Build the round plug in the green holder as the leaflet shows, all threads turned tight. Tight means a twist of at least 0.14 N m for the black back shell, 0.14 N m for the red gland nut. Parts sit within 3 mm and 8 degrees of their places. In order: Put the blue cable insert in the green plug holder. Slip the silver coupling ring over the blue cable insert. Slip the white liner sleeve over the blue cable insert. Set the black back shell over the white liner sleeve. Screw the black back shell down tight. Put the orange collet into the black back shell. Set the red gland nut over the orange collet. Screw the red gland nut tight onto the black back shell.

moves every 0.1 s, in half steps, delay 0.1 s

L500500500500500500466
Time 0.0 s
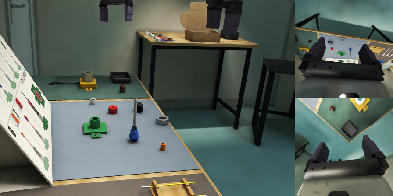C520 R472532540506598483410512541094e483489629 L551526461500600500523500403094e626505440

L497510493496512501500e506476483
L493524481491532506500e512438459
L486542465483556507500e509408441
L479558452475578508500e501414448
L474570444468592506500
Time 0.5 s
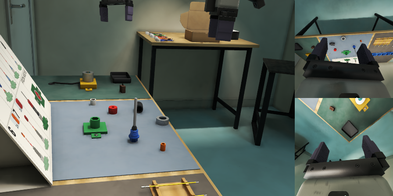C520 R472532540506598483410512541094e483489629 L550531457497600494501494400084e628494433

L474574444465598503500
L475574441460598496500
L474572439456596491500
L472572440453594488500
L473574442450592483500
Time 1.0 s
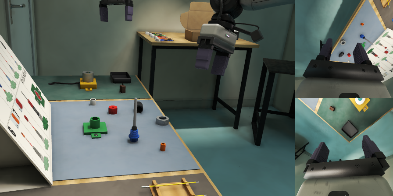C520 R472532540506598483410512541094e483489629 L542553440480592468420465451060e622481424

L474572444446588478500
L474570444445584474500
L475566447447576474500
L478556455454562475500
L485542467462546479500
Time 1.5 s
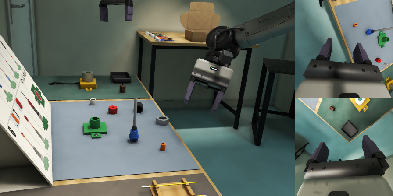C520 R472532540506598483410512541094e483489629 L536571425465578447408483536060e616489426

L489530477473532485500
L493518488484518491500
hold
hold
hold
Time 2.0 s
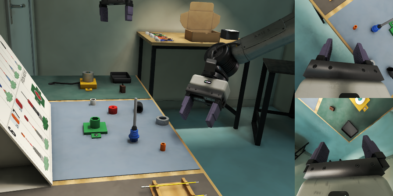C520 R472532540506598483410512541094e483489629 L534577421461571442417500556060e613494428

hold
L484500502500504500500
L463498504502508499500
L441496508502512499500
L425494510501516497500
L416492511502520499500
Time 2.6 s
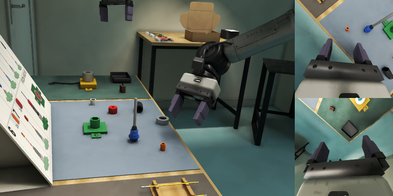C520 R472532540506598483410512541094e483489629 L526577422458572444420500560060e610496429

L416492511502520499500
L428494509502516499500
L441496508502514499500
L457496506500510500500
L471498503500506500500
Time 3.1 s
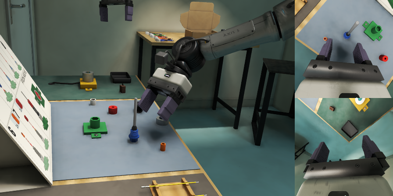C520 R472532540506598483410512541094e483489629 L505575424450573453431500573060e599501430

L486500501
L498500501500502500500
hold
hold
hold
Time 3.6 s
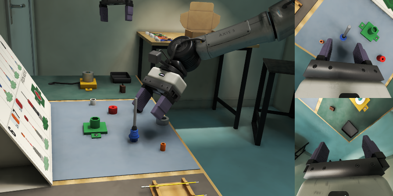C520 R472532540506598483410512541094e483489629 L503575425449573454433500574060e596502431

L489504489500500500460
L479508478
L470510473
L471510475
L477508481
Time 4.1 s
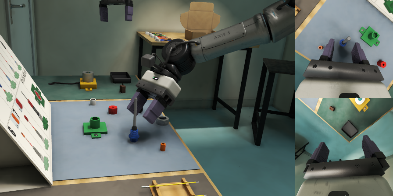C520 R472532540506598483410512541094e483489629 L498576420449573454433500574046e593503432

L487506488
L493502494
L496502495
hold
hold
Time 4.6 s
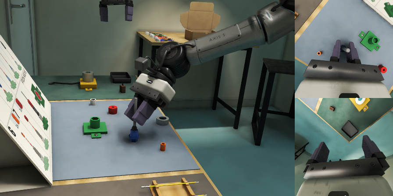C520 R472532540506598483410512541094e483489629 L495578418449573454433500574020e590504432

L500500500500498500480
hold
hold
hold
hold
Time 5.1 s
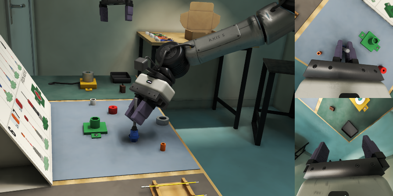C520 R472532540506598483410512541094e483489629 L495578418450573454432500574008e590505433

hold
hold
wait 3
L494482502
L485466506500496500500
L463460516500490500500
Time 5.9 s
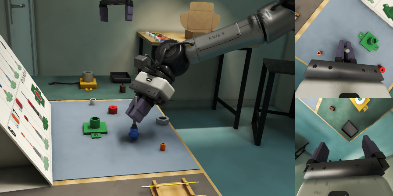C520 R472532540506598483410512541094e483489629 L494575418450573454432500574006e590504432

L441466530502482499500e454526525
L423472539502478499500
L420478542500476500500
L428484537498478501500
L443494529498482501500
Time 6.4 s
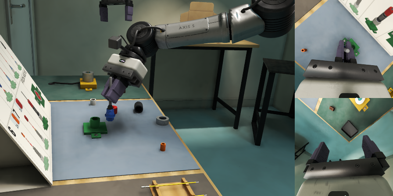C520 R472532540506598483410512541094e483489629 L477567426459573446420500560006e576510439

L460502520501488502500
L475506514500494500500
L490504506500496500500
hold
L499500498
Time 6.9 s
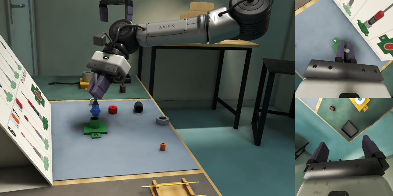C520 R472532540506598483410512541094e483489629 L469568431463573443416500553006e564513447

hold
L500500500
hold
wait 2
L500504500
L500508500
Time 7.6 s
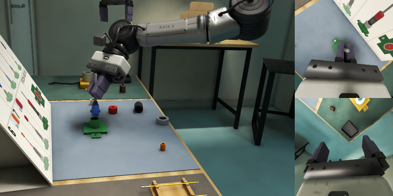C520 R472532540506598483410512541094e483489629 L469568430463573443415500553006e564513447

L500512500
L500512500
L500510500
L500510500
L500512500
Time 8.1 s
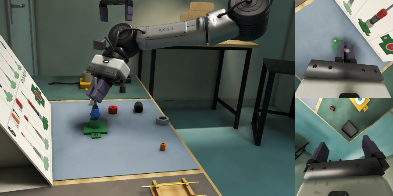C520 R472532540506598483410512541094e483489629 L469570430463573443415499553006e564514448

L500512500
L501510502
hold
hold
hold
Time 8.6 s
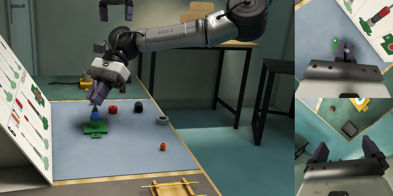C520 R472532540506598483410512541094e483489629 L469572430463573442415500553006e564515449

L501500502500500500500
hold
hold
hold
L500500500500500500512
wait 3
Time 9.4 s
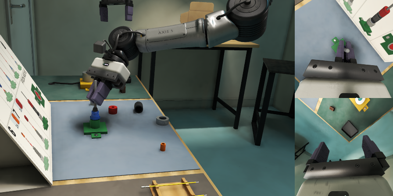C520 R472532540506598483410512541094e483489629 L469572431463573442415500553006e564515449

hold
hold
hold
hold
hold
hold
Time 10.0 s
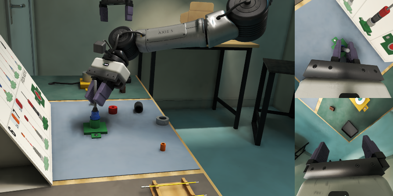C520 R472532540506598483410512541094e483489629 L469572431463573442415500553018e564515449

L510500515500500500509
L525500531502502499538
L550500541502506499500
L571502543502512499500
L585508537501516497500
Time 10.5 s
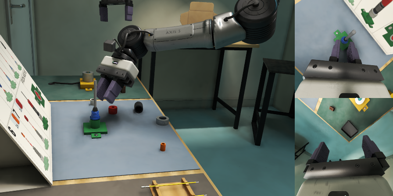C520 R472532540506598483410512541094e483489629 L474572436462573443416499555023e569515447

L591514531501520497500
L593518528501522497500
L594518528501522497500
L592518526502520499500
L589516523502520499500
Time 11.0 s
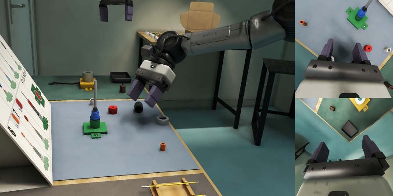C520 R472532540506598483410512541094e483489629 L498575445454575452428500569056e590512438

L577514521502518499500
L563512518500514500500
L544510513500510500500
L530506510500508500500
L514502503
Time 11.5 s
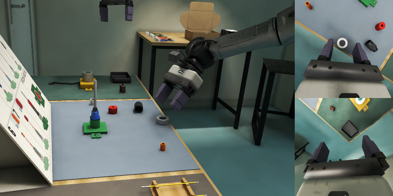C520 R472532540506598483410512541094e483489629 L517579451448575460439500579056e604505434

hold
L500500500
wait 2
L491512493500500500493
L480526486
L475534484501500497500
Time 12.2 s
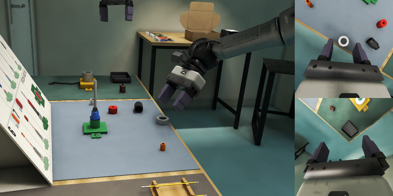C520 R472532540506598483410512541094e483489629 L519580450447575460440500580056e605505433

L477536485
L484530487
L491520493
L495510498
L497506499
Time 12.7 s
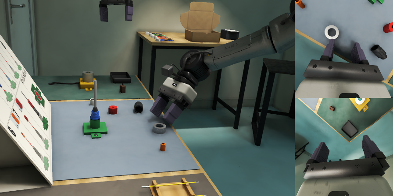C520 R472532540506598483410512541094e483489629 L514588447448576461440500580049e601509436

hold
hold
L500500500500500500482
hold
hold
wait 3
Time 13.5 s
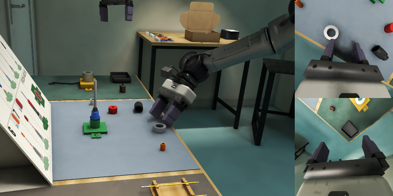C520 R472532540506598483410512541094e483489629 L513589447448576461440500580043e600510437

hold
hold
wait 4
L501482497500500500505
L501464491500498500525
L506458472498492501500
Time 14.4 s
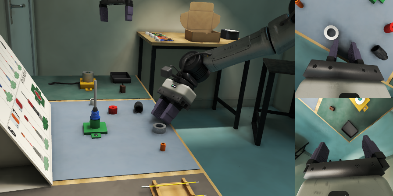C520 R472532540506598483410512541094e483489629 L513589447448576461440500580031e600509436

L512464459499488503500
L513474461501490502500
L510486470500492500500
L505494485
L501498497
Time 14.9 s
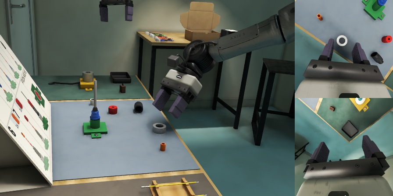C520 R472532540506598483410512541094e483489629 L516579438451575456434500575056e603502431

hold
hold
hold
L491514493500500500493
L483526485
L480534482
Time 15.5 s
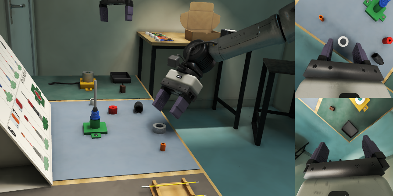C520 R472532540506598483410512541094e483489629 L516579438451575456433500575056e602502431

L480536482498500501500
L485530489
L492520495
L496510495
L499504496
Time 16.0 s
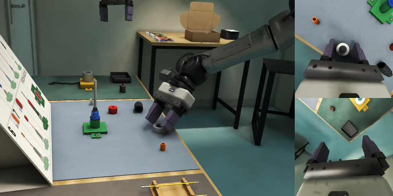C520 R472532540506598483410512541094e483489629 L511588434451575456434500575049e599507435

L499502498
hold
L500500500501500502482
hold
L500500500500500500500
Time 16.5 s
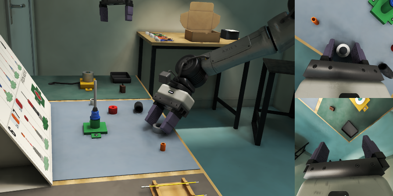C520 R472532540506598483410512541094e483489629 L511589433450575456434500575049e598508435

hold
hold
hold
hold
hold
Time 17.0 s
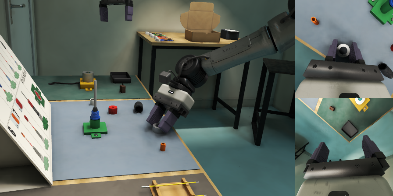C520 R472532540506598483410512541094e483489629 L511589433450575456434500575035e598508435

L499500498500500500495
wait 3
L498480501
L489458500500502500500
L469436497500504500500
L449424496500508500500
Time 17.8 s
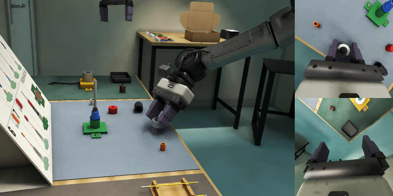C520 R472532540506598483410512541094e483489629 L509583433450575456434500575035e598506433

L437420497500510500500
L432422496500510500500
L427424494500510500500
L423428496500510500500
L417436496500510500500
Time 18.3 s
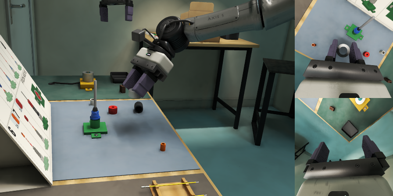C520 R472532540506598483410512541094e483489629 L491562432446575461441500581035e590498428

L413446497500510500500
L419466495500508500500
L429484495500506500500
L449498496501504502500
L467506498501504502500
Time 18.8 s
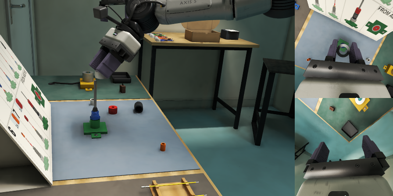C520 R472532540506598483410512541094e483489629 L470552431444575465447500585035e575497430

L485506500
hold
hold
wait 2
L500522500e500516511
L500544500
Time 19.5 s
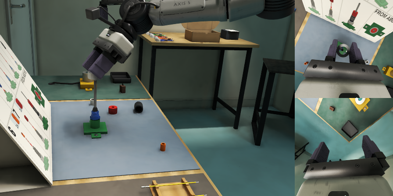C520 R472532540506598483410512541094e483489629 L467553431443575466448500586035e572498431

L503562501
L502564499
L500564500
L501558502
L501544502
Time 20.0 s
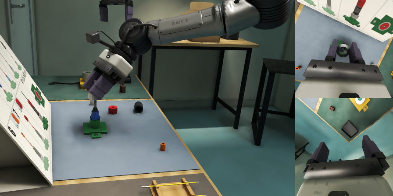C520 R472532540506598483410512541094e483489629 L467568430443575466448500586035e570505437

L500530500
L499524498
L500524500
L501524502
L500524500
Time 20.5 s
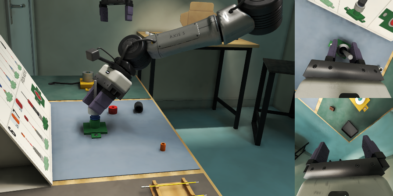C520 R472532540506598483410512541094e483489629 L467577430443575466448500586035e568509441

L502522499
L500520500
L500514500
L500504500
L502502499499500498500
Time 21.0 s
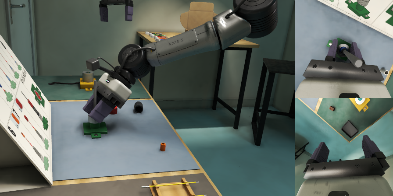C520 R472532540506598483410512541094e483489629 L467582431443574466448500586035e567511443

hold
hold
L502502499500500500511
hold
hold
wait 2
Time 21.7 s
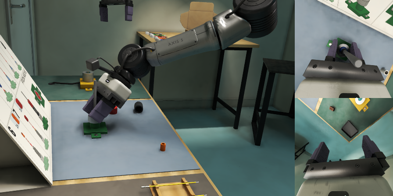C520 R472532540506598483410512541094e483489629 L467582431443575466448500586037e567511443

hold
hold
hold
L514496509500500500510
L530492521
L539490534500502500500
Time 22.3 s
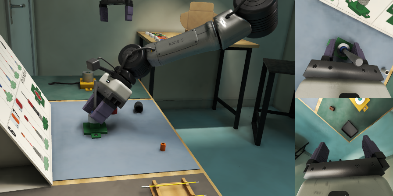C520 R472532540506598483410512541094e483489629 L468582431443575466448500586046e568511443

L537490550500504500500
L519492570500510500495
L498494589500518500500
L480496598500522500500
L471498595499522503500
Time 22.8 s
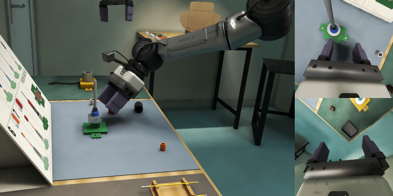C520 R472532540506598483410512541094e483489629 L475580447441575470455500589051e575512442

L470498593499520503500e476522533
L473496590499520503500e476522533
L477498578501518502500
L480498564501514502500
L485498544498510501500
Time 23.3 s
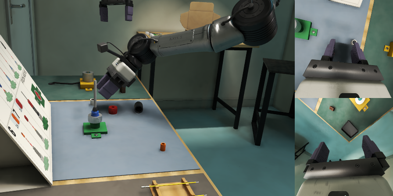C520 R472532540506598483410512541094e483489629 L468579469435573480471500596046e569517449

L493500531498506501500
L497500514500504500500
hold
hold
hold
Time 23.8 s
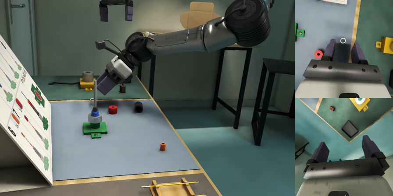C520 R472532540506598483410512541094e483489629 L466579478433573485478501598046e566518452

hold
L488512496500500500485
L476524492501498502500
L470532495
L473536496
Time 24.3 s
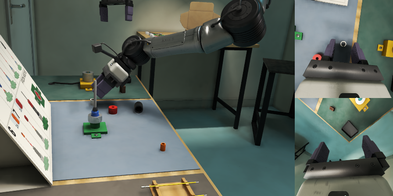C520 R472532540506598483410512541094e483489629 L462582477433572484477500597046e564519454

L479530495
L488520496
L495512498
L498506501
hold
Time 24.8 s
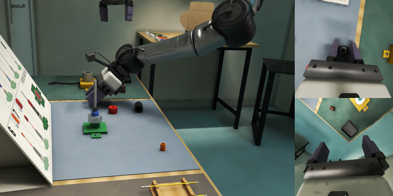C520 R472532540506598483410512541094e483489629 L458588476433572484477500597031e559520459

hold
L500500500500500500482
hold
hold
hold
hold
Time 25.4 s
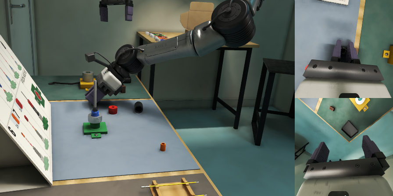C520 R472532540506598483410512541094e483489629 L458588476433572484477500597018e559520459

hold
L500502500500500500495
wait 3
L502480495
L503458486500498500500
L505436464500492500500
L509424445500488500500
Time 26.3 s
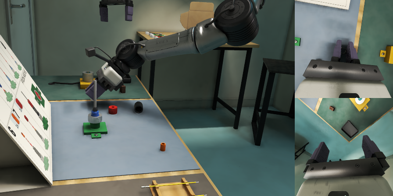C520 R472532540506598483410512541094e483489629 L459584475433572484477500597017e560519456

L512418433502486499500
L514418426502484499500
L514424421499482498500e525464454
L516430419499482498500
L518440414500482500500
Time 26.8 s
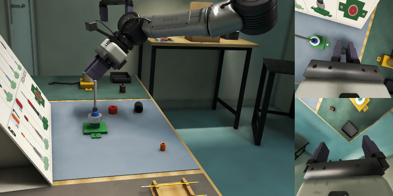C520 R472532540506598483410512541094e483489629 L462563457436573475464500593017e566509442

L518448409499482503500
L518466414498484501500
L516486425500488500500
L510500444500492500500
L508506465500494500500
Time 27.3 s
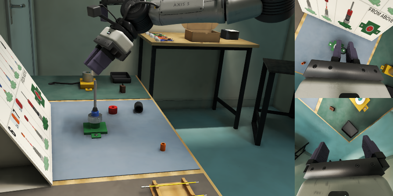C520 R472532540506598483410512541094e483489629 L467552433441573466450500586017e572500433

L503506486
hold
hold
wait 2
L500520500
L500538500
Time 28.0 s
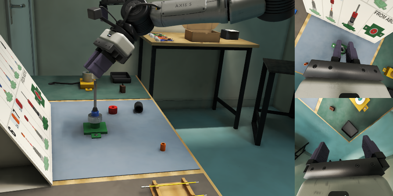C520 R472532540506598483410512541094e483489629 L467553430441573464448500585017e573500432

L500554500
L500558500
L500552500
L500538500
L500530500
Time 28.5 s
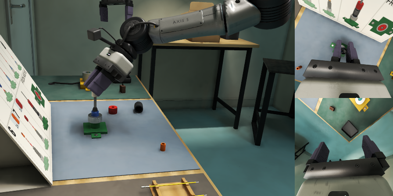C520 R472532540506598483410512541094e483489629 L467566430441573465448500585017e571505436

L500524500
L500522500
L501522502
L500522500
L500520500
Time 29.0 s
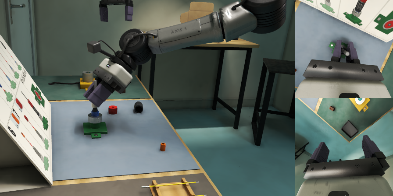C520 R472532540506598483410512541094e483489629 L467573430441573465448500585017e570508439

hold
hold
L500502500
hold
L500502500500500500511
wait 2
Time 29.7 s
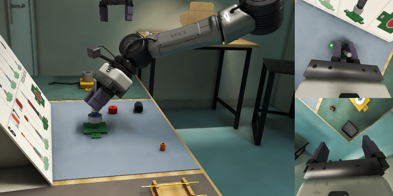C520 R472532540506598483410512541094e483489629 L467575430441573465448500585017e569509440

hold
hold
hold
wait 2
L517496511500500500510
L535492525502496499518
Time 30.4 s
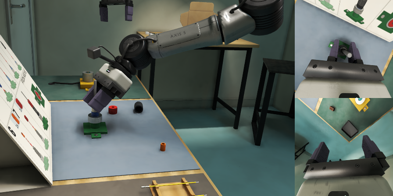C520 R472532540506598483410512541094e483489629 L467575430441573465448500585028e569509440

L550496545505480496500
L556502562510462494500e528532521
L553508574512450493500
L547512572512444491500
L542512569510440492500
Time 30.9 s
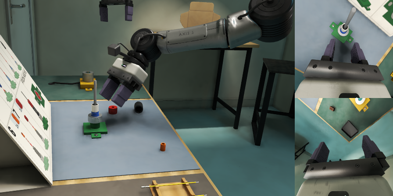C520 R472532540506598483410512541094e483489629 L480575443454577457429497571046e576514443

L540512570506438493500
L541512572502438495500
L541510572500440496500
L538510565499444496500
L533510556495452498500
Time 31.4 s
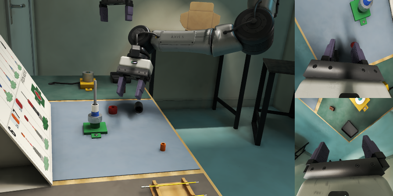C520 R472532540506598483410512541094e483489629 L491578462486582444403499522046e573526460

L525506542495464498500
L517504528496476500500
L507502512
hold
L500500500
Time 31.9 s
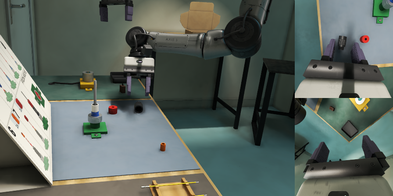C520 R472532540506598483410512541094e483489629 L497579472504580440400500493046e571531471

hold
hold
L502514493502500499493
L505526485
L506534483
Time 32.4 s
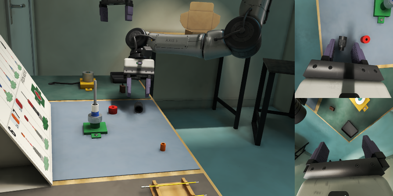C520 R472532540506598483410512541094e483489629 L497581471504580440400500493046e571531471

L504536483500502500500
L502528489
L501518491
L500510496
L501506497
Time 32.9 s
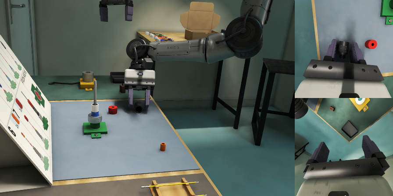C520 R472532540506598483410512541094e483489629 L498589467504580440400500494039e572531470

L500502500
hold
L500500500500500500481
hold
L500500500
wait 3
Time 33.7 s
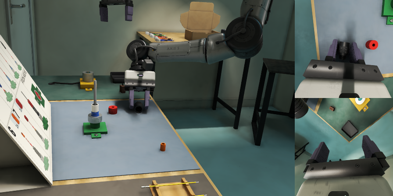C520 R472532540506598483410512541094e483489629 L498589467504580440400500494030e572531470

hold
hold
L500500500500500500493
L500500500500500500504
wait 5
L497480497500496506500
L492460490500488515500
L482446477502472538500
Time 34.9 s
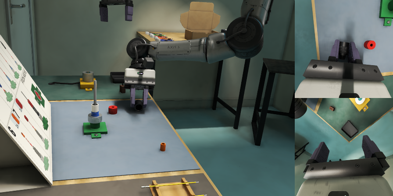C520 R472532540506598483410512541094e483489629 L498586467502580440400497492026e572531470

L474438465504456561500
L469436460508448574500
L464440458512446579500
L464444456518446579500
L463444454524446579500
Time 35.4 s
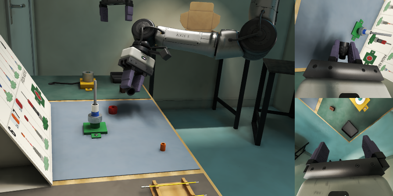C520 R472532540506598483410512541094e483489629 L490570457479579443431446451026e579532468

L463446454531446578500e519516531
L463450454536448576500
L460456453540450575500
L460460451544452573500
L458468448548454569500
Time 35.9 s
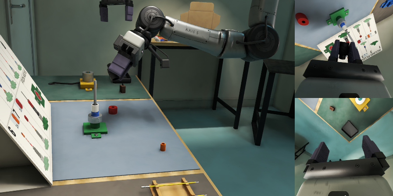C520 R472532540506598483410512541094e483489629 L479557445451571450508447416026e583536476

L458478448551458566500
L462492453547466555500
L471506464538474541500
L484524481521486522500
L493536494507496508500
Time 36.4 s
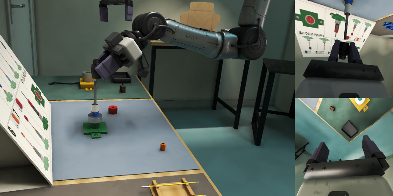C520 R472532540506598483410512541094e483489629 L471553433433561458550495413026e577537483

L499538498
L500532500500500500500
L500518500
hold
hold
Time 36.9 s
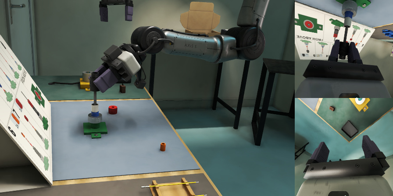C520 R472532540506598483410512541094e483489629 L470562432432560459552500414026e576537485

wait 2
L500502500
L500506500
L500510500
L501512502
L501512502
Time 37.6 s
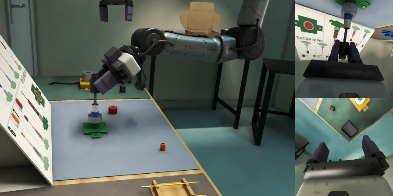C520 R472532540506598483410512541094e483489629 L470563432431560459552500414026e576537485

hold
hold
L499502498
L499516498
L500530500
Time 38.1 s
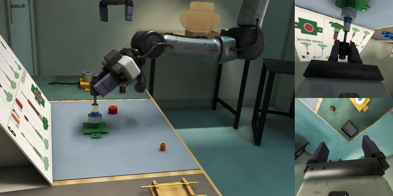C520 R472532540506598483410512541094e483489629 L470564432432560459552500414026e576537485

L501536502
L501534502
L500532500
L500530500
L500526500
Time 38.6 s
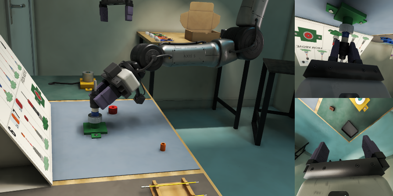C520 R472532540506598483410512541094e483489629 L470573432432560459552500414026e575537486

L500520500
L500512500
hold
hold
L501502502500500500510
hold
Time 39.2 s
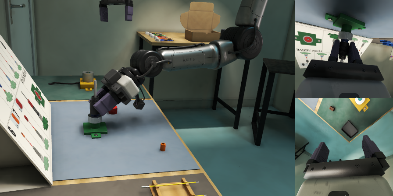C520 R472532540506598483410512541094e483489629 L470577432431560459552500414026e574537486

hold
L500500500
hold
hold
hold
L500490500509500486500
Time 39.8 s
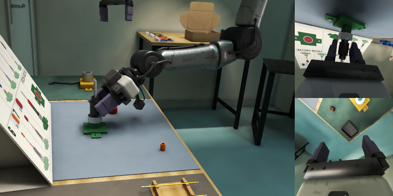C520 R472532540506598483410512541094e483489629 L470577432431560459552500414036e575537486

L500482500520500469500
L499474498526500458500
L500474500529500452500
L500478500529500452500
L499484498530500452494
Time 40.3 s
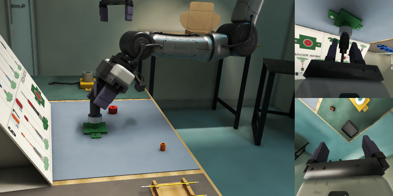C520 R472532540506598483410512541094e483489629 L470573432452583471552500414036e567533480

L497490499530500450500
L495496498529500452500
L497502499524500458500
L503504501519500467479
L503502503512500480500
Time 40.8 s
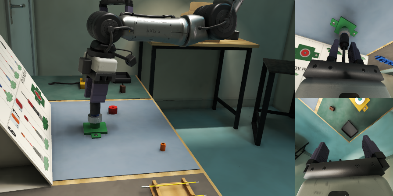C520 R472532540506598483410512541094e483489629 L469571432492600495552500414030e546520471

hold
hold
hold
hold
L500502500500518500500
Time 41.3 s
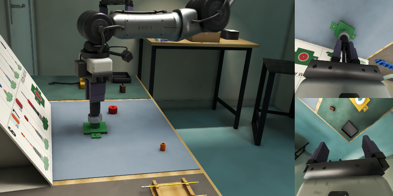C520 R472532540506598483410512541094e483489629 L470571432500600500552500414017e542516469

L500502500500542500500
L502500499500574500500
L501500502500598500500
L501500502500610500500
L500500500502612499500
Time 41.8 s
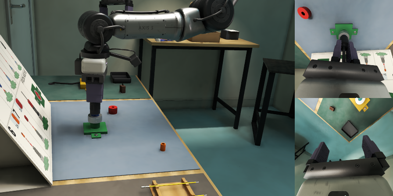C520 R472532540506598483410512541094e483489629 L470571432500600500494500400017e544516466

L500500500502612499500
L500500500500612500500
L500500500500612500500
L500500500500612500500
L500500500500614500500
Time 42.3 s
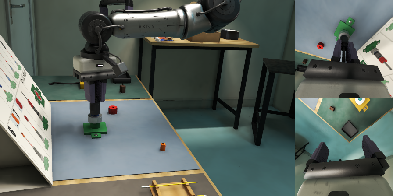C520 R472532540506598483410512541094e483489629 L470571432500600501411501455017e545513460

L500500500498614501500
L500500500500612500500
L500500500500612500500
L500500500500612500500
L500500500500608500500
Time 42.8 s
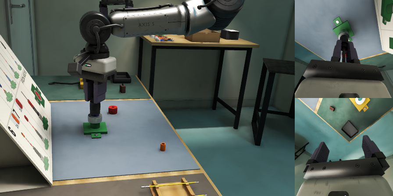C520 R472532540506598483410512541094e483489629 L470572432501600500416501555017e547509455

L500500500500586500500
L500500500501558502513
L500500500501530502500
hold
hold
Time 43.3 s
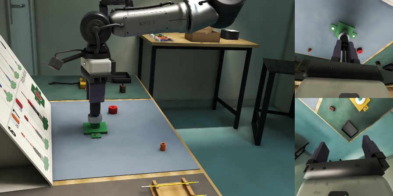C520 R472532540506598483410512541094e483489629 L470572432500600500460500592017e547507452

hold
hold
L500500500500496500500
L500500500500482500500
L500500500500462500500
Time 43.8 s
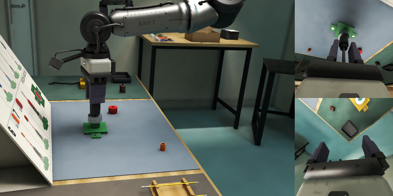C520 R472532540506598483410512541094e483489629 L470572432500600500459500591030e547507452

L500500500500430500500
L500500500499402498500
L500500500499390498500e495516521
L500500500500388500500
L501502502500388500500
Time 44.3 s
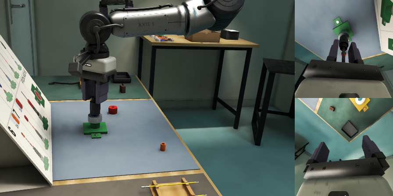C520 R472532540506598483410512541094e483489629 L470571432500600500410500544030e547510455

L500500500500388500500
L500500500500386500500
L500500500500386500500
L500502500499388498500
L500500500499388498500
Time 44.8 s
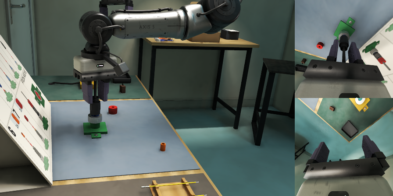C520 R472532540506598483410512541094e483489629 L470571432500600501417500444030e546513460

L500498500500388500500
L501500502500388500500
L500502500500388500500
L498500501500388500500
L498500501499388498500
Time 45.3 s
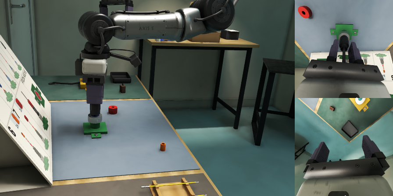C520 R472532540506598483410512541094e483489629 L470572432500600501517501401030e544516466

L500500500499388498500
L500500500500388500500
L500500500498386501500
L500500500500386500500
L500500500500388500500
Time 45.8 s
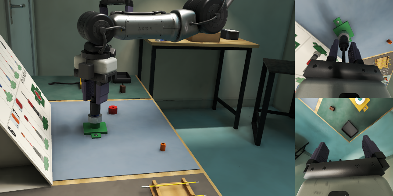C520 R472532540506598483410512541094e483489629 L470572432500600500590500456030e541517472

L500500500499388498500
L500500500499388498500
L500500500500388500500
L500500500498394501500
L498500501500422500500
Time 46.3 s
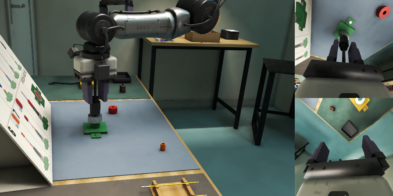C520 R472532540506598483410512541094e483489629 L470572432500600500583500555030e536517479

L498500501500454500500
L500498500500480500500
hold
hold
L500500500500502500478
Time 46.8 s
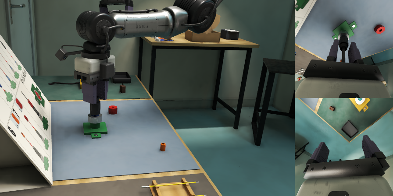C520 R472532540506598483410512541094e483489629 L470571432500600500555500584030e535516481

hold
hold
hold
hold
hold
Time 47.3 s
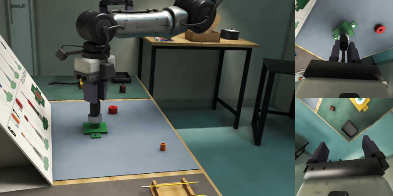C520 R472532540506598483410512541094e483489629 L470571432500600500555500583019e535516481

hold
hold
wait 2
L500500500500516500500
L500500500500540500500
L500500500500572500500
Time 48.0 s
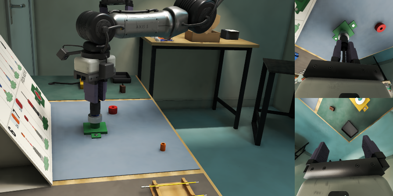C520 R472532540506598483410512541094e483489629 L470571432500600500559500581017e535516481

L500500500498596501500
L500500500500610500500
L499500498500612500500
L499500498500612500500
L500500500500612500500
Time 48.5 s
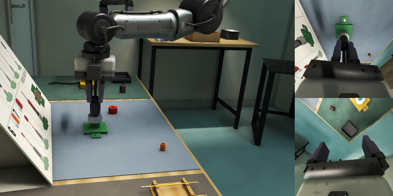C520 R472532540506598483410512541094e483489629 L470572432500600500600500498017e538517476

L498500501500612500500
L498500501501612502500
L498500501501614502500
L498500501501614502500
L498500501500612500500
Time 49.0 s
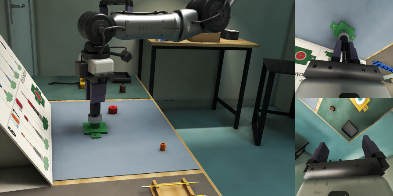C520 R472532540506598483410512541094e483489629 L470572432500600500548500412017e542517469

L498500501500612500500
L498500501500612500500
L498500501501612502500
L500500500503612501500
L500500500500612500500
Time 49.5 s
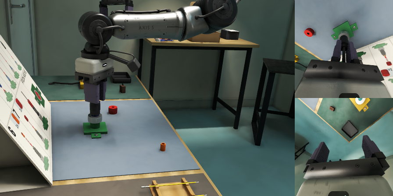C520 R472532540506598483410512541094e483489629 L470572432500600500449500414017e545515463

L501500502500614500500
L501500502500612500500
L500500500500612500500
L500500500500612500500
L500500500500612500500
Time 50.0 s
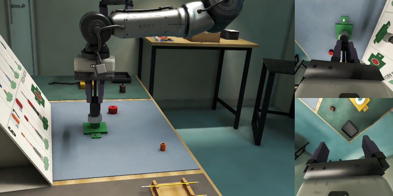C520 R472532540506598483410512541094e483489629 L470572432500600500400500502017e547512457

L500500500500614500500
L500500500500612500500
L500500500500606500500
L500500500500578500500
L500500500500546500513
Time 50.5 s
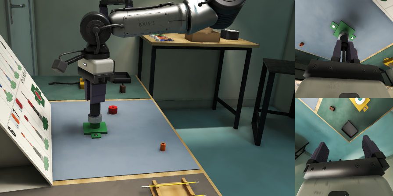C520 R472532540506598483410512541094e483489629 L470572432500600500447500585017e547508452

L500500500500520500500
hold
hold
hold
hold
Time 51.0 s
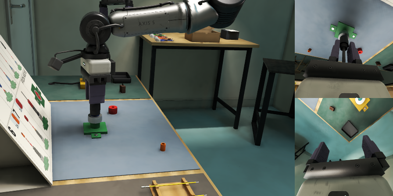C520 R472532540506598483410512541094e483489629 L470572432500600500459500591024e547507451

L500500500500498500500
L500500500500482500500
L500500500500462500500e498508511
L500502500500430500500
L501502502500402500500
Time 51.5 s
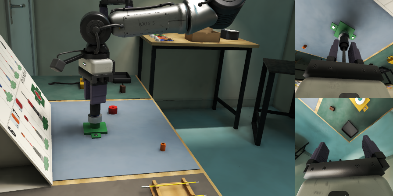C520 R472532540506598483410512541094e483489629 L470572432500600500447500585030e547508452

L501500502500390500500
L500498500500388500500
L500500500499388498500
L500500500499388498500
L500500500500388500500
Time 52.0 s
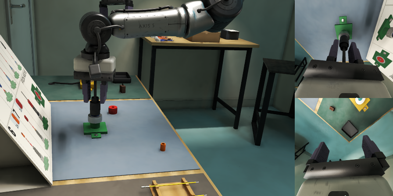C520 R472532540506598483410512541094e483489629 L470572432501600500400501493030e546511457

L500500500500386500500
L500500500500388500500
L499500503500388500500
L500500500500388500500
L500500500500388500500
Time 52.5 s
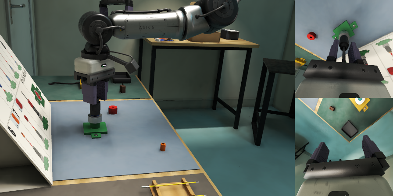C520 R472532540506598483410512541094e483489629 L470572432500600501456501410030e545514462

L500500500499386498500
L498500501499386498500
L498500501500388500500
L500500500498388501500
L502500499500388500500
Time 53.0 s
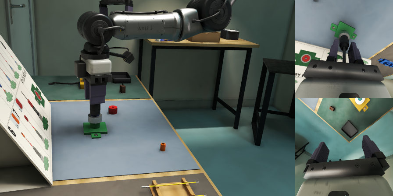C520 R472532540506598483410512541094e483489629 L470572432500600501556501417030e542516468

L500500500500388500500
L498500501500388500500
L500500500500388500500
L500500500499388498500
L500500500499388498500
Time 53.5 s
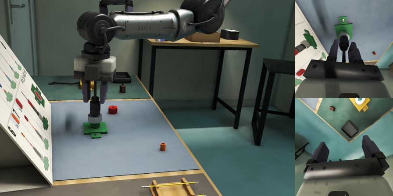C520 R472532540506598483410512541094e483489629 L470572432499600500600501506030e539517475

L500500500500386500500
L500500500500392500500
L500500500500422500500
L500500500498456501500
L500500500498482501500
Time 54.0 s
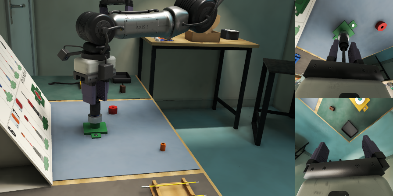C520 R472532540506598483410512541094e483489629 L470572432500600500559500581030e535516480

hold
hold
L500500500500500500478
L500500500
hold
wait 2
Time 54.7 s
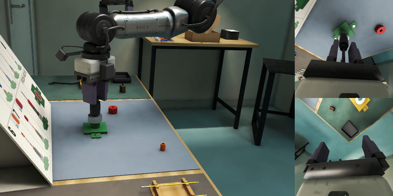C520 R472532540506598483410512541094e483489629 L470572432499600500555501583030e535516481

hold
hold
hold
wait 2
L500500500500518500500
L500500500500540500500
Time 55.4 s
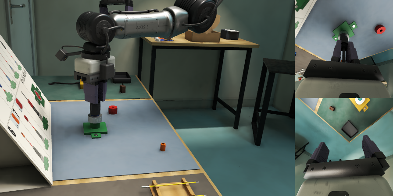C520 R472532540506598483410512541094e483489629 L470572432499600500555501583017e535516481

L500500500500570500500
L500500500500596500500
L500500500500610500500
L500500500500614500500
L500500500500612500500
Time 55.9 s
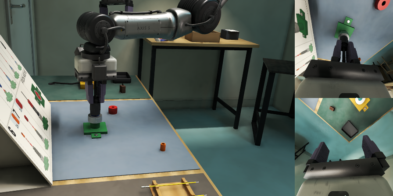C520 R472532540506598483410512541094e483489629 L470572432500600500596500529017e538517477

L500500500500612500500
L500500500500612500500
L500500500500612500500
L498500501500614500500
L498500501500614500500
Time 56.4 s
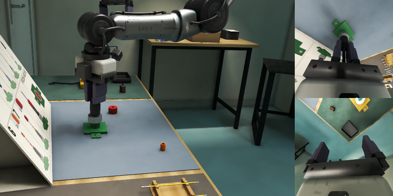C520 R472532540506598483410512541094e483489629 L470572432500600500580500440017e542517470

L498500501500612500500
L498500501501612502500
L498500501501612502500
L498500501500612500500
L498500501500612500500
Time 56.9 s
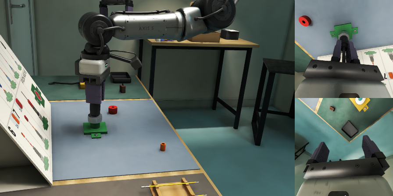C520 R472532540506598483410512541094e483489629 L470572432500600500477500403017e544515464

L500500500500612500500
L500500500501612502500
L500500500500614500500
L501500502500614500500
L500500500500612500500
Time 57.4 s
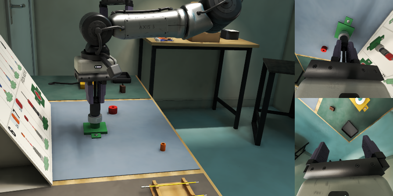C520 R472532540506598483410512541094e483489629 L470572432500600500404500471017e546512458

L500500500500612500500
L500500500500612500500
L500500500500612500500
L500500500500606500500
L500500500500578500500
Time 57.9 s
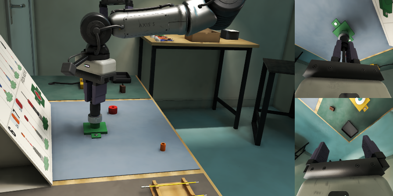C520 R472532540506598483410512541094e483489629 L470572432500600500427500568017e547509453

L500500500500546500513
L500500500500520500500
hold
hold
hold
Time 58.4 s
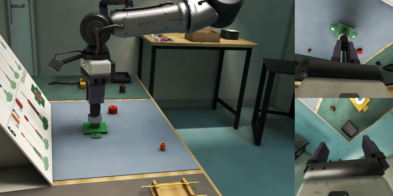C520 R472532540506598483410512541094e483489629 L470572432500600500459500591020e547507452

hold
L500500500500496500500
L500500500500474500500e499508509
L501500502500448500500
L501500502500420500500
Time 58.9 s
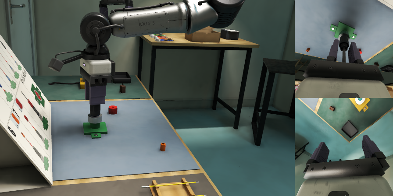C520 R472532540506598483410512541094e483489629 L470572432500600500456500590030e547508452

L500500500499398498500
L500500500499388498500
L500500500500388500500
L500500500500388500500
L500500500500388500500
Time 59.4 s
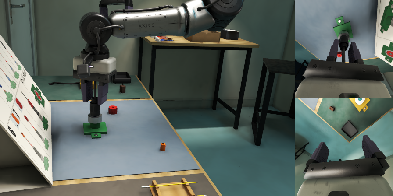C520 R472532540506598483410512541094e483489629 L470572432500600500404500527030e546511456

L498500501500388500500
L500500500500386500500
L500500500500386500500
L501500502499388498500
L500500500499388498500
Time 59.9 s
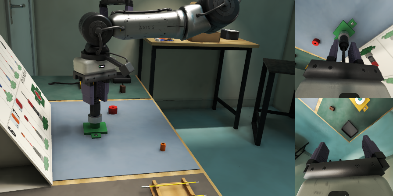C520 R472532540506598483410512541094e483489629 L470572432500600501436500423030e545514461

L500500500500388500500
L500500500500388500500
L500500500500388500500
L498500501500388500500e486508531
L500500500500388500500
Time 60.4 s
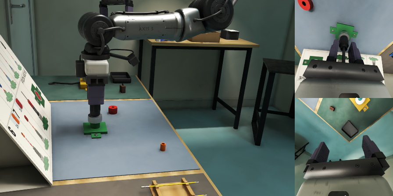C520 R472532540506598483410512541094e483489629 L470572432500600501534501406030e543516467

L499500503499388498500
L500500500499386498500
L500500500500388500500
L500500500498392501500
L500500500500408500500
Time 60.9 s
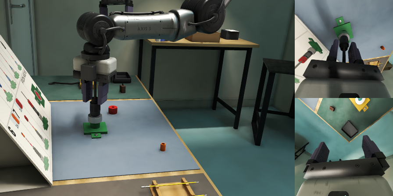C520 R472532540506598483410512541094e483489629 L470572432500600501596500473030e539517474

L500500500500430500500
L500500500499462498500
L500500500499486498500
L500500500500498500500
L500500500500500500478
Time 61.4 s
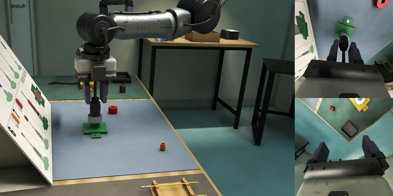C520 R472532540506598483410512541094e483489629 L470572432500600500594500535030e537517478

L500500500
hold
hold
hold
hold
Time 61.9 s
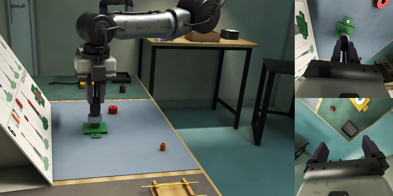C520 R472532540506598483410512541094e483489629 L470572432500600500593500535017e537517478

hold
hold
L500500500501534502500
L500500500501568502500
L500500500500592500500
L500500500500604500500
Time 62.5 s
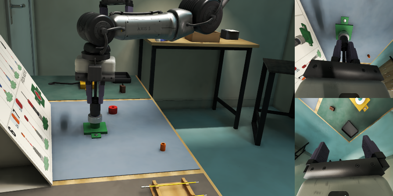C520 R472532540506598483410512541094e483489629 L470572432500600500600500503017e538517476

L500500500500612500500
L498500501500612500500
L498500501500612500500
L498500501501614502500
L500500500501614502500
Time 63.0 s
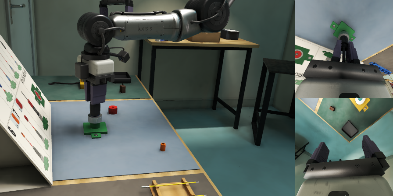C520 R472532540506598483410512541094e483489629 L470572432500600500563500422017e541516470

L498500501500612500500
L498500501500612500500
L498500501500612500500
L498500501501612502500
L500500500500612500500
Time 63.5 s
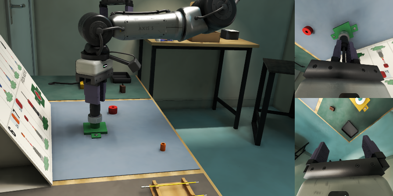C520 R472532540506598483410512541094e483489629 L470572432500600500454500411017e544515464

L500500500500614500500
L500500500500612500500
L500500500500612500500
L501500502500612500500
L500500500500614500500
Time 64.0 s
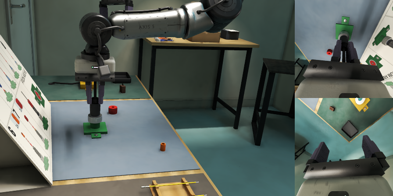C520 R472532540506598483410512541094e483489629 L470572432500600500400500495017e546512458

L500500500500610500500
L500500500500598500500
L500500500500580500521
L500500500500548500500
L500500500500518500500
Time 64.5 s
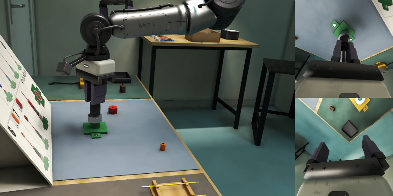C520 R472532540506598483410512541094e483489629 L470573432500600500432500573017e547509453

hold
hold
hold
L500500500498496501500
L499500498487484511500
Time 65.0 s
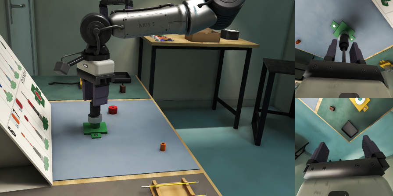C520 R472532540506598483410512541094e483489629 L470572432500600500434500575038e547509453

L497500497476470522500
L500504496467456526500
L500504496463444527500e537536518
L499502496460440524500
L499504496458442519500
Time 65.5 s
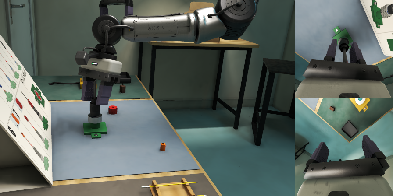C520 R472532540506598483410512541094e483489629 L470573431486595471411501546038e556515454

L500508496460448513500
L502514495465454509500
L501520497476464505500
L502522499489476500482
L502516499497488499500
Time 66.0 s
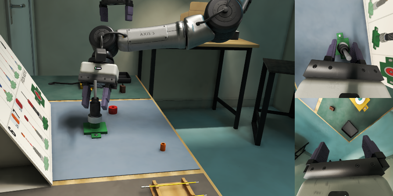C520 R472532540506598483410512541094e483489629 L470576430495581441400500508038e551519463

hold
hold
L500500500500500500500
hold
hold
L500500500500500500494
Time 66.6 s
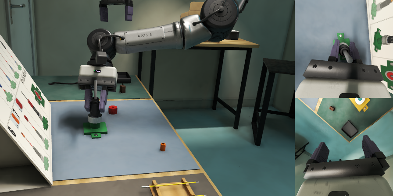C520 R472532540506598483410512541094e483489629 L470578430499580440400500502025e549519465

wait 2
L498500501500516500500
L497500499500534500500
L496500500500550500500
L496500500500562500500
L496500501500570500500
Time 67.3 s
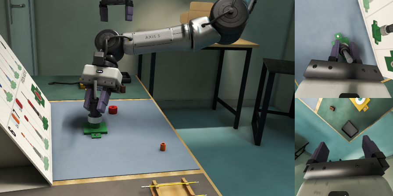C520 R472532540506598483410512541094e483489629 L469578430482580443404500530025e555520461

L494500502500572500500
L494500502498566501500
L497500503498562501500
L497500503500556500500
L497500503500550500500
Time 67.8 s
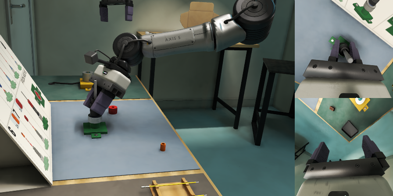C520 R472532540506598483410512541094e483489629 L468578431453580463438500579025e567516449

L499500503500544500500
L499500503500542500500
L498500501500536500500
L497500499498528501504
L498500501498518501500
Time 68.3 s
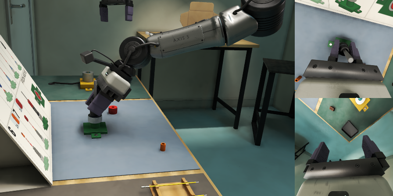C520 R472532540506598483410512541094e483489629 L468578431443580481468500595026e570510441

L500500500500508500500
hold
hold
hold
hold
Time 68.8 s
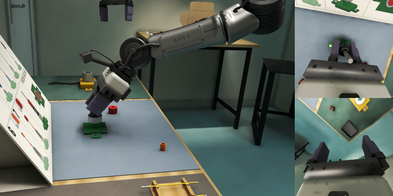C520 R472532540506598483410512541094e483489629 L468578431442580485475500597026e570508440

L500500500500502500512
hold
hold
hold
hold
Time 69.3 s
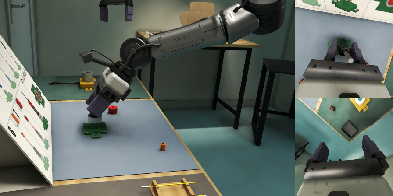C520 R472532540506598483410512541094e483489629 L468578431442580485475500597038e570508439

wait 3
L517496504500500500510
L537492507
L562492504500494500500e562500482
L577492498500488500508e575500484
L586496484498476501500
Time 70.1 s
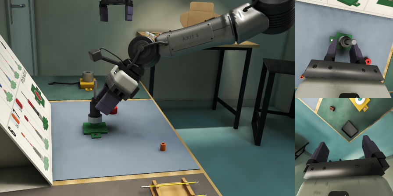C520 R472532540506598483410512541094e483489629 L475576432442580484474500597038e577508437

L589498465498466501500
L587502453496460501500
L585504449495458504500
L584504450496458506500
L580504452496460506500
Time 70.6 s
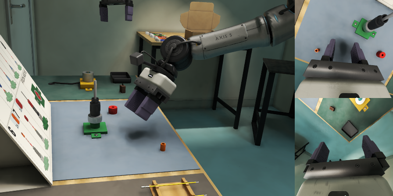C520 R472532540506598483410512541094e483489629 L498576423448578465446502584046e597507435

L568504459496466506500e549506511
L553502466496472506500
L539502478496480506500
L526502483497486503500
L514502492
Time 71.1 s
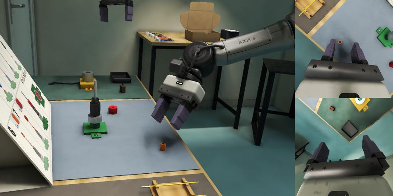C520 R472532540506598483410512541094e483489629 L515577413456574449424500565046e609508436

L504500499
hold
hold
hold
L493514492500500500480
L485526482
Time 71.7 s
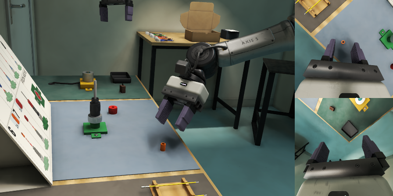C520 R472532540506598483410512541094e483489629 L517577412457574447422500563046e610508437

L479534480
L482534481
L488530485
L492520490
L496512495
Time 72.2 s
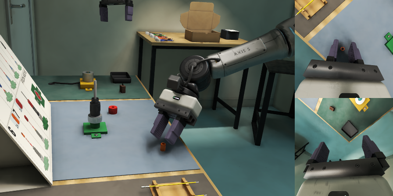C520 R472532540506598483410512541094e483489629 L512585408458573447422500563026e604512439

L499506498
hold
hold
L499500498500500500483
hold
hold
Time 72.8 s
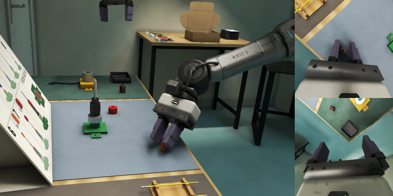C520 R472532540506598483410512541094e483489629 L512587407457573447422500563026e603513440

hold
hold
hold
hold
hold
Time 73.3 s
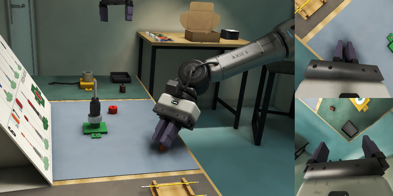C520 R472532540506598483410512541094e483489629 L512587407457573447422500563012e603513440

L500500500500500500497
L500500500500500500497
L500500500500500500497
L500500500500500500497
L500500500500500500497
L500500500500500500497
L500500500500500500497
L500498500500500500497
L496482501500502500497
L491464506500502500497
L473444513500506500497
L455434522500510500497
L443428529500514500505
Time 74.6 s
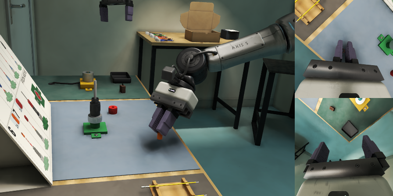C520 R472532540506598483410512541094e483489629 L508578409456573449424500566012e603510437

L440428532502516499500
L436432534502516499500e468488489
L431434533500516500500
L429438538500516500500
L425444540500516500500
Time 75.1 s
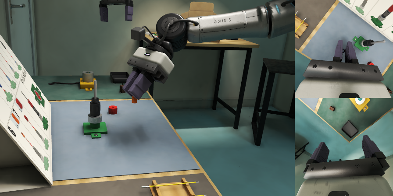C520 R472532540506598483410512541094e483489629 L491559418449574456435500576011e595505433

L423454539501518502500
L424468541501516502500
L430482536501514502500
L441494531500510500500
L461504522500506500500
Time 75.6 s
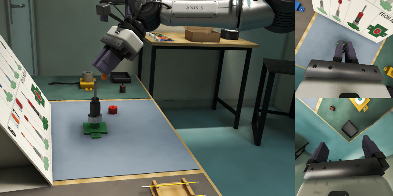C520 R472532540506598483410512541094e483489629 L472550428443574464446500584011e580506435

L477510513500504500500
L490508506
hold
hold
hold
hold
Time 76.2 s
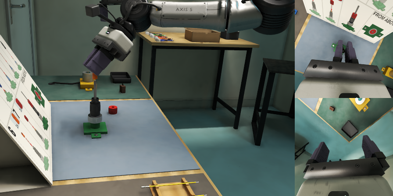C520 R472532540506598483410512541094e483489629 L467551430442574465448500585011e574508438

L500502500
L499502498
L499506498
L500508500
L500510500
L500510500
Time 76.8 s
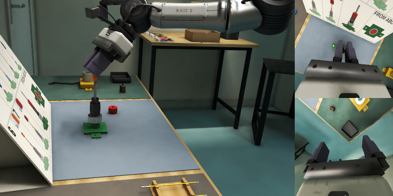C520 R472532540506598483410512541094e483489629 L467552430442574465448500585011e574508438

L500508500
hold
hold
hold
L500516500
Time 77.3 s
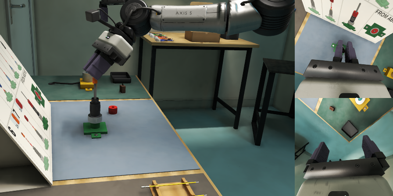C520 R472532540506598483410512541094e483489629 L467554430442574465448500585011e574509438

L500534500
L501540502
L500538500e500518517
L500532500
L500526500
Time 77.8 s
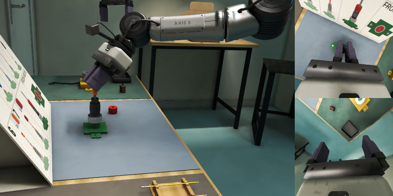C520 R472532540506598483410512541094e483489629 L467563430442574465448500585011e573511441

L502520499
L500518500
hold
L500504500
hold
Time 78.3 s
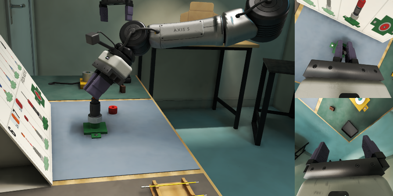C520 R472532540506598483410512541094e483489629 L467567430442574465448500585011e573513443

hold
L500500500500500500511
hold
hold
hold
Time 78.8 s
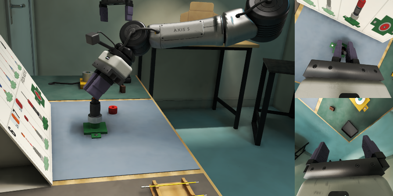C520 R472532540506598483410512541094e483489629 L467567430442574465448500585019e573513443

hold
hold
L515496511502498499510
L532496526506494500524
L539506540523478498500
L534518553540460493500
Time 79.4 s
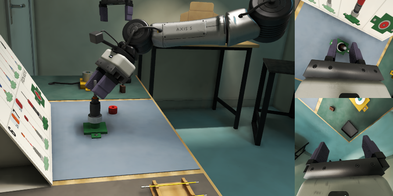C520 R472532540506598483410512541094e483489629 L469566432443574465447499585036e576514443

L522524556549448489500
L514528552549444487500
L511530549545442484500
L508530548542440481500e464530557
L506528547537438479500
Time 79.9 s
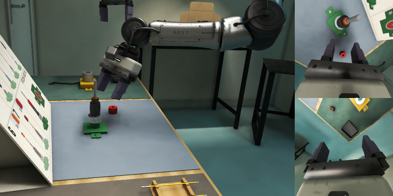C520 R472532540506598483410512541094e483489629 L476572445462589477417478551046e574521452

L506528547534436478500
L507528546530438478500
L509526544525440475500
L506520536517452478500
L503512525511466485500
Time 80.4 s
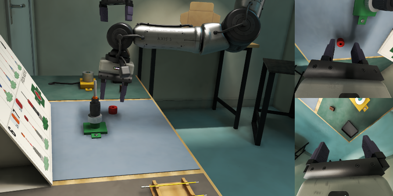C520 R472532540506598483410512541094e483489629 L478580459492600495402492485046e563526466

L503506512505482492500
hold
hold
hold
hold
L499514503500500500493
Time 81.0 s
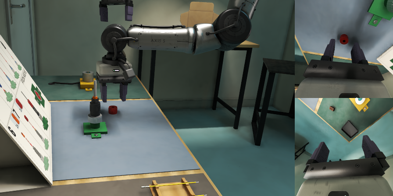C520 R472532540506598483410512541094e483489629 L479582462500600500405500468046e559527470

L498528505
L500536504
L500536500
L501530497
L501518497
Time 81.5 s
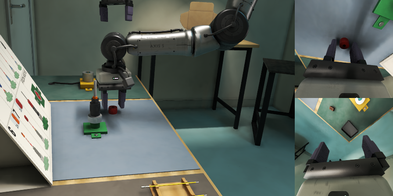C520 R472532540506598483410512541094e483489629 L478589463500600500405500468039e558527471

L501510497
hold
L500502500
L500502500500500500480
hold
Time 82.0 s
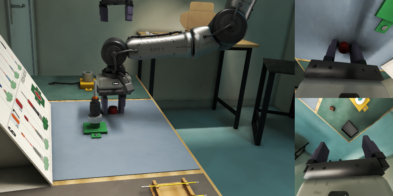C520 R472532540506598483410512541094e483489629 L479591462500600500405500469039e557527472

hold
hold
hold
hold
hold
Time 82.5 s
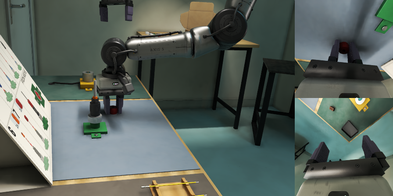C520 R472532540506598483410512541094e483489629 L478592462500600500405500469026e557527472

L500500500500500500493
L500500500500500500504
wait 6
L500482496500492500500
L499462492500480500500
L496448484500452500500
L491442478500424500500
L489442472500408500500e490504519
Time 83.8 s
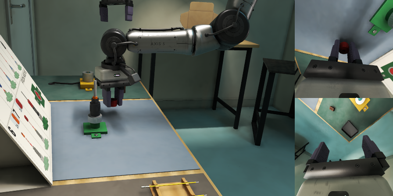C520 R472532540506598483410512541094e483489629 L478583460500600500416500445025e558527471

L490444469500404500500
L492448469500402500500
L491450467497402499500
L489452468499402498500
L489452466500402500500
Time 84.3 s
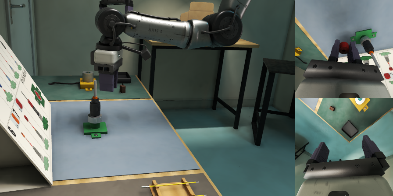C520 R472532540506598483410512541094e483489629 L476569452500600500491500400025e554527476

L489454466500404500500
L490456463498404501500
L489462461499402498500
L488468459499402498500
L485478456500406500500
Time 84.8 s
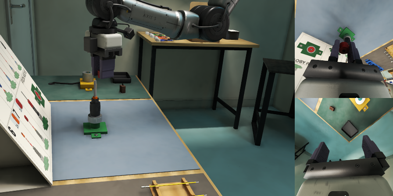C520 R472532540506598483410512541094e483489629 L473557442501600500573500432025e545523480

L486488454498414501500
L490504463500434500500
L492516475500454500500
L497524486500476500500
L499524496
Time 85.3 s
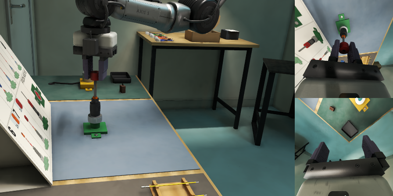C520 R472532540506598483410512541094e483489629 L470557432500600501599500488025e537517479

L500516500
hold
hold
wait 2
L500502500
L500506500
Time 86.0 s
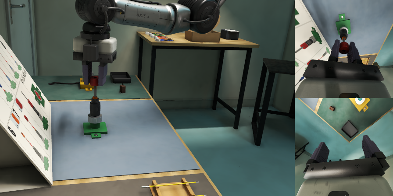C520 R472532540506598483410512541094e483489629 L470560432500600501599500488025e536517479

L499510498
L500512500
L500512500
L500512500
L500510500
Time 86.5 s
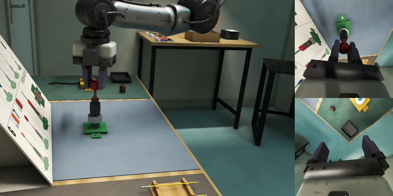C520 R472532540506598483410512541094e483489629 L470563432500600501599500488025e537517479

L500510500
L500512500
L500512500
L500510500
L500510500
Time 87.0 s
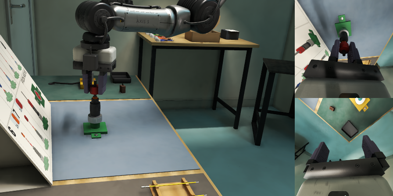C520 R472532540506598483410512541094e483489629 L470566432500600501599500488025e537517478

L502512499
L500512500
L500512500
L500510500
L500510500
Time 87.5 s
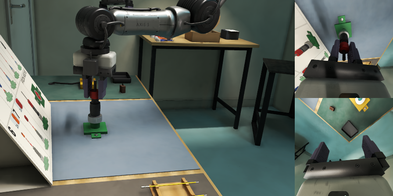C520 R472532540506598483410512541094e483489629 L470569432500600501599500488025e537516478

L500512500
L500508500
L500504500
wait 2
L500502500498522501500
L500502500498546501500
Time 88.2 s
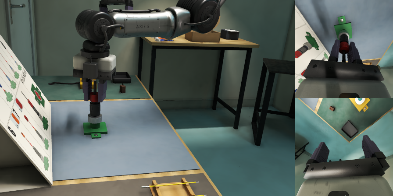C520 R472532540506598483410512541094e483489629 L470571432500600501599500488025e537516478

L500502500500576500500
L500502500500600500500
L502502499500612500500
L502502499500612500500
L500502500500612500500
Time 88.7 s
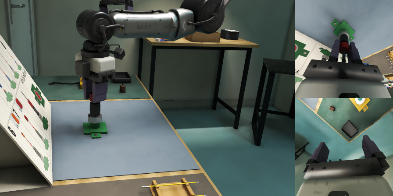C520 R472532540506598483410512541094e483489629 L470571432500600500566500425025e540517474

L500502500500614500500
L500502500500614500500
L500502500498612501500
L500502500498612501500
L500502500500612500500
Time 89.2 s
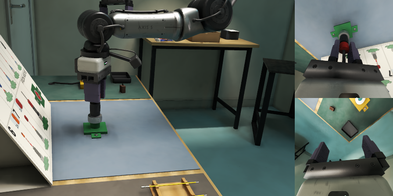C520 R472532540506598483410512541094e483489629 L470571432500600500468500405025e543516467

L499502498500612500500
L499502498500614500500
L500502500500612500500
L500502500501612502500
L500502500501614502500e507494484
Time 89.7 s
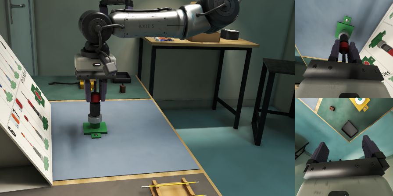C520 R472532540506598483410512541094e483489629 L470571432500600500402500480025e546513460

L500502500498614501500
L500502500498612501500
L500502500500608500500
L500502500500588500500
L500502500500562500510
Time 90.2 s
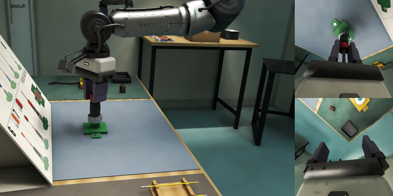C520 R472532540506598483410512541094e483489629 L470571432500600500426500567025e547511455

L500502500500532500508
hold
hold
L500500500500494500500
L500498500500468500500
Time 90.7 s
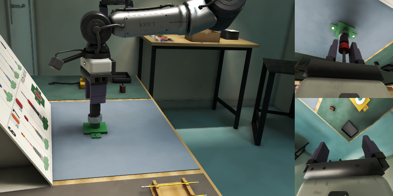C520 R472532540506598483410512541094e483489629 L470571432500600500457500590033e547510454

L500500500500436500500
L500500500500410500500
L498500501500396500500
L498500501500390500500
L500500500500388500500
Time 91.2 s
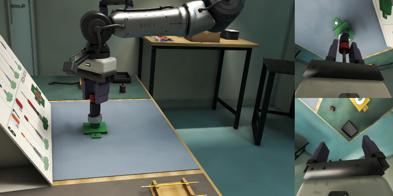C520 R472532540506598483410512541094e483489629 L470571432500600500412500548033e547511457

L500500500500388500500e493514526
L500500500500388500500
L501502502500388500500
L500500500499388498500
L500500500499388498500
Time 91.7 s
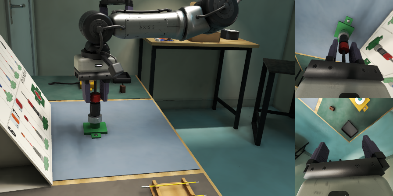C520 R472532540506598483410512541094e483489629 L470571432499600500409499457033e545515463

L498498501498388501500
L500500500498388501500
L500500500500386500500
L500500500500388500500
L500500500500388500500
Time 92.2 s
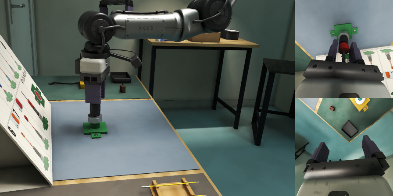C520 R472532540506598483410512541094e483489629 L470571432500600500502500400033e542516469

L500500500500388500500
L500500500500388500500
L498500501500388500500
L500500500500388500500
L500500500500388500500
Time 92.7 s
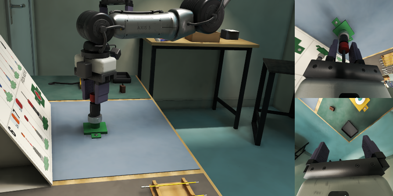C520 R472532540506598483410512541094e483489629 L470571432500600500582500443033e539517475

L500500500500390500500
L500500500500402500500
L501500502500420500485
L500500500499454498500
hold
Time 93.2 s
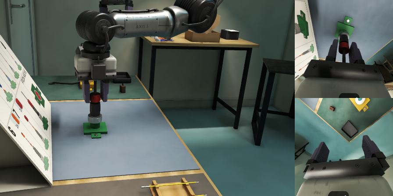C520 R472532540506598483410512541094e483489629 L470571432500600500591500541033e535516481

L499500498500498500500
hold
hold
L500500500
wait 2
L500500500500532500500
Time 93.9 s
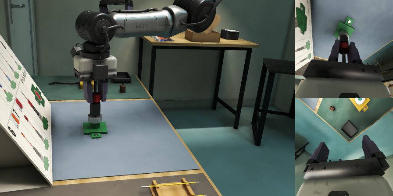C520 R472532540506598483410512541094e483489629 L470571432500600501588500548025e534516481

L500500500500566500500
L500500500500592500500
L500500500500604500500
L500500500500610500500
L500500500500612500500
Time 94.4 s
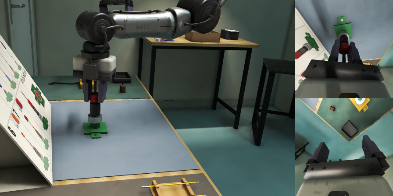C520 R472532540506598483410512541094e483489629 L470571432501600500597499477025e537516478

L499500498500612500500
L499500498500612500500
L500500500500612500500
L500500500500614500500
L500500500500614500500
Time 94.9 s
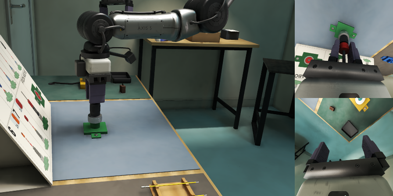C520 R472532540506598483410512541094e483489629 L470571432500600499530499404025e541517471

L500500500502612499500
L500500500500612500500
L500500500500612500500
L500500500500612500500
L500500500500612500500e506492483
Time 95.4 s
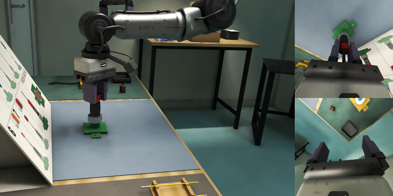C520 R472532540506598483410512541094e483489629 L470572432500600499432499427025e545515464

L500500500500614500500
L500500500500614500500
L500500500500612500500
L500500500500612500500
L500500500500612500500
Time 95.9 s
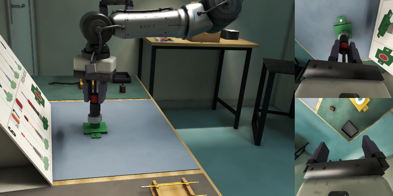C520 R472532540506598483410512541094e483489629 L470572432499600500401499512025e546513459

L500500500500610500500
L500500500500598500500
L500500500500580500510
L500500500500546500508
L500500500500516500500
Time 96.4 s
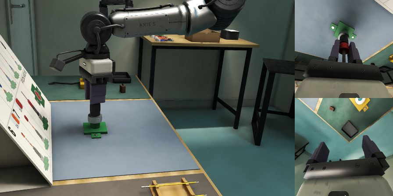C520 R472532540506598483410512541094e483489629 L470572432500600500454500589025e547509454

hold
hold
hold
L500500500500494500500
L500500500500468500500
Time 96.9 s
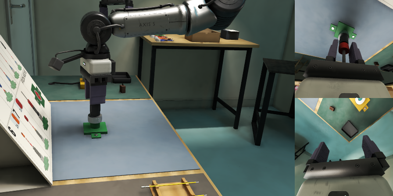C520 R472532540506598483410512541094e483489629 L470572432500600500456500590033e547509454

L500500500500438500500
L500500500500412500500
L500500500500396500500e496516523
L500500500500388500500
L501500502500386500500
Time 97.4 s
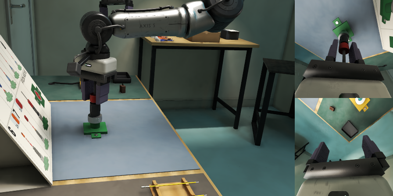C520 R472532540506598483410512541094e483489629 L470572432499600500408499539033e547511457

L500500500499388498500
L500500500499388498500
L500500500500388500500
L500500500500388500500
L500500500500388500500
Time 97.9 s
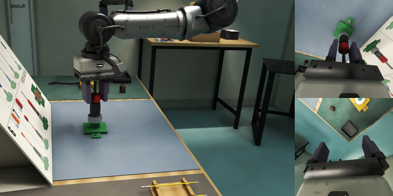C520 R472532540506598483410512541094e483489629 L470572432500600500420500439033e545514463

L498500501500388500500
L500500500500388500500
L500500500499388498500
L500500500499388498500
L498500501500388500500
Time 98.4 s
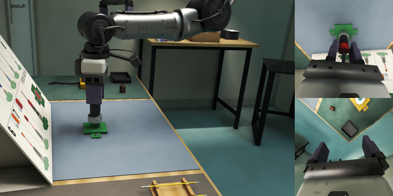C520 R472532540506598483410512541094e483489629 L470572432501600500512500401033e542516469

L500500500500388500500
L502500499500388500500
L500500500499388498500
L500500500499388498500
L499500503498388501500
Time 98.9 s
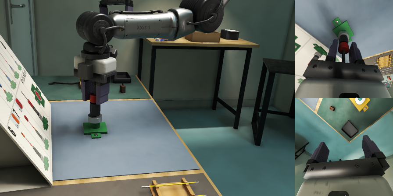C520 R472532540506598483410512541094e483489629 L470572432501600501592499461033e539516475

L500500500498390501500
L500500500500402500500
L500498500500420500485
L500500500500452500500
hold
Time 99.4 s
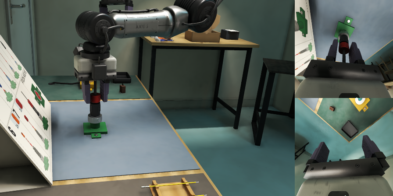C520 R472532540506598483410512541094e483489629 L470572432500600500589500545033e535516480

hold
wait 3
L500498500500500500492
hold
hold
hold
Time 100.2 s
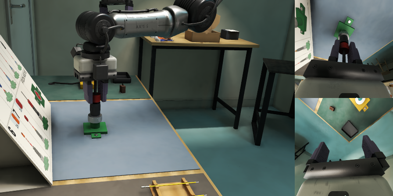C520 R472532540506598483410512541094e483489629 L470572432500600501588500547025e535516481

L500500500500532500500
L500500500500566500500
L500500500500592500500
L500500500500604500500
L500500500500610500500
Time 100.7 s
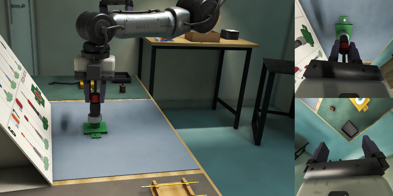C520 R472532540506598483410512541094e483489629 L470572432500600500600500498025e536516478

L499500498500612500500
L500500500500612500500
L500500500500614500500
L500500500500614500500e511500483
L500500500500612500500
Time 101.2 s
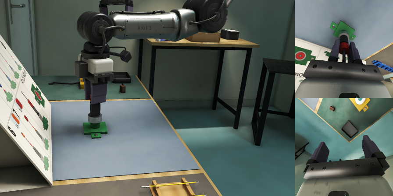C520 R472532540506598483410512541094e483489629 L470572432500600499557499418025e541517472

L500500500500612500500
L500500500502612499500
L500500500502612499500
L500500500500612500500
L500500500500612500500
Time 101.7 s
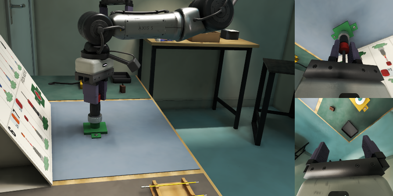C520 R472532540506598483410512541094e483489629 L470572432500600500458500409025e543515466

L500500500500612500500
L500500500500612500500
L500500500500614500500
L500500500500612500500
L500500500500612500500
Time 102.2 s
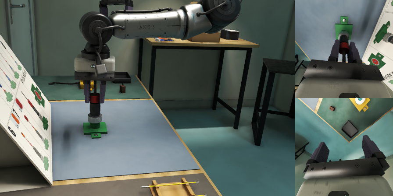C520 R472532540506598483410512541094e483489629 L470572432500600500400500502025e546513460

L500500500500612500500
L500500500500610500500
L500500500500598500500
L500500500500580500510
L500500500500548500508
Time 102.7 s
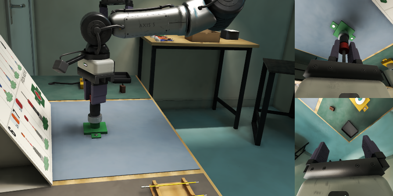C520 R472532540506598483410512541094e483489629 L470572432500600500445500583025e547510455

hold
hold
hold
hold
L500500500500496500500
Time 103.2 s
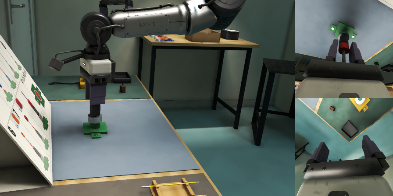C520 R472532540506598483410512541094e483489629 L470572432500600500456500590033e547509454

L500500500500480500500
L500500500500460500500
L500500500500428500500e498514516
L500500500500402500500
L501500502500390500500
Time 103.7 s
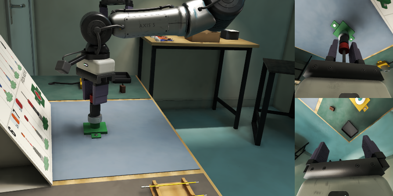C520 R472532540506598483410512541094e483489629 L470572432499600500424500566033e547510455

L499500498500388500500
L499500498500388500500
L500500500500388500500
L501500502500388500500
L501502502499388498500
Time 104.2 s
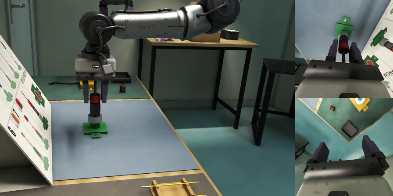C520 R472532540506598483410512541094e483489629 L470572432499600500405499468033e546514461

L500500500500388500500
L500498500500388500500
L500500500500388500500
L500500500500388500500
L498500501500386500500e484504530
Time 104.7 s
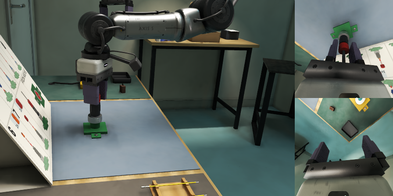C520 R472532540506598483410512541094e483489629 L470572432500600500480500402033e544516466

L500500500499388498500
L500500500499388498500
L500500500500388500500
L500500500500388500500
L500500500500388500500
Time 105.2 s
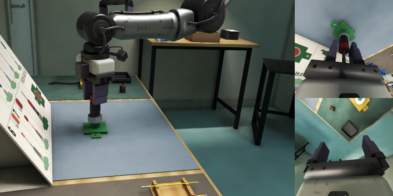C520 R472532540506598483410512541094e483489629 L470572432500600500575500434033e540516473

L500500500500388500500
L500500500500392500500
L498500501499416498500
L498500501499442498485
L500500500498470501500
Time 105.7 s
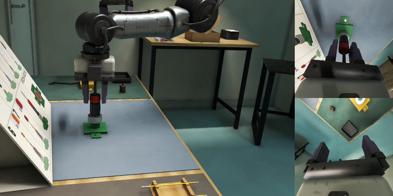C520 R472532540506598483410512541094e483489629 L470572432501600501598499518033e536516479

hold
L502500499500500500500
hold
hold
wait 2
L500500500500520500500
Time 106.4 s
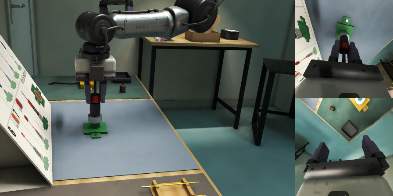C520 R472532540506598483410512541094e483489629 L470572432500600500597500526025e535516480

L500500500500542500500
L500500500500572500500
L500500500500598500500
L500500500500610500500
L502500499500614500500
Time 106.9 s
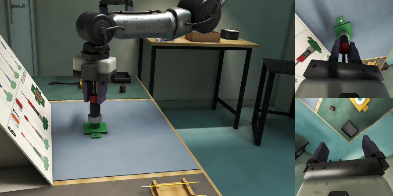C520 R472532540506598483410512541094e483489629 L470572432500600500594500466025e537516477

L500500500500614500500
L500500500500612500500
L499500498500612500500
L499500498500614500500
L499500498500612500500
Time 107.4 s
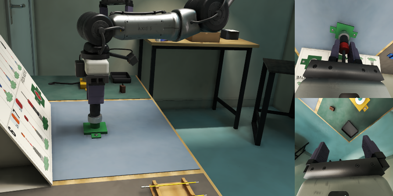C520 R472532540506598483410512541094e483489629 L470572432500600500518500402025e541516470

L500500500498612501500
L500500500498612501500
L499500498500612500500
L499500498500612500500
L499500498500614500500
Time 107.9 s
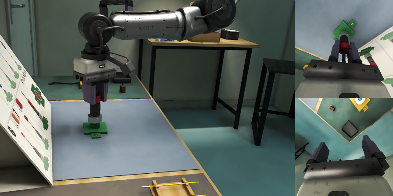C520 R472532540506598483410512541094e483489629 L470572432500600500424500435025e544515464

L500500500500614500500
L500500500501612502500
L500500500501612502500
L500500500500612500500
L500500500500612500500e501492487
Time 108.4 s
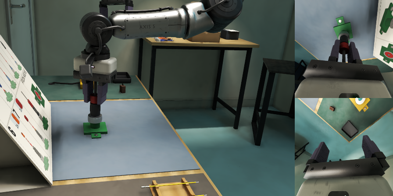C520 R472532540506598483410512541094e483489629 L470572432500600500406500533025e546512458

L500500500500608500500
L500500500500586500500
L500500500500558500510
L500500500500530500509
hold
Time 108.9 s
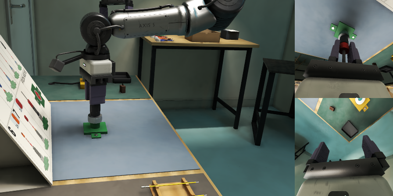C520 R472532540506598483410512541094e483489629 L470572432500600500455500589025e547510454

hold
hold
hold
L500500500500496500500
L500500500500480500500
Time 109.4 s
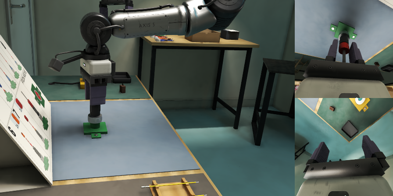C520 R472532540506598483410512541094e483489629 L470572432500600500456500590034e547509454

L500500500500460500500
L500500500500428500500
L500500500500402500500
L501500502500390500500
L500500500500388500500
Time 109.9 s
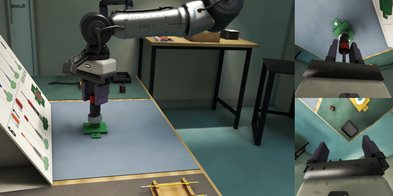C520 R472532540506598483410512541094e483489629 L470572432500600500413500549034e547511456

L500500500500388500500
L500500500500392500500
L500500500500414500500
L500502500500442500494
L500500500499472498500
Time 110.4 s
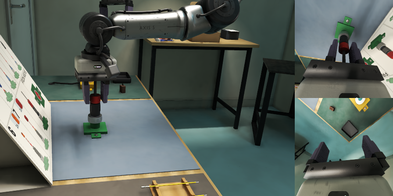C520 R472532540506598483410512541094e483489629 L470572432499600500408499461034e546514461

L500500500499490498500
hold
hold
L500500500501502502494
hold
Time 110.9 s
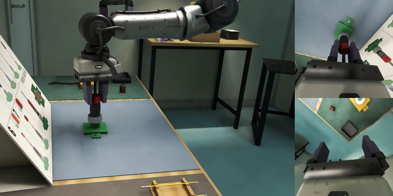C520 R472532540506598483410512541094e483489629 L470572432500600500411500454025e545514462

L500500500500500500494
hold
hold
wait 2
L498500501500534500500
L498500501500566500500
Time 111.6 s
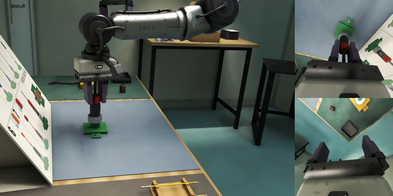C520 R472532540506598483410512541094e483489629 L470572432500600500411500454025e545514462

L500500500500580500500
L500500500500582500500e505496492
L500500500500576500500
L500500500500568500500
L500500500501560502500
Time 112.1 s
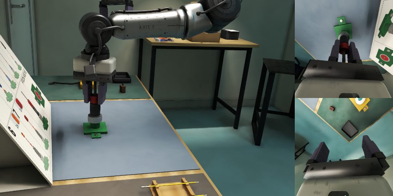C520 R472532540506598483410512541094e483489629 L470572432500600500402500519025e546512459

L500500500501554502500
L500500500500548500500
L500500500500544500500
L500500500500540500500
L500500500500532500500
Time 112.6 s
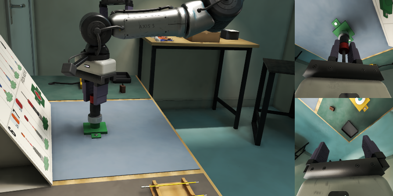C520 R472532540506598483410512541094e483489629 L470572432500600500421500562026e546511456

L500500500501518502500
hold
L500500500500502500500
hold
hold
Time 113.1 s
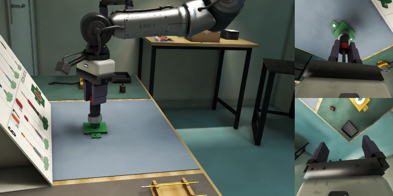C520 R472532540506598483410512541094e483489629 L470572432500600500432499573025e547510455

hold
L500500500500500500512
hold
hold
hold
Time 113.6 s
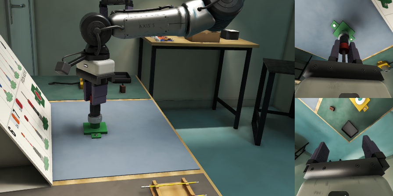C520 R472532540506598483410512541094e483489629 L470572432500600500431500573025e546510456

hold
hold
hold
hold
hold
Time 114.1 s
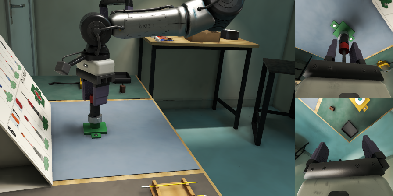C520 R472532540506598483410512541094e483489629 L470572432500600500432500573037e547510456

L500500500500472500500
L500500500500444500500
L501500502500434500500
L500500500500438500493
L500500500500460500500
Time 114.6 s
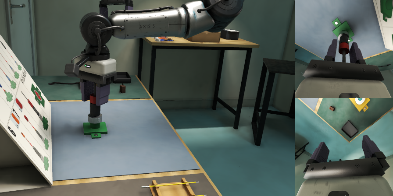C520 R472532540506598483410512541094e483489629 L470572432500600500415500553037e546511457

hold
hold
hold
L500498500500500500493
hold
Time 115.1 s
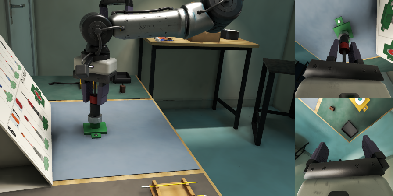C520 R472532540506598483410512541094e483489629 L470572432500600500405500531030e546512458

L500500500500500500493
hold
L500500500500500500493
L500500500500504500500
L500500500500516500500
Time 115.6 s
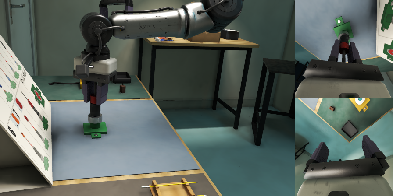C520 R472532540506598483410512541094e483489629 L470572432500600500405500531025e546512458

L500500500500530500500
L500500500500536500500
L500500500500536500500
L500500500500538500500
L500500500500540500500
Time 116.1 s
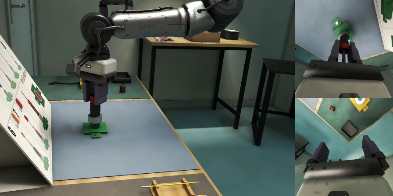C520 R472532540506598483410512541094e483489629 L470572432500600500415500553025e547511456

L500500500500540500500
L500498500500538500500
L500498500500538500500
L500500500500536500500
L500500500500522500500
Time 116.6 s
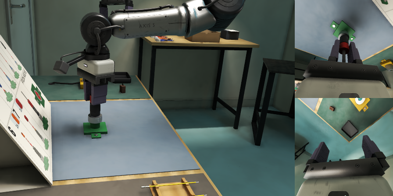C520 R472532540506598483410512541094e483489629 L470572432500600500436500577025e547510455

hold
L500500500500504500500
hold
hold
L500500500500502500512
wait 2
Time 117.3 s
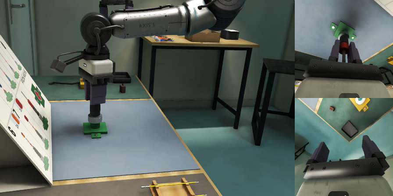C520 R472532540506598483410512541094e483489629 L470572432500600500447500585025e547510454

hold
hold
hold
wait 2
L517492511500500500510
L537484522501500502500
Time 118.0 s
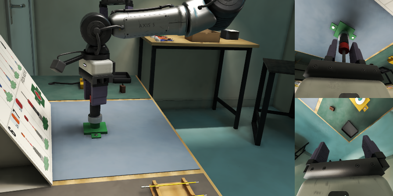C520 R472532540506598483410512541094e483489629 L470572432500600500447500585037e547510454

L557474531498500505500e585536482
L564462537494500511513
L556444534486500525500
L545432527478500537500
L536426520474500542500
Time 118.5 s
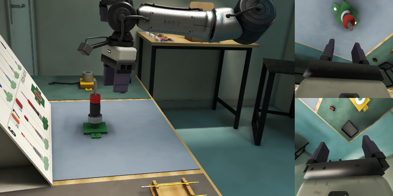C520 R472532540506598483410512541094e483489629 L483563440490599494447500585050e569517449

L529428519474500542500e587502485
L524430517477500541500e574502492
L520438514480500536500
L516452509483500528500
L509468507488500520500
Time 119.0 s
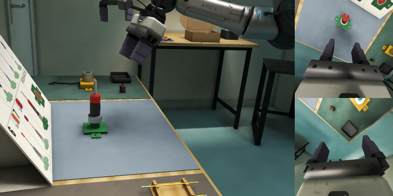C520 R472532540506598483410512541094e483489629 L491546445458587475448499585050e592517444

L503484503494500511500
hold
hold
hold
hold
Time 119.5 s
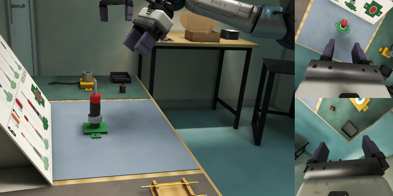C520 R472532540506598483410512541094e483489629 L492540446447579468448499585050e596517444

hold
hold
hold
hold
hold
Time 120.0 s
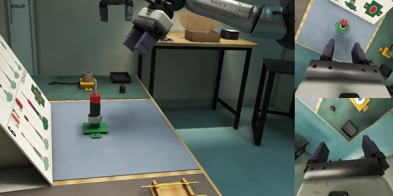C520 R472532540506598483410512541094e483489629 L492540446447579468448499585050e596517444

done
